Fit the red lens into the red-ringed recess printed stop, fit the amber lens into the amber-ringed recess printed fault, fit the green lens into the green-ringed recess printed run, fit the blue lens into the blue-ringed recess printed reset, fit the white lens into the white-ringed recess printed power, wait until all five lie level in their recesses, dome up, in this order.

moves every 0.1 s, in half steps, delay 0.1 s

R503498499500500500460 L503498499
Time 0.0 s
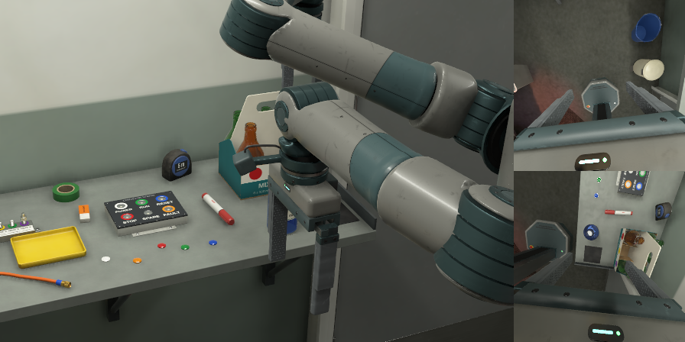C527 R529682676500600500460500592128e504613596 L519681505500600500460500592128e564615432

R495498496500500500460
R484500488500502500460
R458504476500506500460
R434508462500510500460
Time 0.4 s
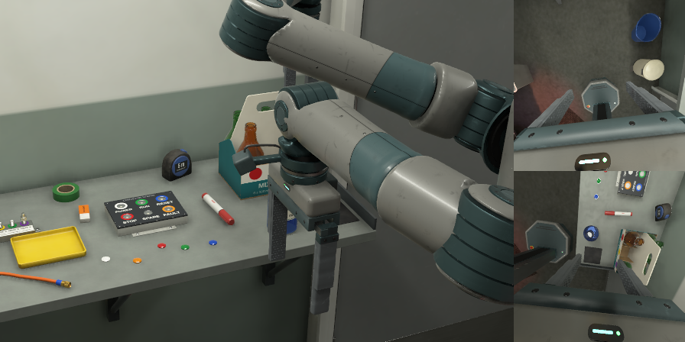C527 R528682676500600500461500592086e504613595 L519681505500600500460500592128e564615432

R411512451500514500476
R396514444500514500500
R391516441499514502500
R389516440499514502500
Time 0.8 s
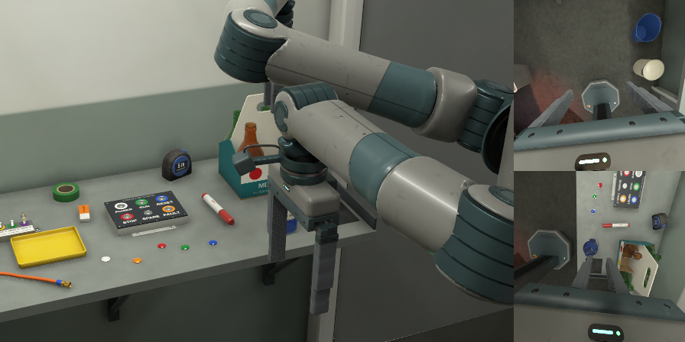C527 R511684667501600500468500595032e502619585 L519681505500600500460500592128e564615432

R389516440501516503500
R389516440501516503500
R389520440499516502500e501532452
R391526441499514502500
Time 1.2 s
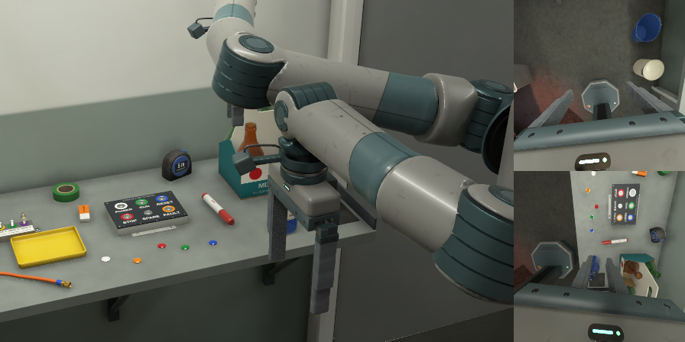C527 R492688657501600501477500597032e501626574 L519681505500600500460500592128e564615432

R394536443499514502500
R398546445499514502500
R403562447499514502500
R411576453501514503500
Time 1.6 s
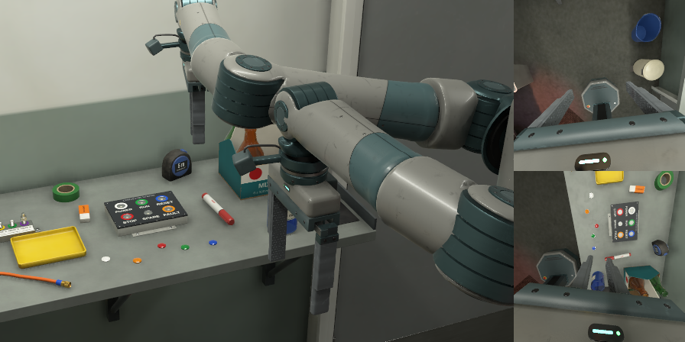C527 R473695647501600500486500599032e501632568 L519681505500600500460500592128e564615432

R426590460501514503500
R440602467501516503500
R456606477498516504500
R472604484498516504500
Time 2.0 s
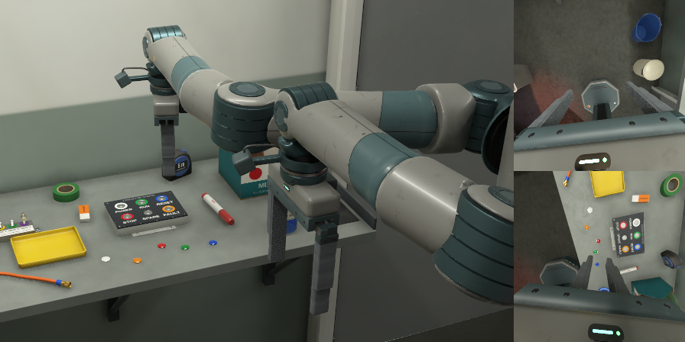C527 R460711641501600500494500600032e500643566 L519681505500600500460500592128e564615432

R486586493501512503500
R495564496501510503500
R499538497
R504518497499504502500
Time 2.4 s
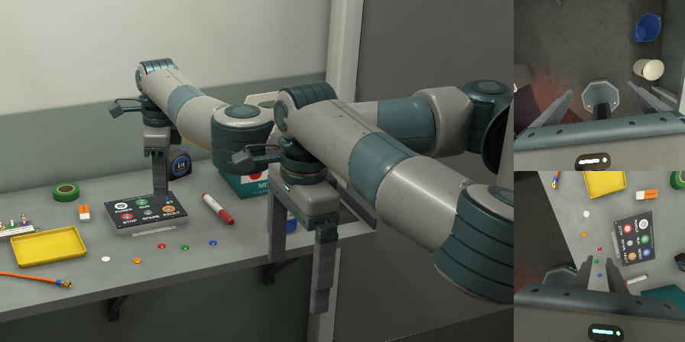C527 R457724640501600500501500600032e500652566 L519681505500600500460500592128e564615432

hold
hold
R502496501
hold
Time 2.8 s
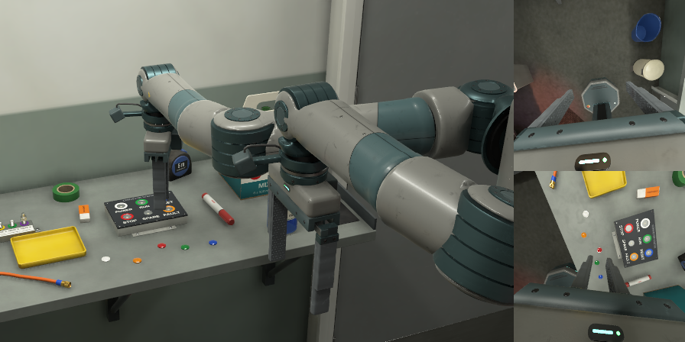C527 R457727639500600500503500600032e500654566 L519681505500600500460500592128e564615432

R503498499 L505500498
R503506499e500510500 L505510498e498514499
R503524499e500528500 L504526497e497532501
R503542499e499546502 L503544499e497550501
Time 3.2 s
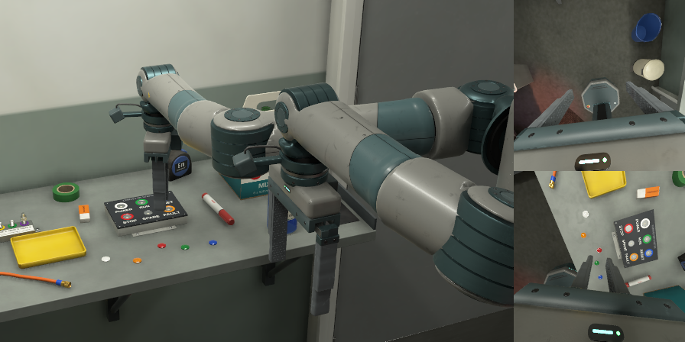C527 R457728639500600500503500600032e500654566 L520682505500600500460500592128e564615432

R503558499e499560502 L501558498e497562501
R503564499e500564500 L503564499e496566500
R503558499e500560500 L503558499e497562501
R504554497e500560500 L504554500e497560501
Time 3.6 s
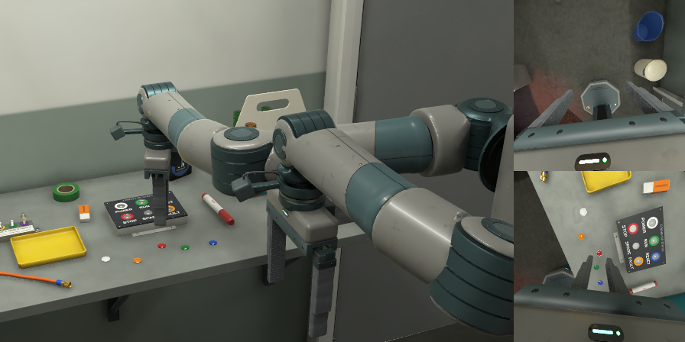C527 R457738639500600500503500600032e500663566 L519692505500600500460500592128e564624432

R504546497e500556500 L504546500e499554502
R504532497e500546500 L504534500e499546502
R503516499
L503504499
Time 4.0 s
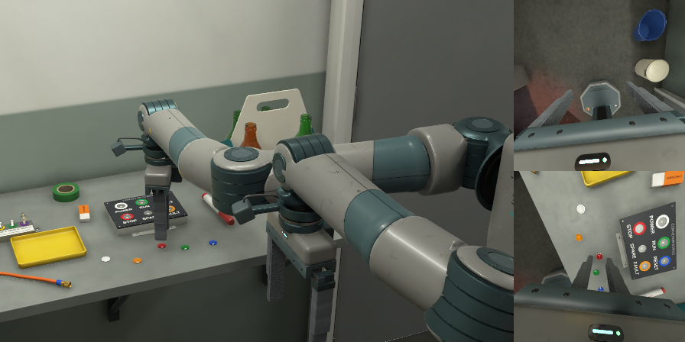C527 R457746639500600500503500600032e500672566 L520700505500600500460500592128e564633432

hold
hold
hold
hold
R502510501
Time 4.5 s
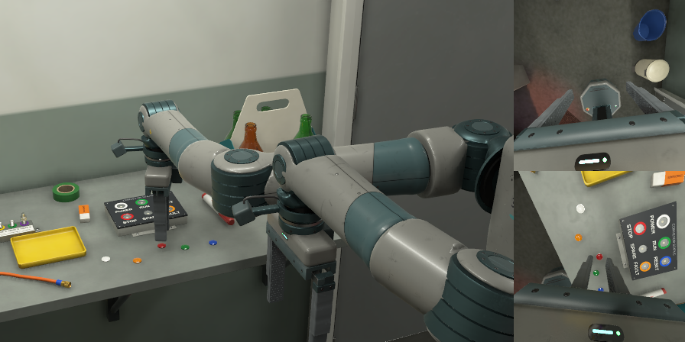C527 R457746639500600500503500600032e500673566 L520700505500600500460500592128e564634432

R502522501
R502532501
R503532499
R503524499
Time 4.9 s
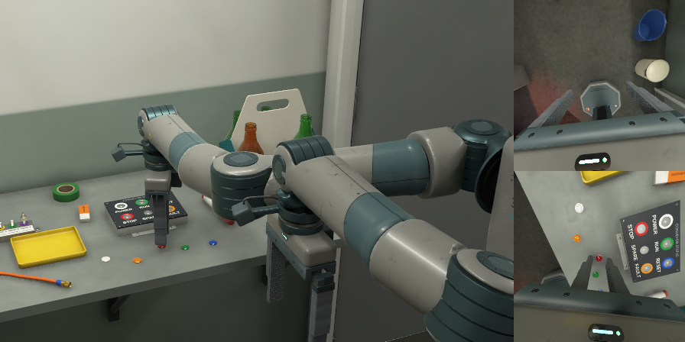C527 R457749640500600500503500600032e500675567 L520700505500600500460500592128e564634432

R503514499
hold
hold
hold
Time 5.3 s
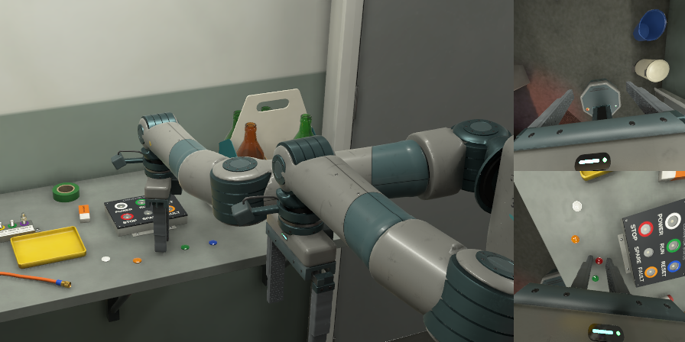C527 R457753640500600500503500600032e500677567 L520700505500600500460500592128e564634432

R503498499
hold
R505496498
hold
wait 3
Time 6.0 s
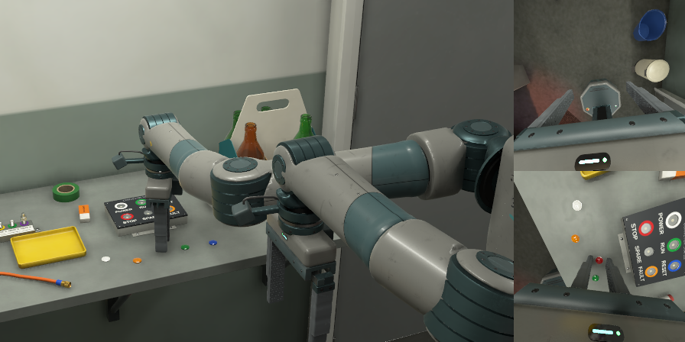C527 R457753639500600500503500600032e500677567 L520700505500600500460500592128e564634432

R503496499500500500481
hold
hold
hold
R503490499
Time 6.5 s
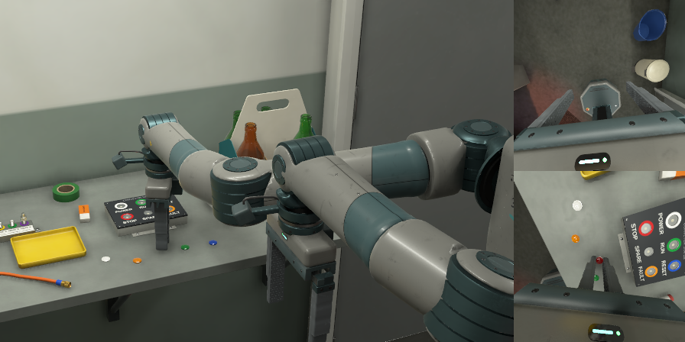C527 R457753639500600500503500600017e500677567 L520700505500600500460500592128e564634432

R502476501
R495456506
R482428518
R467422533
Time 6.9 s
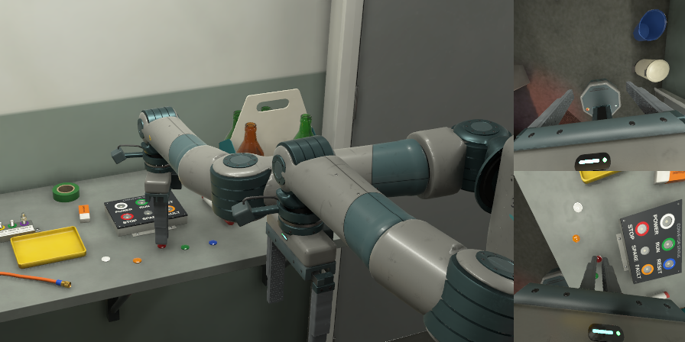C527 R456749640500600500503500600013e500675567 L519700505500600500460500592128e564634432

R472444531
R482474520
hold
R501496498502500501500
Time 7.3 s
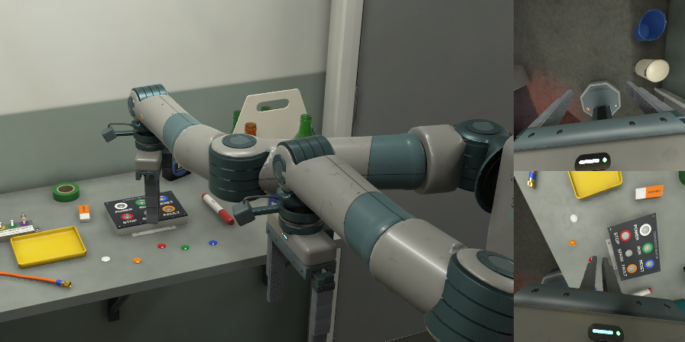C527 R452740645500600500503500600013e499669574 L520700505500600500460500592128e564634432

R504496497
hold
hold
R507504495500500500519
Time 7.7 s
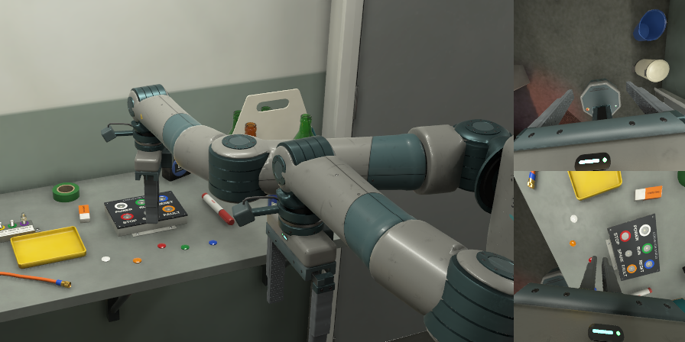C527 R452740645500600500503500600013e499669573 L520700505500600500460500592128e564634432

R514512489
R521526479
R528538474
R527546475
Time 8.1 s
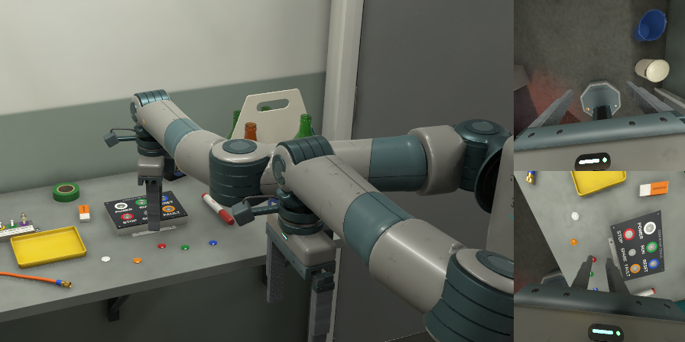C527 R453743643500600500503500600032e499671571 L520700505500600500460500592128e564634432

R523546480
R514538489
R508528493
R504518497
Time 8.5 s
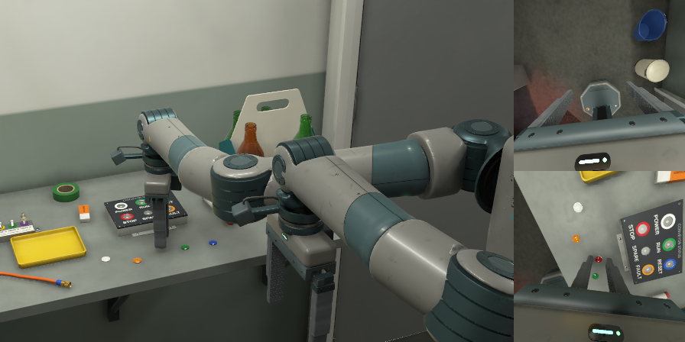C527 R457751640500600500503500600032e500675567 L520700505500600500460500592128e564634432

R504510497
hold
hold
hold
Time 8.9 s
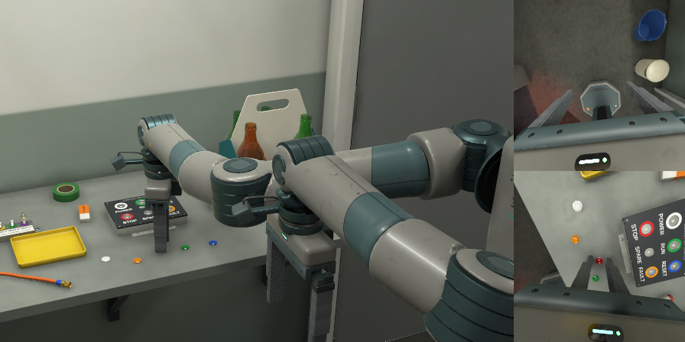C527 R457753639500600500503500600032e500677566 L520700505500600500460500592128e564634432

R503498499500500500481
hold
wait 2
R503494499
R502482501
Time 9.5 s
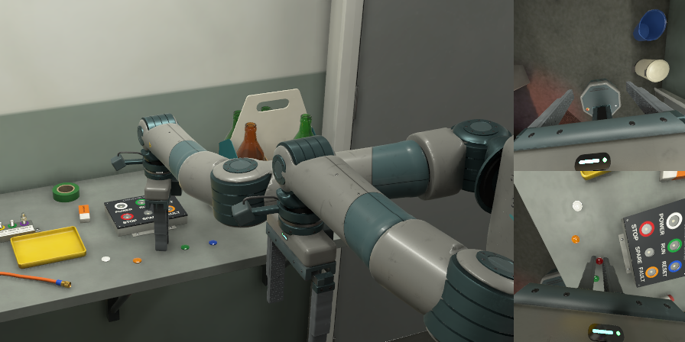C527 R457753639500600500503500600017e500677566 L520700505500600500460500592128e564634432

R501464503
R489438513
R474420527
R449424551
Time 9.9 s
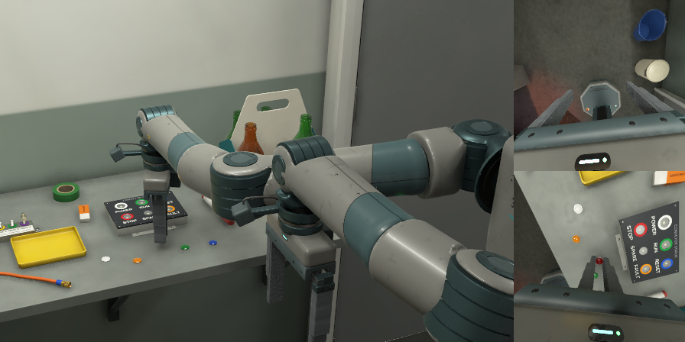C527 R455747640500600500503500600018e500674567 L520700505500600500460500592128e564634432

R431446571
R419476581
R420498579
R435512562
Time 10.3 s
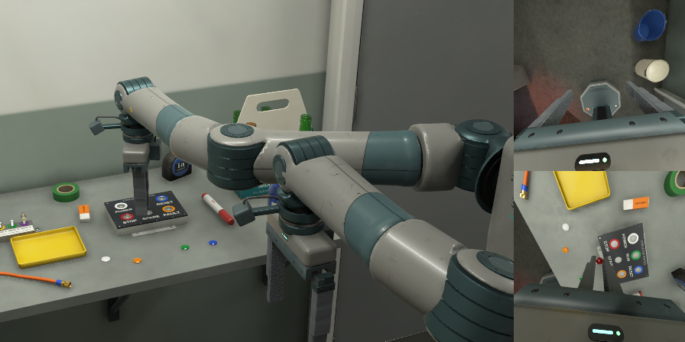C527 R445739650502600500503500600017e497669583 L520700505500600500460500592128e564634432

R457520539
R478522518
R493518505
R500510500
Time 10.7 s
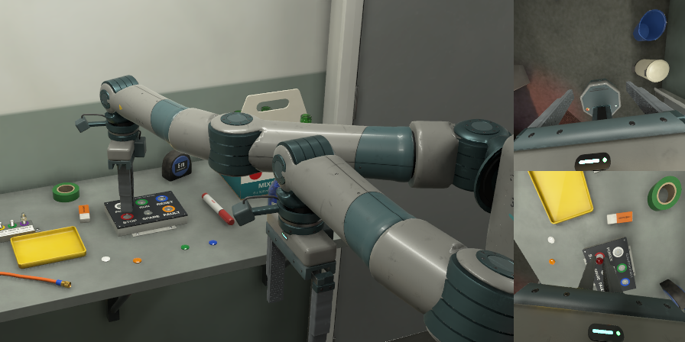C527 R436742659501600500503500600017e497671599 L520700505500600500460500592128e564634432

R503504499499500502500
hold
hold
hold
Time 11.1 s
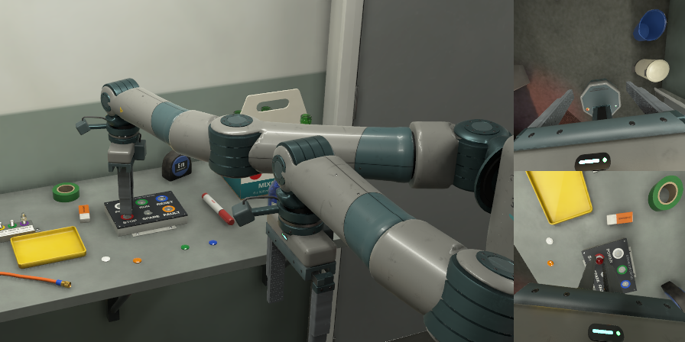C527 R436744659500600500503500600017e497672600 L520700505500600500460500592128e564634432

hold
hold
hold
R504494497
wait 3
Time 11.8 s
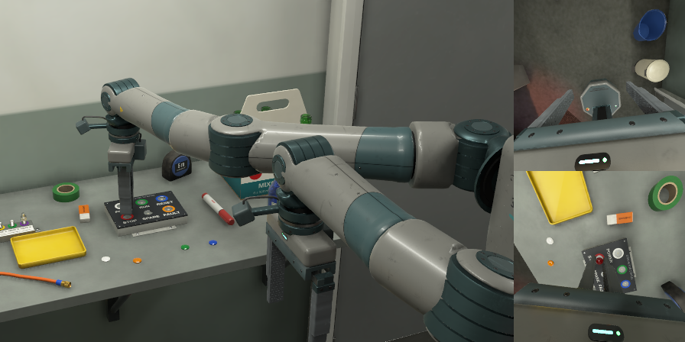C527 R436743659500600500503500600017e497672600 L520700505500600500460500592128e564634432

hold
R505506498
R505512498
R505516498
R503514499
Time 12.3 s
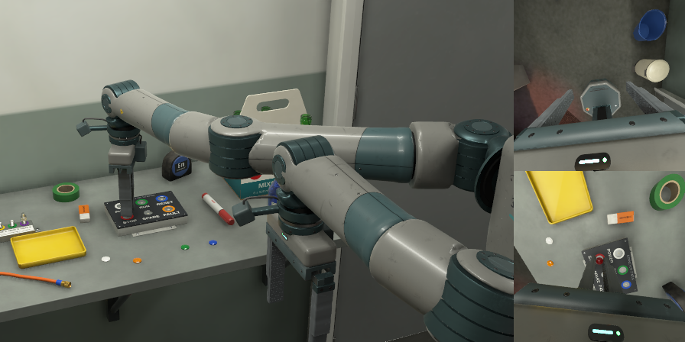C527 R436745659500600500503500600017e497672600 L520700505500600500460500592128e564634432

R503510499
R503506499
hold
hold
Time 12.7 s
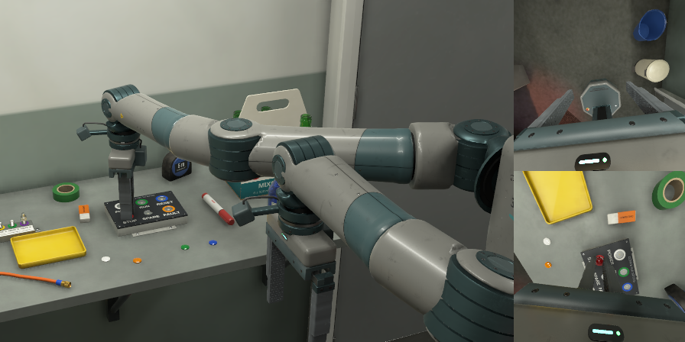C527 R436747659500600500503500600017e497674600 L520700505500600500460500592128e564634432

hold
R505496498500500500515
hold
hold
R503496499
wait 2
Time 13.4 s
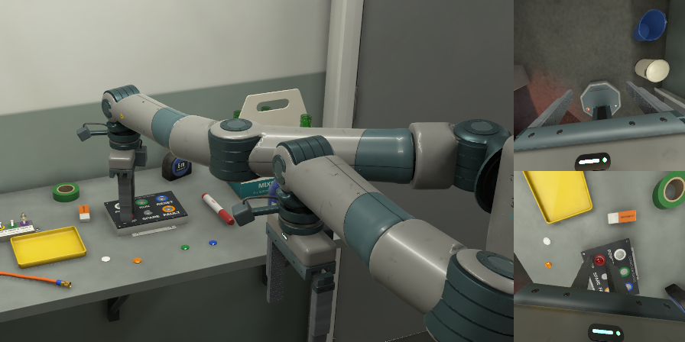C527 R436747659500600500503500600032e497674600 L520700505500600500460500592128e564634432

hold
hold
R504486497
R506472492500502500500
R511456472500504500500
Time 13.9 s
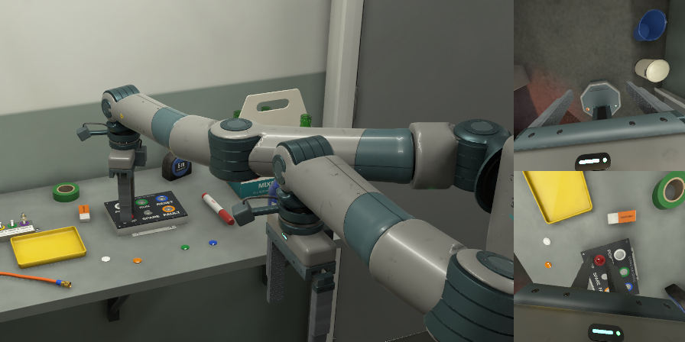C527 R436747659500600500503500600032e497674600 L520700505500600500460500592128e564634432

R518448449500506500500
R524454418500506500500
R531468397500508500500
R535486386501508498500
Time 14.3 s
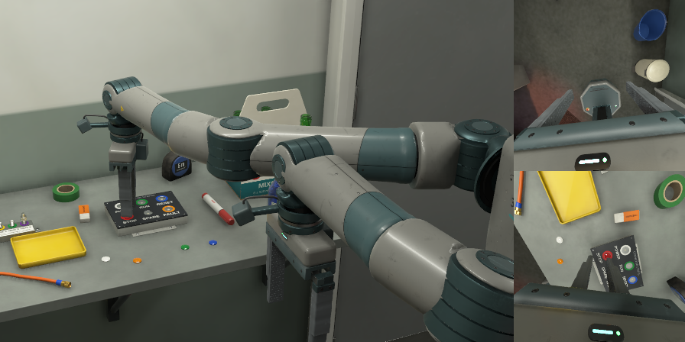C527 R438740652500600500506500600032e497669590 L520700505500600500460500592128e564634432

R535498386501508498500
R532512396501506498500
R528524409
R521532437
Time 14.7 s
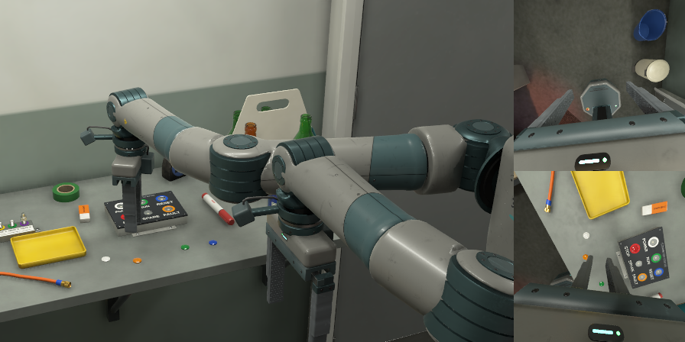C527 R443739633499600500511500599032e500668569 L520700505500600500460500592128e564634432

R514534462
R508528484500502500500
R504520495
hold
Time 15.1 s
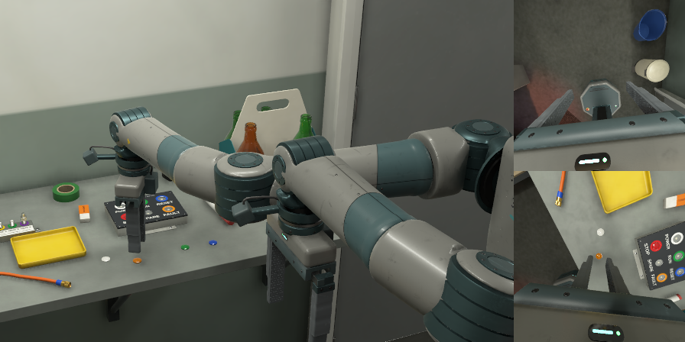C527 R445745625500600500511500599032e502672561 L520700505500600500460500592128e564634432

hold
R504498497
hold
hold
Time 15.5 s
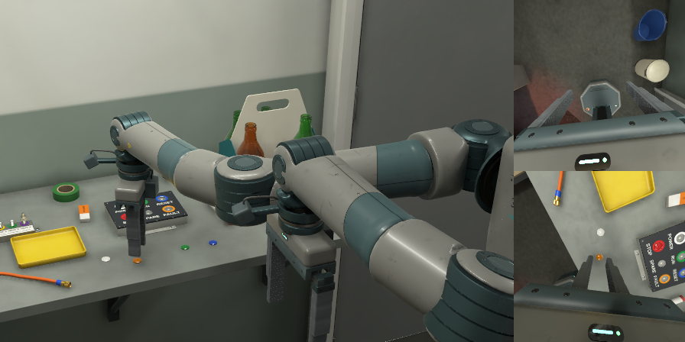C527 R445746625500600500512500599032e502673560 L520700505500600500460500592128e564634432

hold
hold
hold
R504496502
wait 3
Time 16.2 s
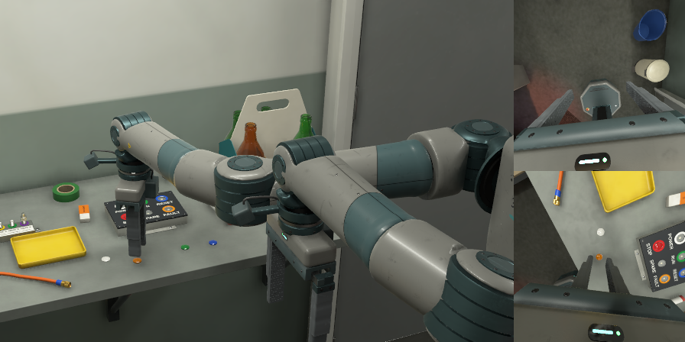C527 R446746625500600500512500599032e502673560 L520700505500600500460500592128e564634432

hold
R503510499
R501524498
R501534498
R503532499
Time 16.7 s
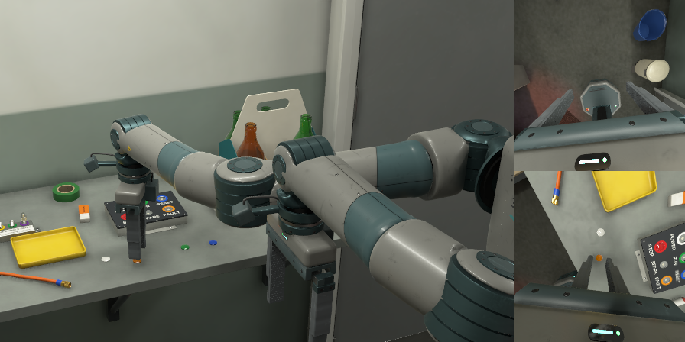C527 R445749625500600500512500599032e502674561 L520700505500600500460500592128e564634432

R503522499
R503512499
R503504499
hold
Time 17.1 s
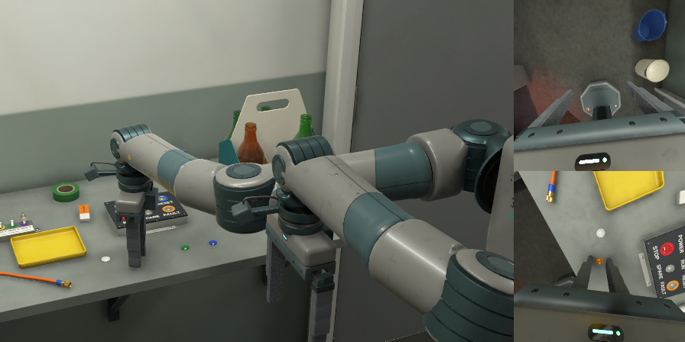C527 R445753625500600500512500599032e502677561 L520700505500600500460500592128e564634432

hold
hold
R503498499500500500481
hold
hold
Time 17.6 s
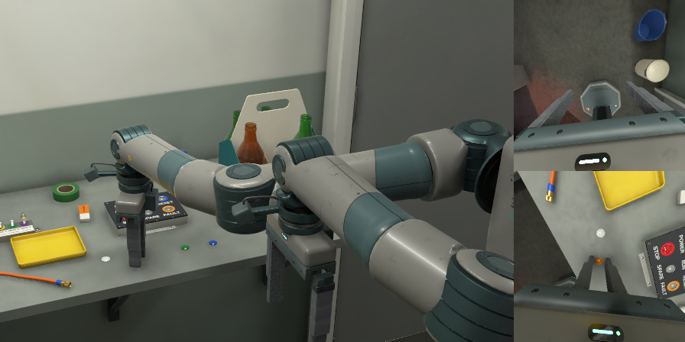C527 R445753625500600500512500599017e502677561 L520700505500600500460500592128e564634432

hold
R503490499
R504478502
R505456507
R508432520
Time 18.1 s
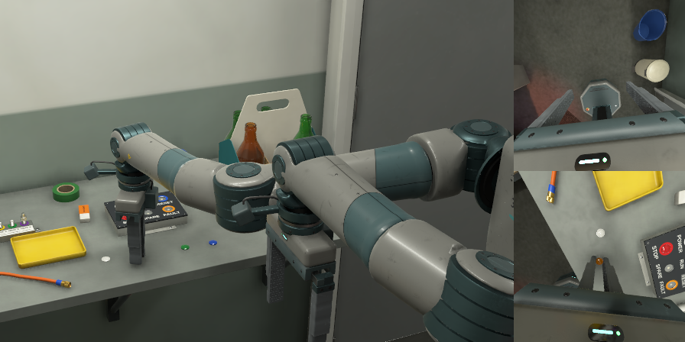C527 R445752625500600500512500599017e502676561 L519700505500600500460500592128e564634432

R515422543
R523430573
R531450597
R533474611
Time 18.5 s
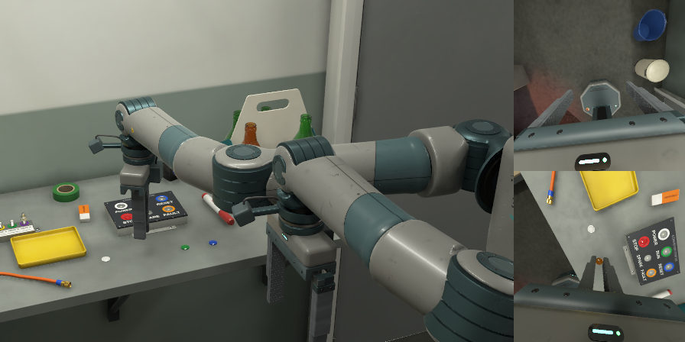C527 R447741631500600500512500599017e501670564 L520700505500600500460500592128e564634432

R535488617
R537494617
R536498615
R535504608
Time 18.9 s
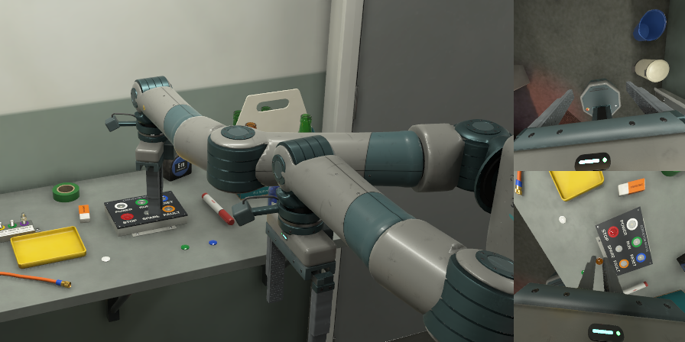C527 R453738653500600500512500599017e498668579 L519700505500600500460500592128e564634432

R528514589
R522522561
R512524535
R507520514
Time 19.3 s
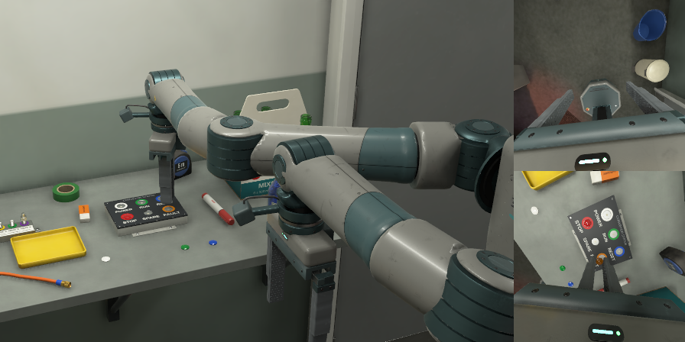C527 R457741667500600500512500599017e497669592 L520700505500600500460500592128e564634432

R505514504
hold
hold
hold
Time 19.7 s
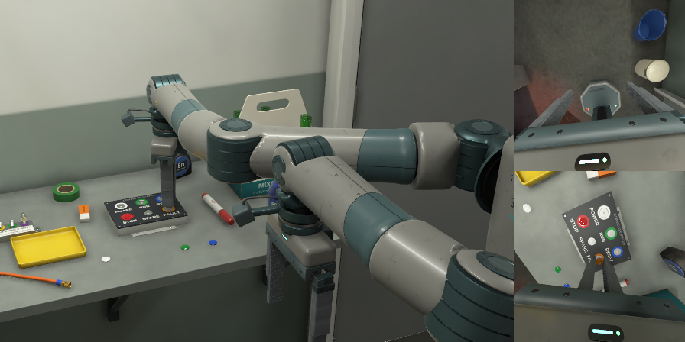C527 R458744669500600500512500599017e497671593 L520700505500600500460500592128e564634432

hold
R504504497
R504512497
R504516497
R504514497
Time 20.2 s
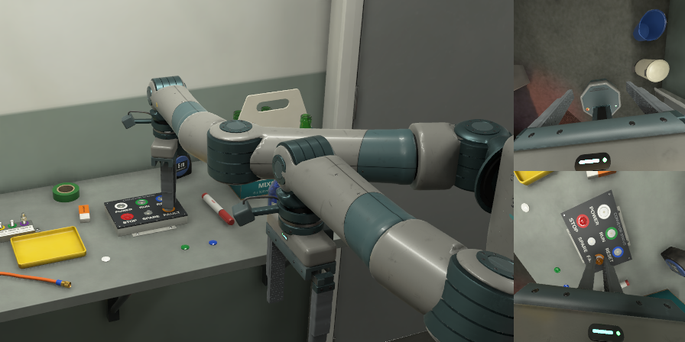C527 R458745669500600500512500599017e497672593 L520700505500600500460500592128e564634432

R504508497
R504504497
R503502499
hold
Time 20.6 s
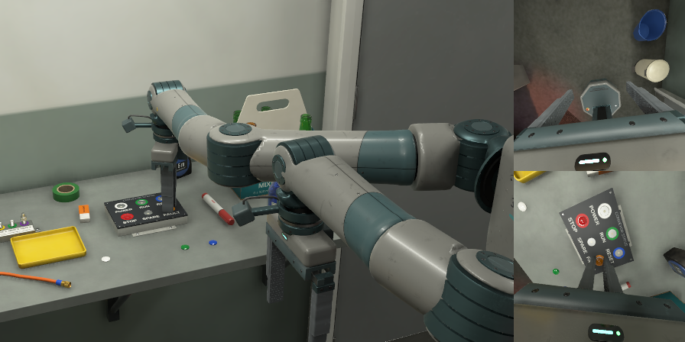C527 R458747669500600500512500599017e497673593 L520700505500600500460500592128e564634432

hold
hold
R503498499500500500515
hold
hold
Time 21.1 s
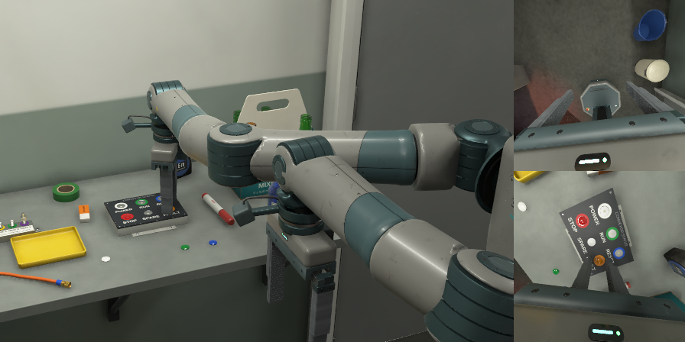C527 R458747669500600500512500599032e497673593 L520700505500600500460500592128e564634432

hold
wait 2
R504484497
R505468489
R515450463
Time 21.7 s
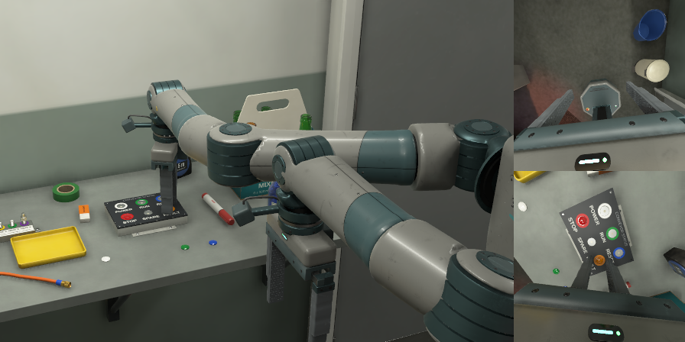C527 R458747669500600500512500599032e497673593 L519700505500600500460500592128e564634432

R528444431
R540454402
R547476383
R546500380
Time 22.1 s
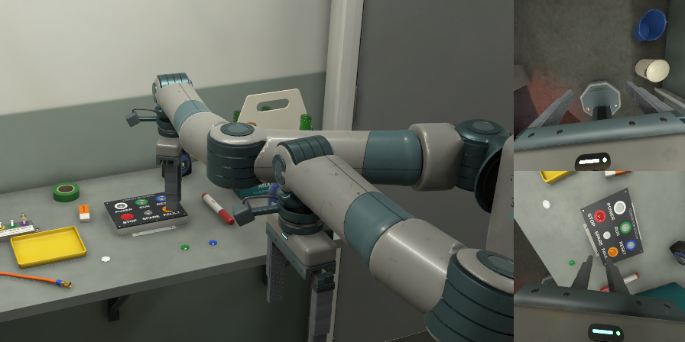C527 R462739657499600500512500599032e497668582 L520700505500600500460500592128e564634432

R543520392
R533534422
R522538453
R512532479
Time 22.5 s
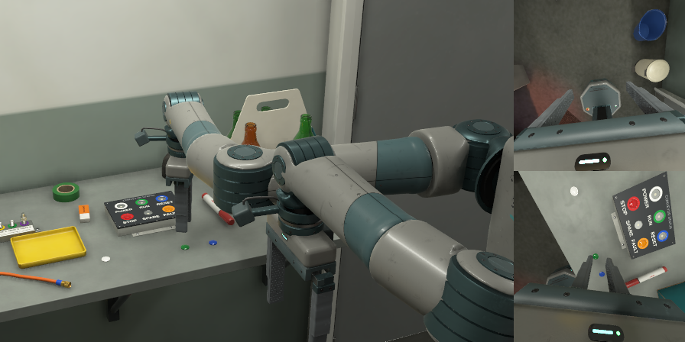C527 R469742640499600500512500599032e501669563 L520700505500600500460500592128e564634432

R506522492
hold
hold
R503498499
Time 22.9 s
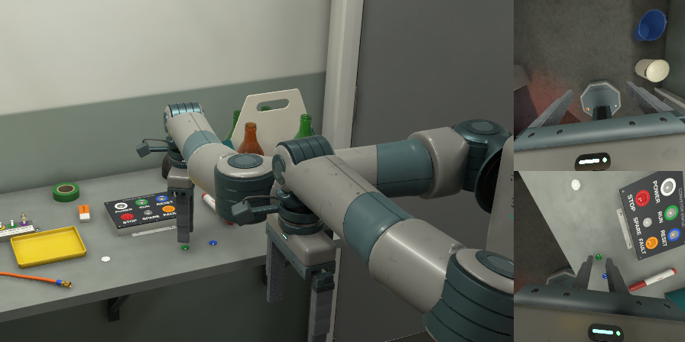C527 R469746639500600500512500599032e502672560 L520700505500600500460500592128e564634432

R503498499
hold
hold
R503510499
R503522499
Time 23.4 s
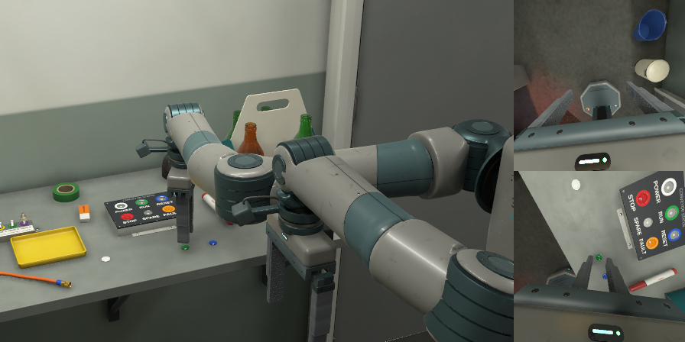C527 R469746639500600500512500599032e502672560 L520700505500600500460500592128e564634432

R503532499
R503532499
R503524499
R503514499
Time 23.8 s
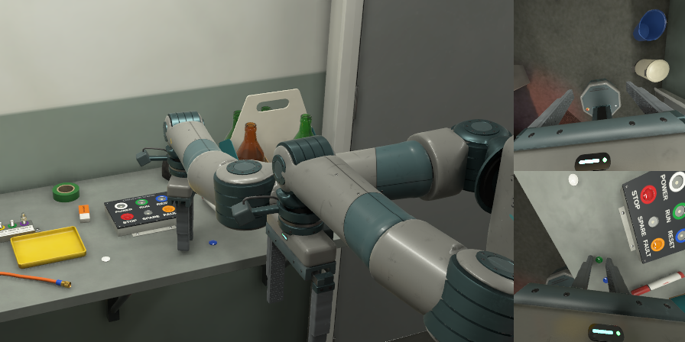C527 R469752639500600500512500599032e502675561 L519700505500600500460500592128e564634432

hold
hold
hold
R503498499500500500481
hold
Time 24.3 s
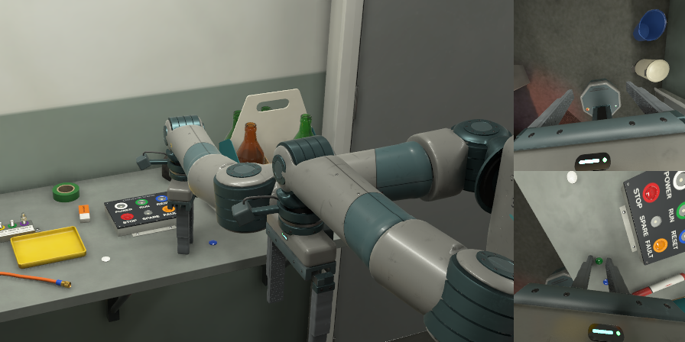C527 R469753639500600500512500599032e502676561 L520700505500600500460500592128e564634432

hold
hold
R503496499
R503484499
R500468500
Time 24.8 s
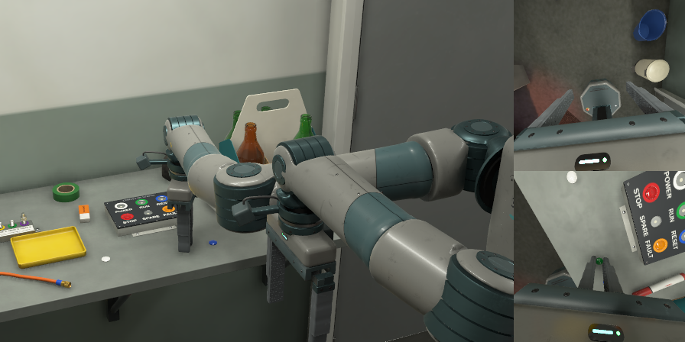C527 R469753639500600500512500599017e502676561 L520700505500600500460500592128e564634432

R493442510
R484424524
R467426551
R450440572
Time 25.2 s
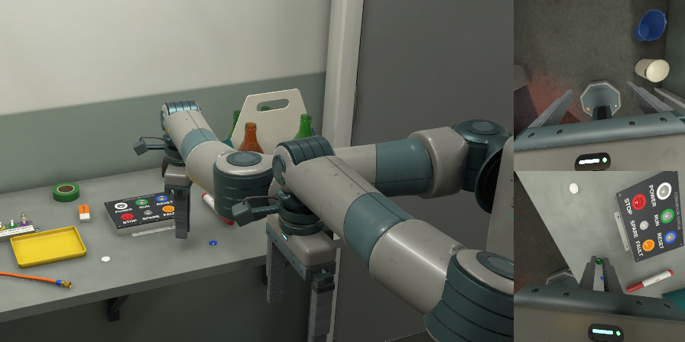C527 R468746640500600500512500599017e501672562 L520700505500600500460500592128e564634432

R437464590
R431482598
R430492600
R428496599
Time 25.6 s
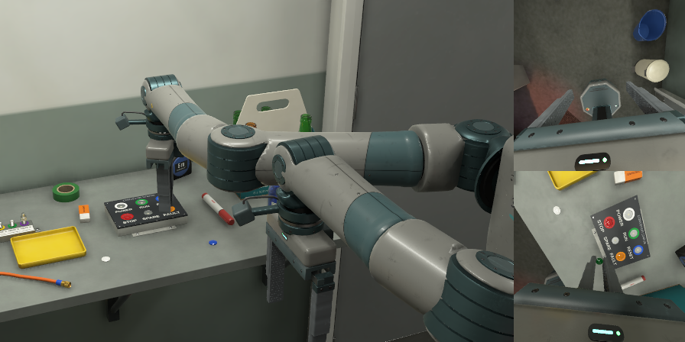C527 R456738656502600500512500599017e498668579 L519700505500600500460500592128e564634432

R434502592
R440510584
R455518563
R471524542
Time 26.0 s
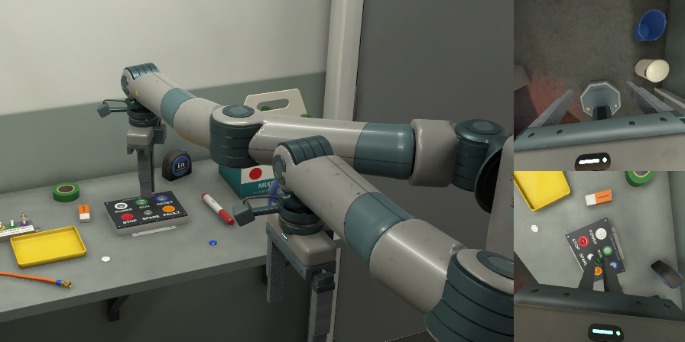C527 R445739672502600500512500599017e498669603 L520700505500600500460500592128e564634432

R487524518
R496518505
R501510498
hold
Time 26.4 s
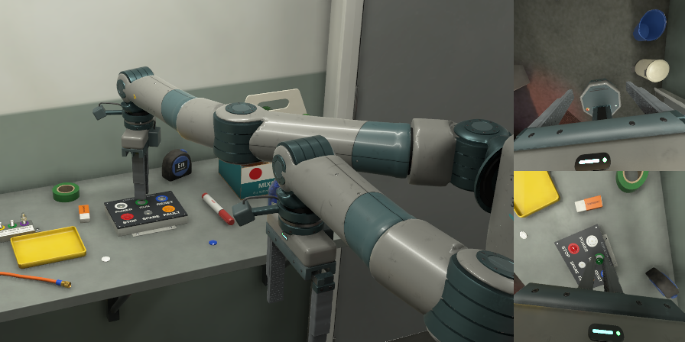C527 R442744676500600500512500599017e499671612 L520700505500600500460500592128e564634432

hold
hold
hold
R503496499
hold
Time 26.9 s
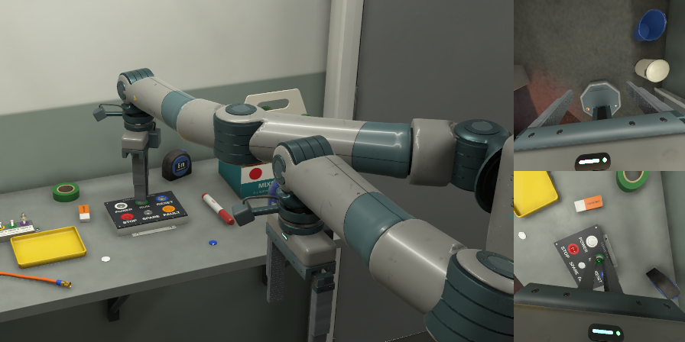C527 R442744676500600500512500599017e499672612 L520700505500600500460500592128e564634432

hold
R504504500
R505512498
R505516498
R504514497
R503508499
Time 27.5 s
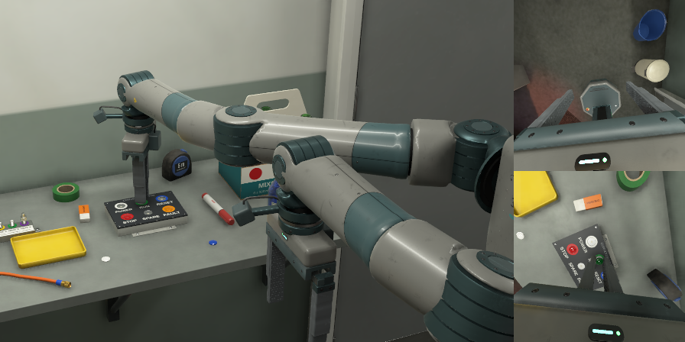C527 R442745676500600500512500599017e499673612 L520700505500600500460500592128e564634432

R503504499
hold
hold
hold
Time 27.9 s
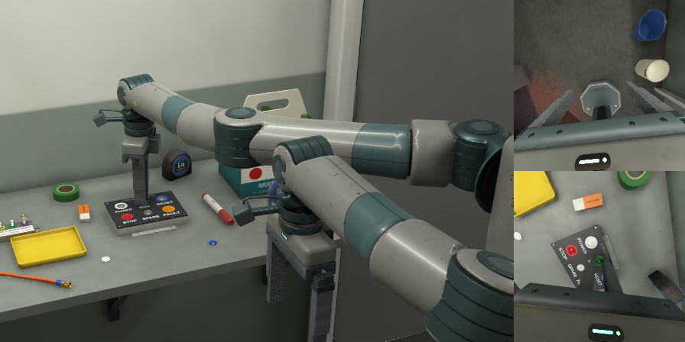C527 R442747676500600500512500599017e499674612 L520700505500600500460500592128e564634432

hold
R504498497500500500515
hold
R504498497
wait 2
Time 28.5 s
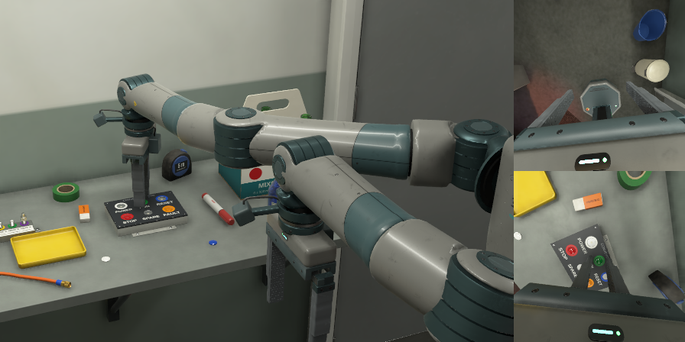C527 R442747676500600500512500599032e499674612 L520700505500600500460500592128e564634432

hold
R506484496
R512470493
R531452477
R555444460
R580454439
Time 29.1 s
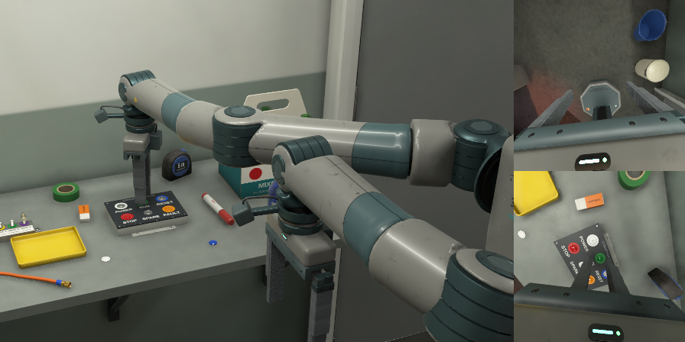C527 R443745675500600500512500599032e498672609 L519700505500600500460500592128e564634432

R597470427
R607486420e501500372 Le496504505
R609494419
R609498419
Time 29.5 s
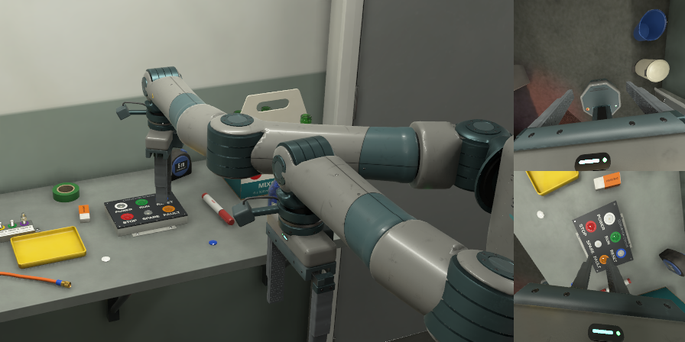C527 R455738665499600500512500599032e497667588 L520700505500600500460500592128e564634432

R609502421
R602510425
R590522432
R565532451
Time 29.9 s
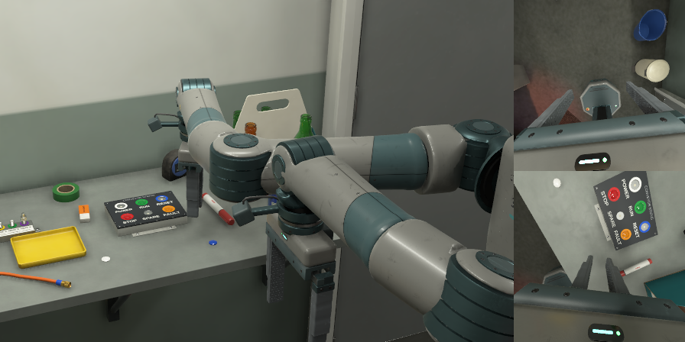C527 R475739650499600500512500599032e500668569 L520700505500600500460500592128e564634432

R541538471
R519532487
R509522495
R504510497
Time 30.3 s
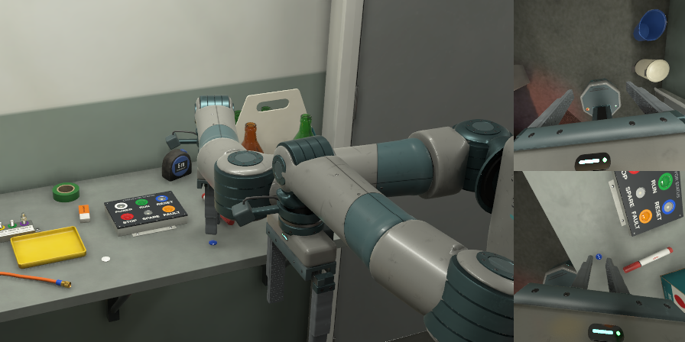C527 R484745644500600500512500599032e501672561 L520700505500600500460500592128e564634432

hold
hold
hold
hold
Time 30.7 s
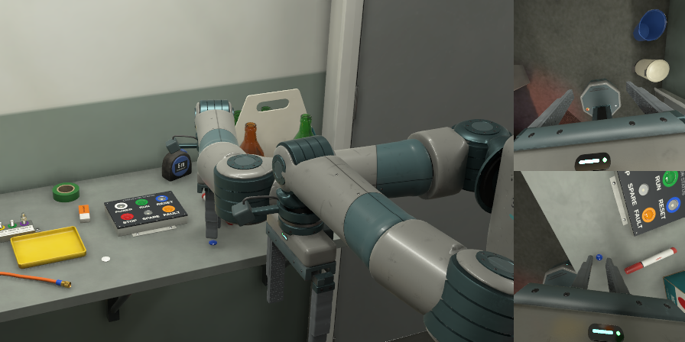C527 R484746644500600500512500599032e502673561 L520700505500600500460500592128e564634432

R503510499
R503524499
R503532499
R503532499
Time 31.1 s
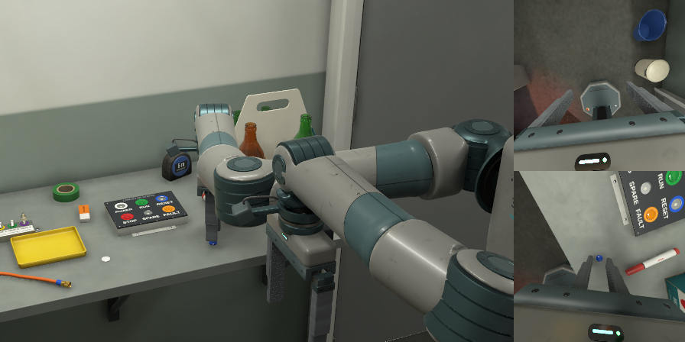C527 R484749644500600500512500599032e502674561 L520700505500600500460500592128e564634432

R502522501
R502514501
hold
hold
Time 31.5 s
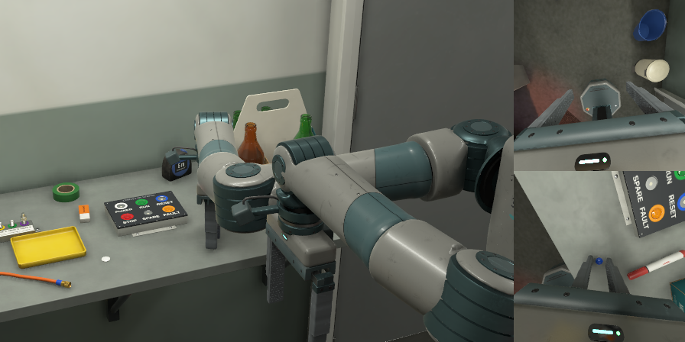C527 R484753644500600500512500599032e502677561 L519700505500600500460500592128e564634432

hold
R503498499500500500481
hold
hold
hold
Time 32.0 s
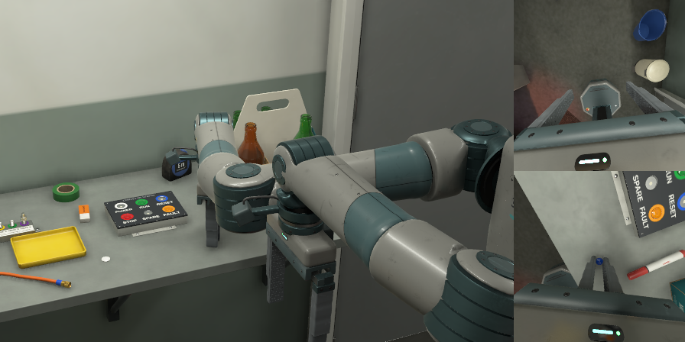C527 R484753644500600500512500599017e502677561 L520700505500600500460500592128e564634432

R503496499
R503484499
R501468503
R492440512
R481422526
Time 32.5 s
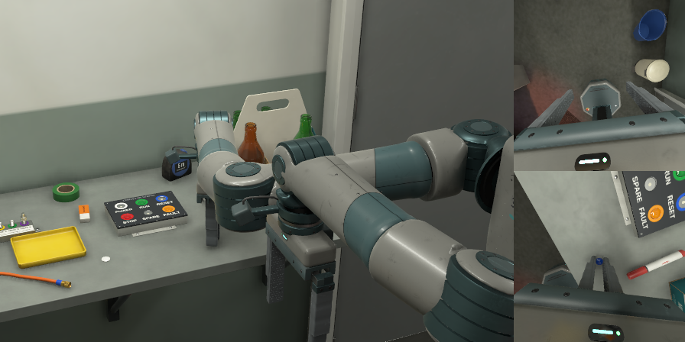C527 R484752644500600500512500599017e502676561 L519700505500600500460500592128e564634432

R459424549
R442442570
R429466588
R422484594
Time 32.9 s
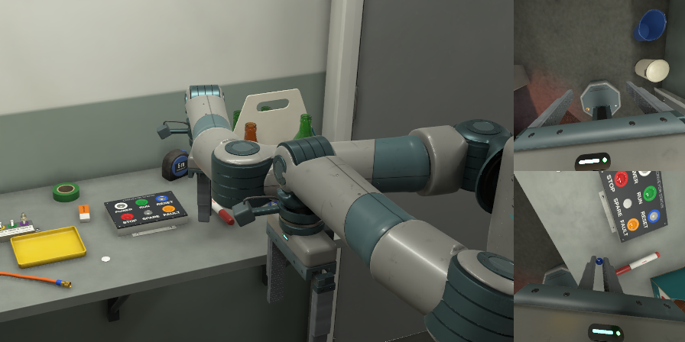C527 R478740651501600500512500599017e499669569 L520700505500600500460500592128e564634432

R419492596
R419496595
R424502590
R432508583
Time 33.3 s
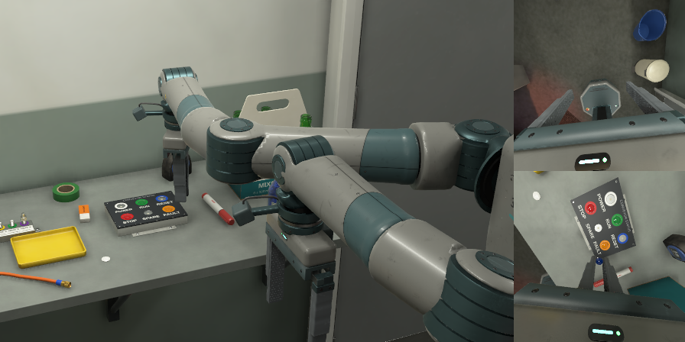C527 R466738665502600499512500599017e497668590 L519700505500600500460500592128e564634432

R448518562
R465524541
R482524518
R493518505
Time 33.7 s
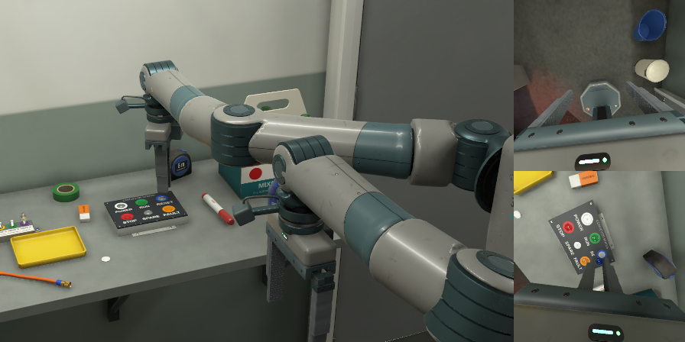C527 R454741679501600500512500599017e498670607 L520700505500600500460500592128e564634432

R500510500
hold
hold
hold
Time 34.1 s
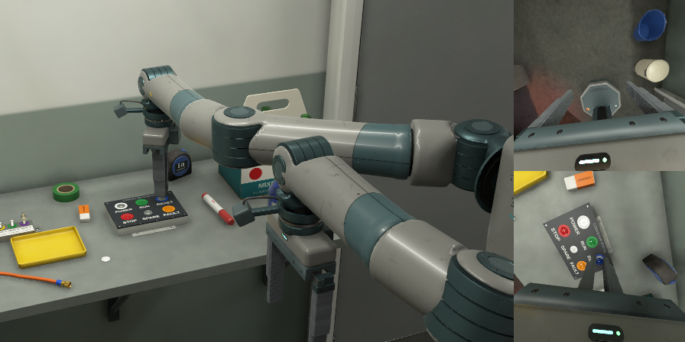C527 R453744680500600500512500599017e498672609 L520700505500600500460500592128e564634432

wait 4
R504496497
hold
hold
hold
R505504498
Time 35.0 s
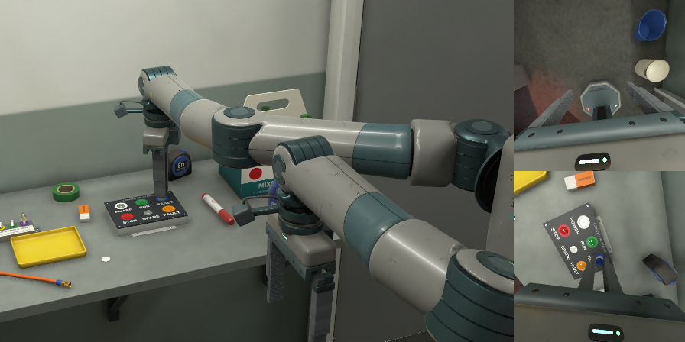C527 R453744680500600500512500599017e498672608 L520700505500600500460500592128e564634432

R505512498
R505516498
R504514500
R503510499
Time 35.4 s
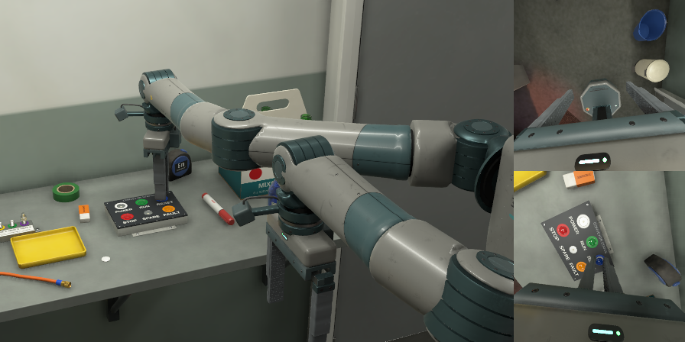C527 R453746680500600500512500599017e498673608 L520700505500600500460500592128e564634432

R503506499
hold
hold
R503498499500500500515
hold
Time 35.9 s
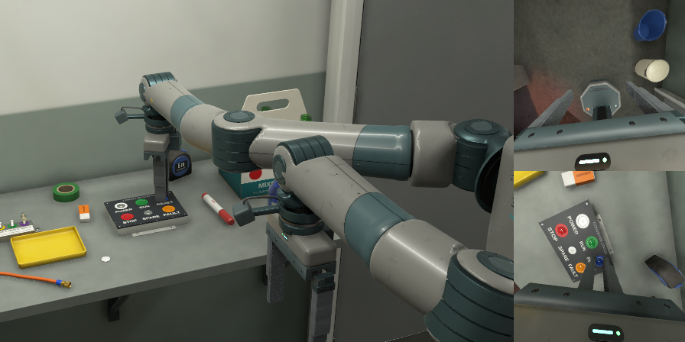C527 R453747680500600500512500599017e498674608 L520700505500600500460500592128e564634432

hold
hold
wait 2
R504486497
R500472491
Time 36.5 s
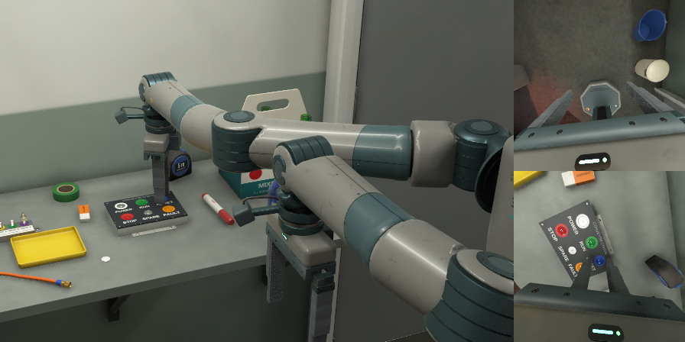C527 R453747680500600500512500599032e498674608 L520700505500600500460500592128e564634432

R492454470
R482444445501500503500
R469452416
R461468397
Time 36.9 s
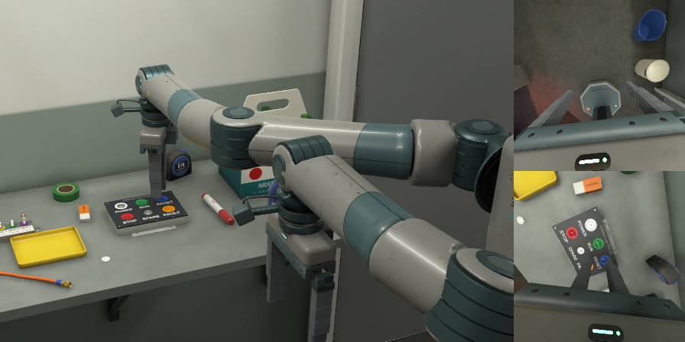C527 R451740675499600500512500599032e498670604 L520700505500600500460500592128e564634432

R457486386
R453494385
R454496383
R454496383499500502500
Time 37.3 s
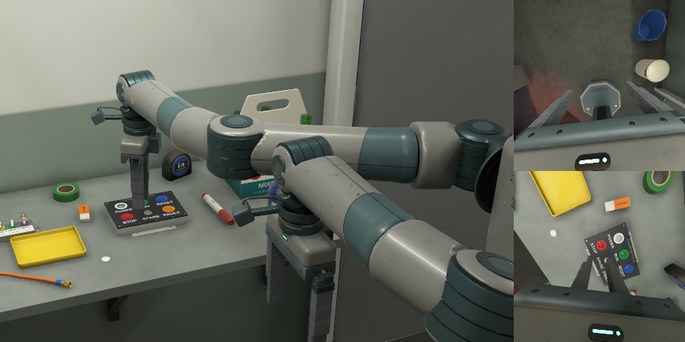C527 R442738656499600501512500599032e497668591 L519700505500600500460500592128e564634432

R457498382
R456500384
R459512392
R464524408
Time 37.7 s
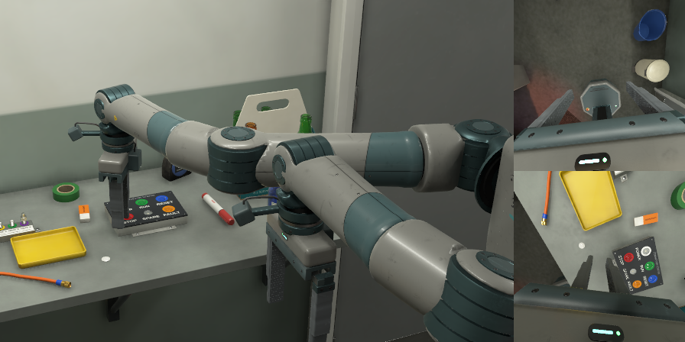C527 R435738638499600500512500599032e498668579 L520700505500600500460500592128e564634432

R476532435
R487534463
R497528483
R501520494
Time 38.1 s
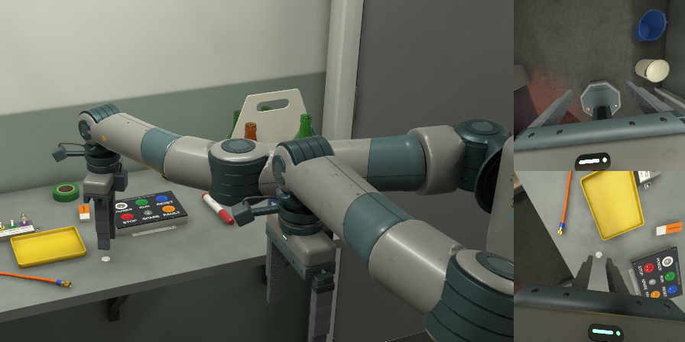C527 R430743626499600500512500599032e499671573 L519700505500600500460500592128e564634432

hold
hold
hold
R503510499
R502524501501500503500
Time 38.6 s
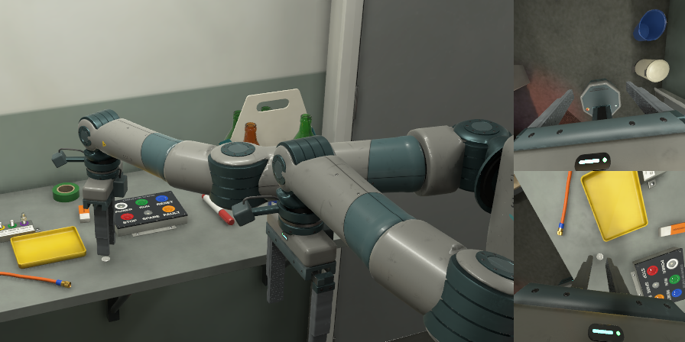C527 R430746625499600500512500599032e499673573 L520700505500600500460500592128e564634432

R500532500
R500532500
R501522498
R503514499
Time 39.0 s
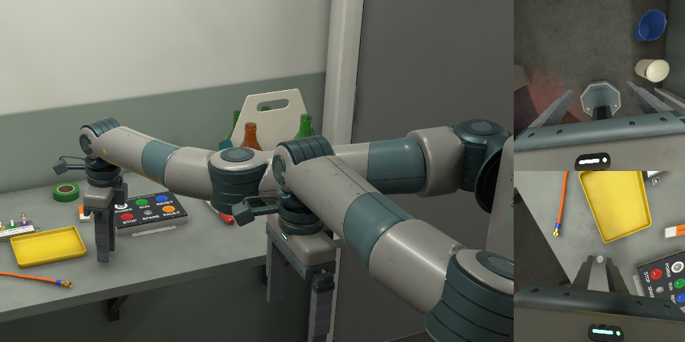C527 R429751625498600500512500599032e499676573 L519700505500600500460500592128e564634432

hold
hold
hold
R503498499500500500481
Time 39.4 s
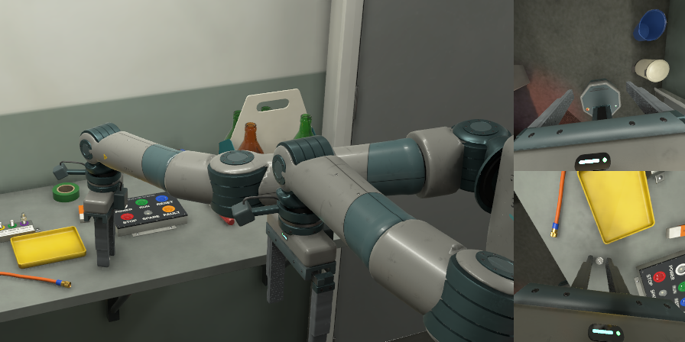C527 R429753625498600500512500599032e499677573 L520700505500600500460500592128e564634432

hold
hold
hold
R504494500
R504484500
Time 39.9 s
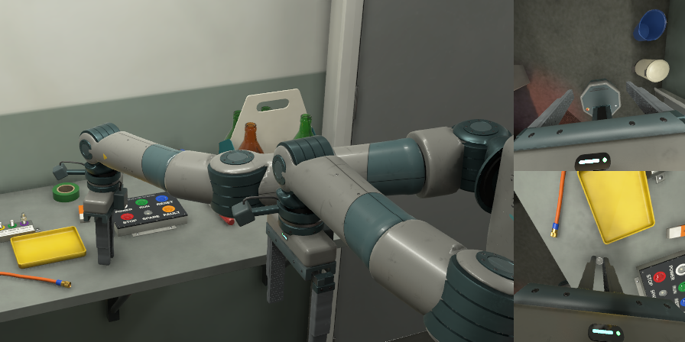C527 R429753625498600500512500599017e499677574 L520700505500600500460500592128e564634432

R504468502
R503444512500502500500
R504424529500504500500
R506424561500506500500
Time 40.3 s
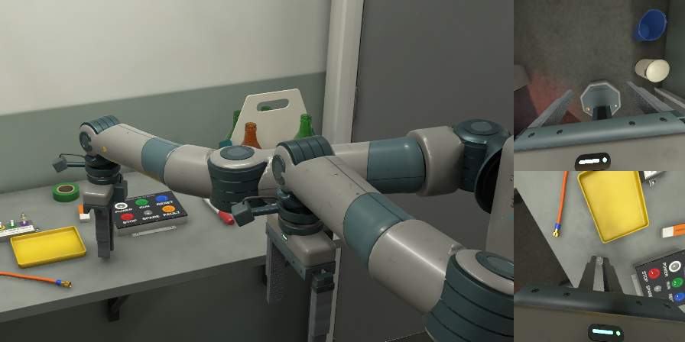C527 R429748626498600500513500599017e499675574 L519700505500600500460500592128e564634432

R507438588500506500500
R507462610500506500500
R508482619499506502500
R508492623499506502500
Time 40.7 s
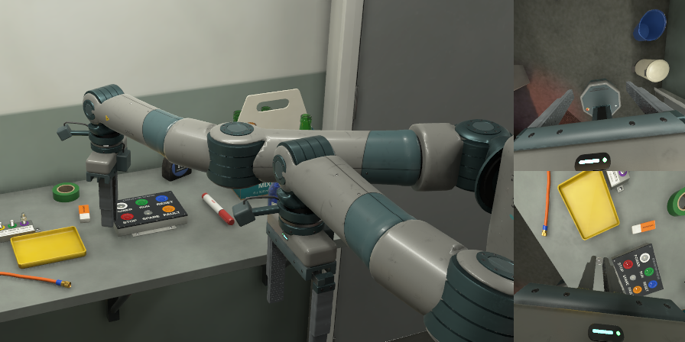C527 R430738641498600501516500599017e497669584 L520700505500600500460500592128e564634432

R508496622499506502500
R509502615502506501500
R509510602
R506518576
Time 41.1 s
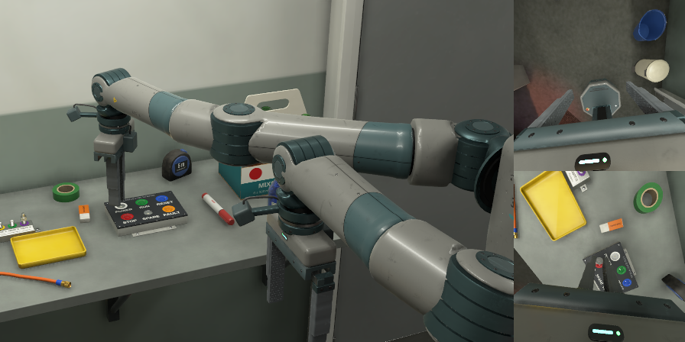C527 R430739662498600500520500598017e498669605 L520700505500600500460500592128e564634432

R505522549
R504522524
R505518509
hold
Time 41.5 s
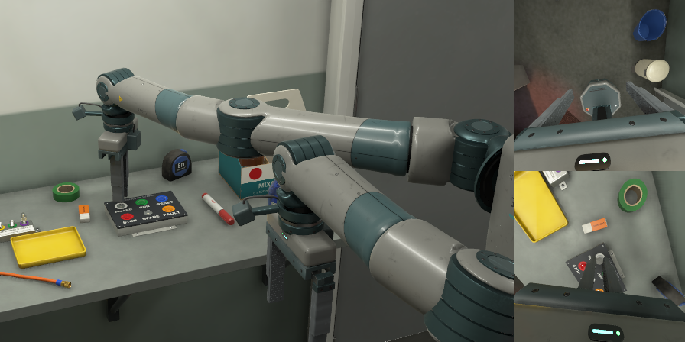C527 R431742670498600501520500598017e500671618 L520700505500600500460500592128e564634432

R505502498
hold
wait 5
R508504497
R508512497
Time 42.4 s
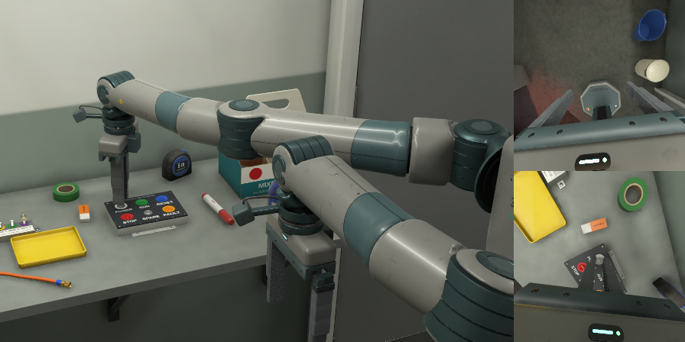C527 R431744671498600501520500598017e500672618 L520700505500600500460500592128e564634432

R508516497
R507514499
R505508498
R505504498
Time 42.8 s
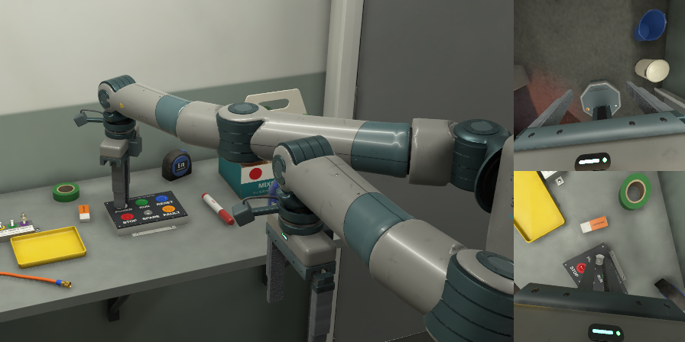C527 R431747671498600501520500598017e500674617 L520700505500600500460500592128e564634432

hold
hold
R504498497499500502515
hold
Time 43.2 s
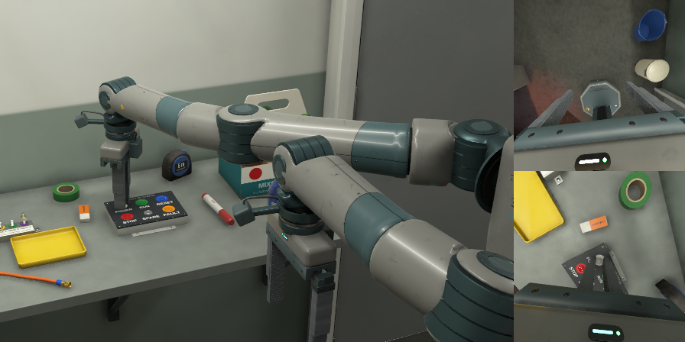C527 R431747671498600501520500598017e500674617 L520700505500600500460500592128e564634432

hold
hold
hold
hold
R506484496
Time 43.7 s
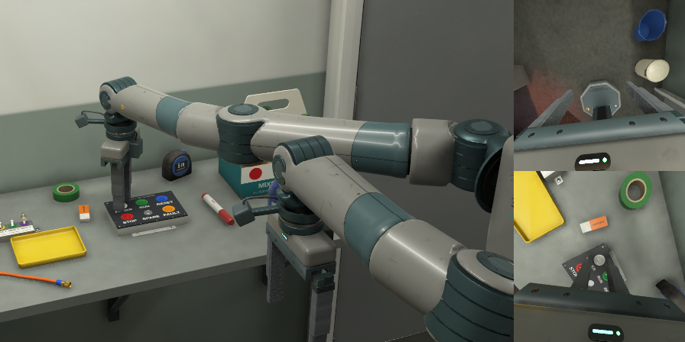C527 R431747671497600501520500598032e500674617 L520700505500600500460500592128e564634432

R509468495
R513454495
R517454493
R516468494
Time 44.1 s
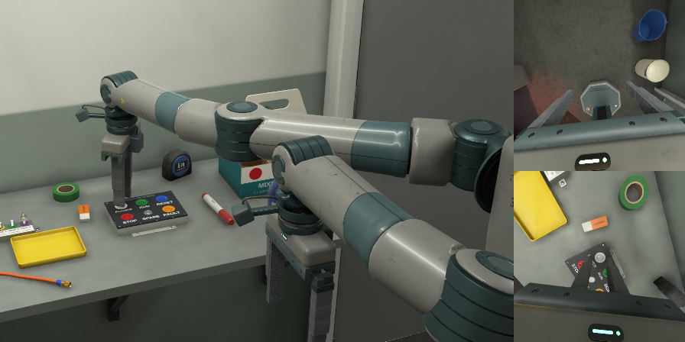C527 R432743670497600500520500598032e500672615 L519700505500600500460500592128e564634432

hold
hold
hold
hold
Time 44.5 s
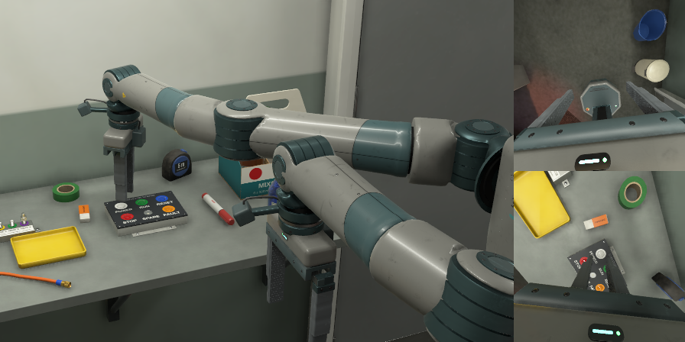C527 R433740670497600500520500598032e499670612 L520700505500600500460500592128e564634432

hold
R512484494500500500540
R520472492500500500540
R535448483500500500540
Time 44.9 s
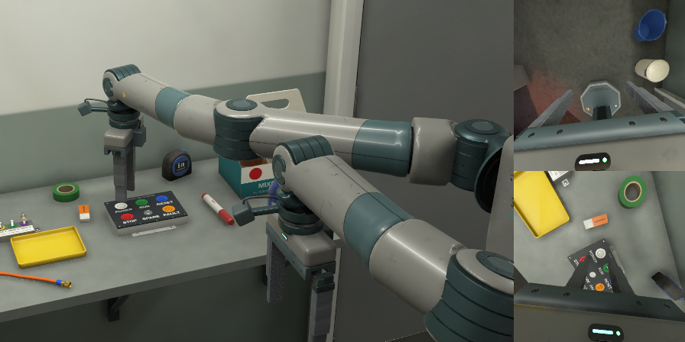C527 R434739670497600500520500598059e499670612 L520700505500600500460500592128e564634432

R549430477500500500540
R561410469501500498540
R568402468501500498516
R567404470
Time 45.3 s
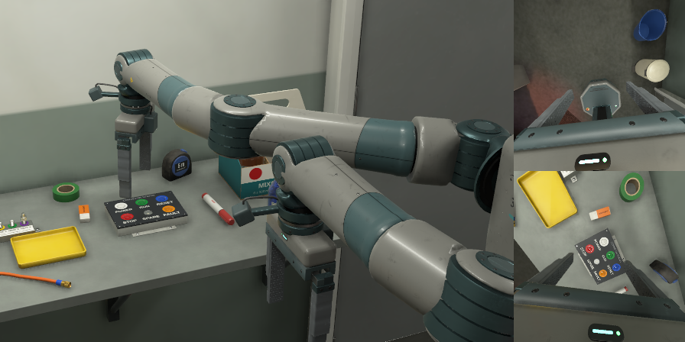C527 R441728666497600500520500598128e498663601 L520700505500600500460500592128e564634432

R560416476
R546436482
R531456486
R520474492
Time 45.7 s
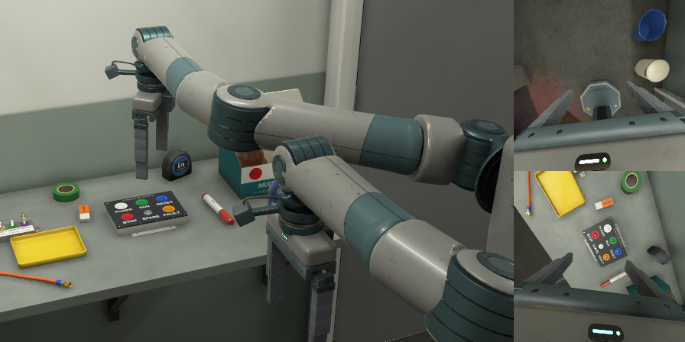C527 R451715662497600501520500598128e498654590 L520700505500600500460500592128e564634432

hold
hold
hold
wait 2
R503496499
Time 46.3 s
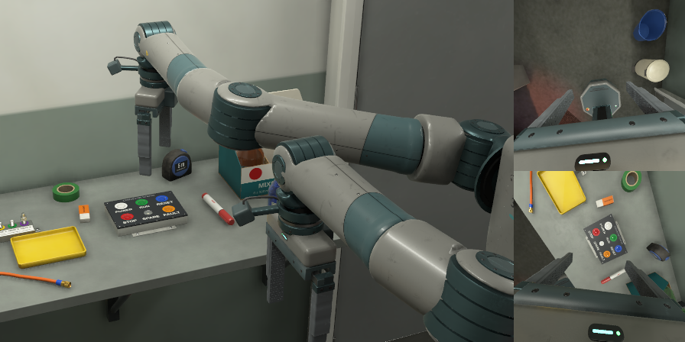C527 R452713661498600501520500598128e499652589 L520700505500600500460500592128e564634432

R500496500
hold
hold
R503498499
hold
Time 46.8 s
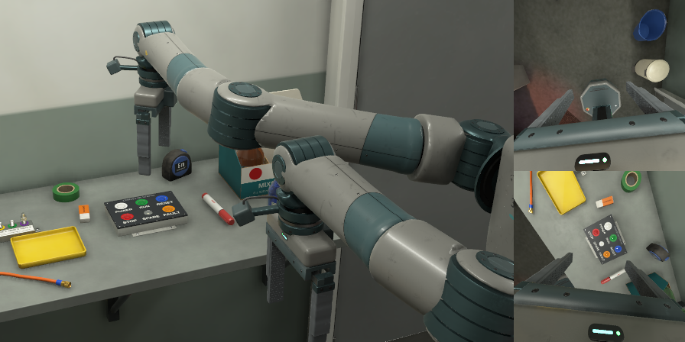C527 R452713662498600500520500598128e499652589 L520700505500600500460500592128e564634432

hold
hold
hold
hold
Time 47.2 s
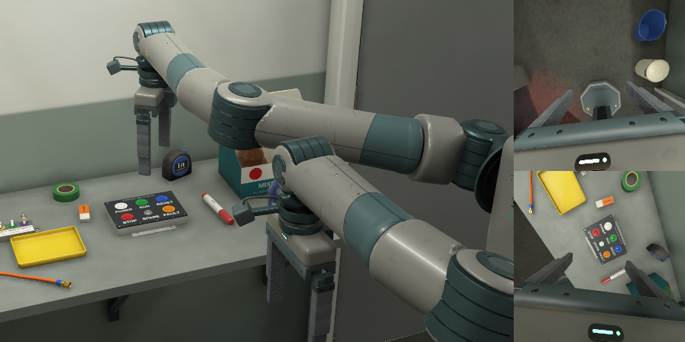C527 R452713662498600500520500598128e499652589 L520700505500600500460500592128e564634432

hold
hold
hold
hold
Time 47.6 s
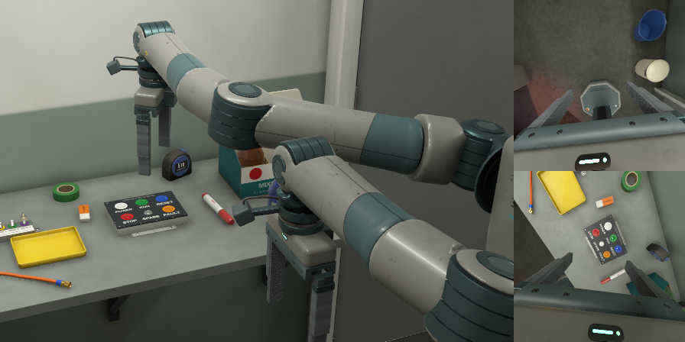C527 R452713661498600501520500598128e499652589 L520700505500600500460500592128e564634432

hold
hold
hold
hold
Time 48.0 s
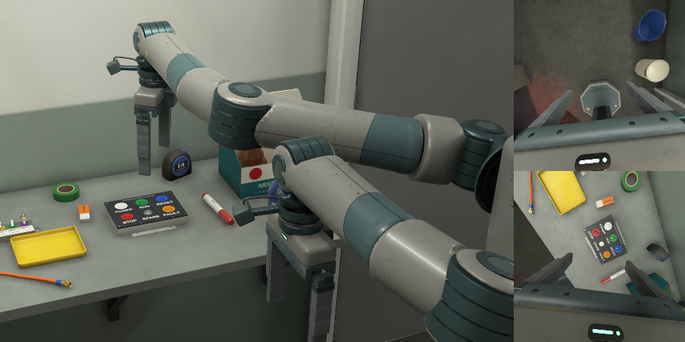C527 R452713661498600501520500598128e499652589 L520700505500600500460500592128e564634432

hold
hold
hold
hold
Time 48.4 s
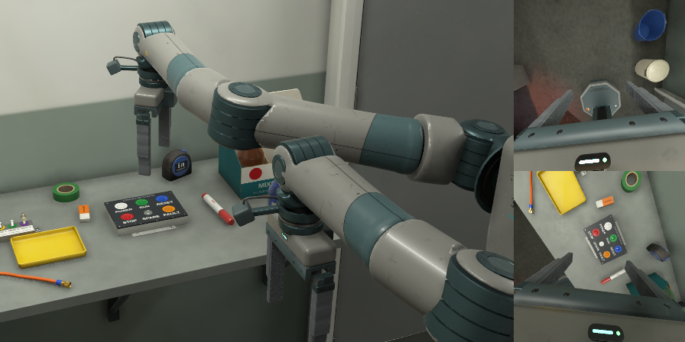C527 R452713661498600501520500598128e499652589 L520700505500600500460500592128e564634432

done
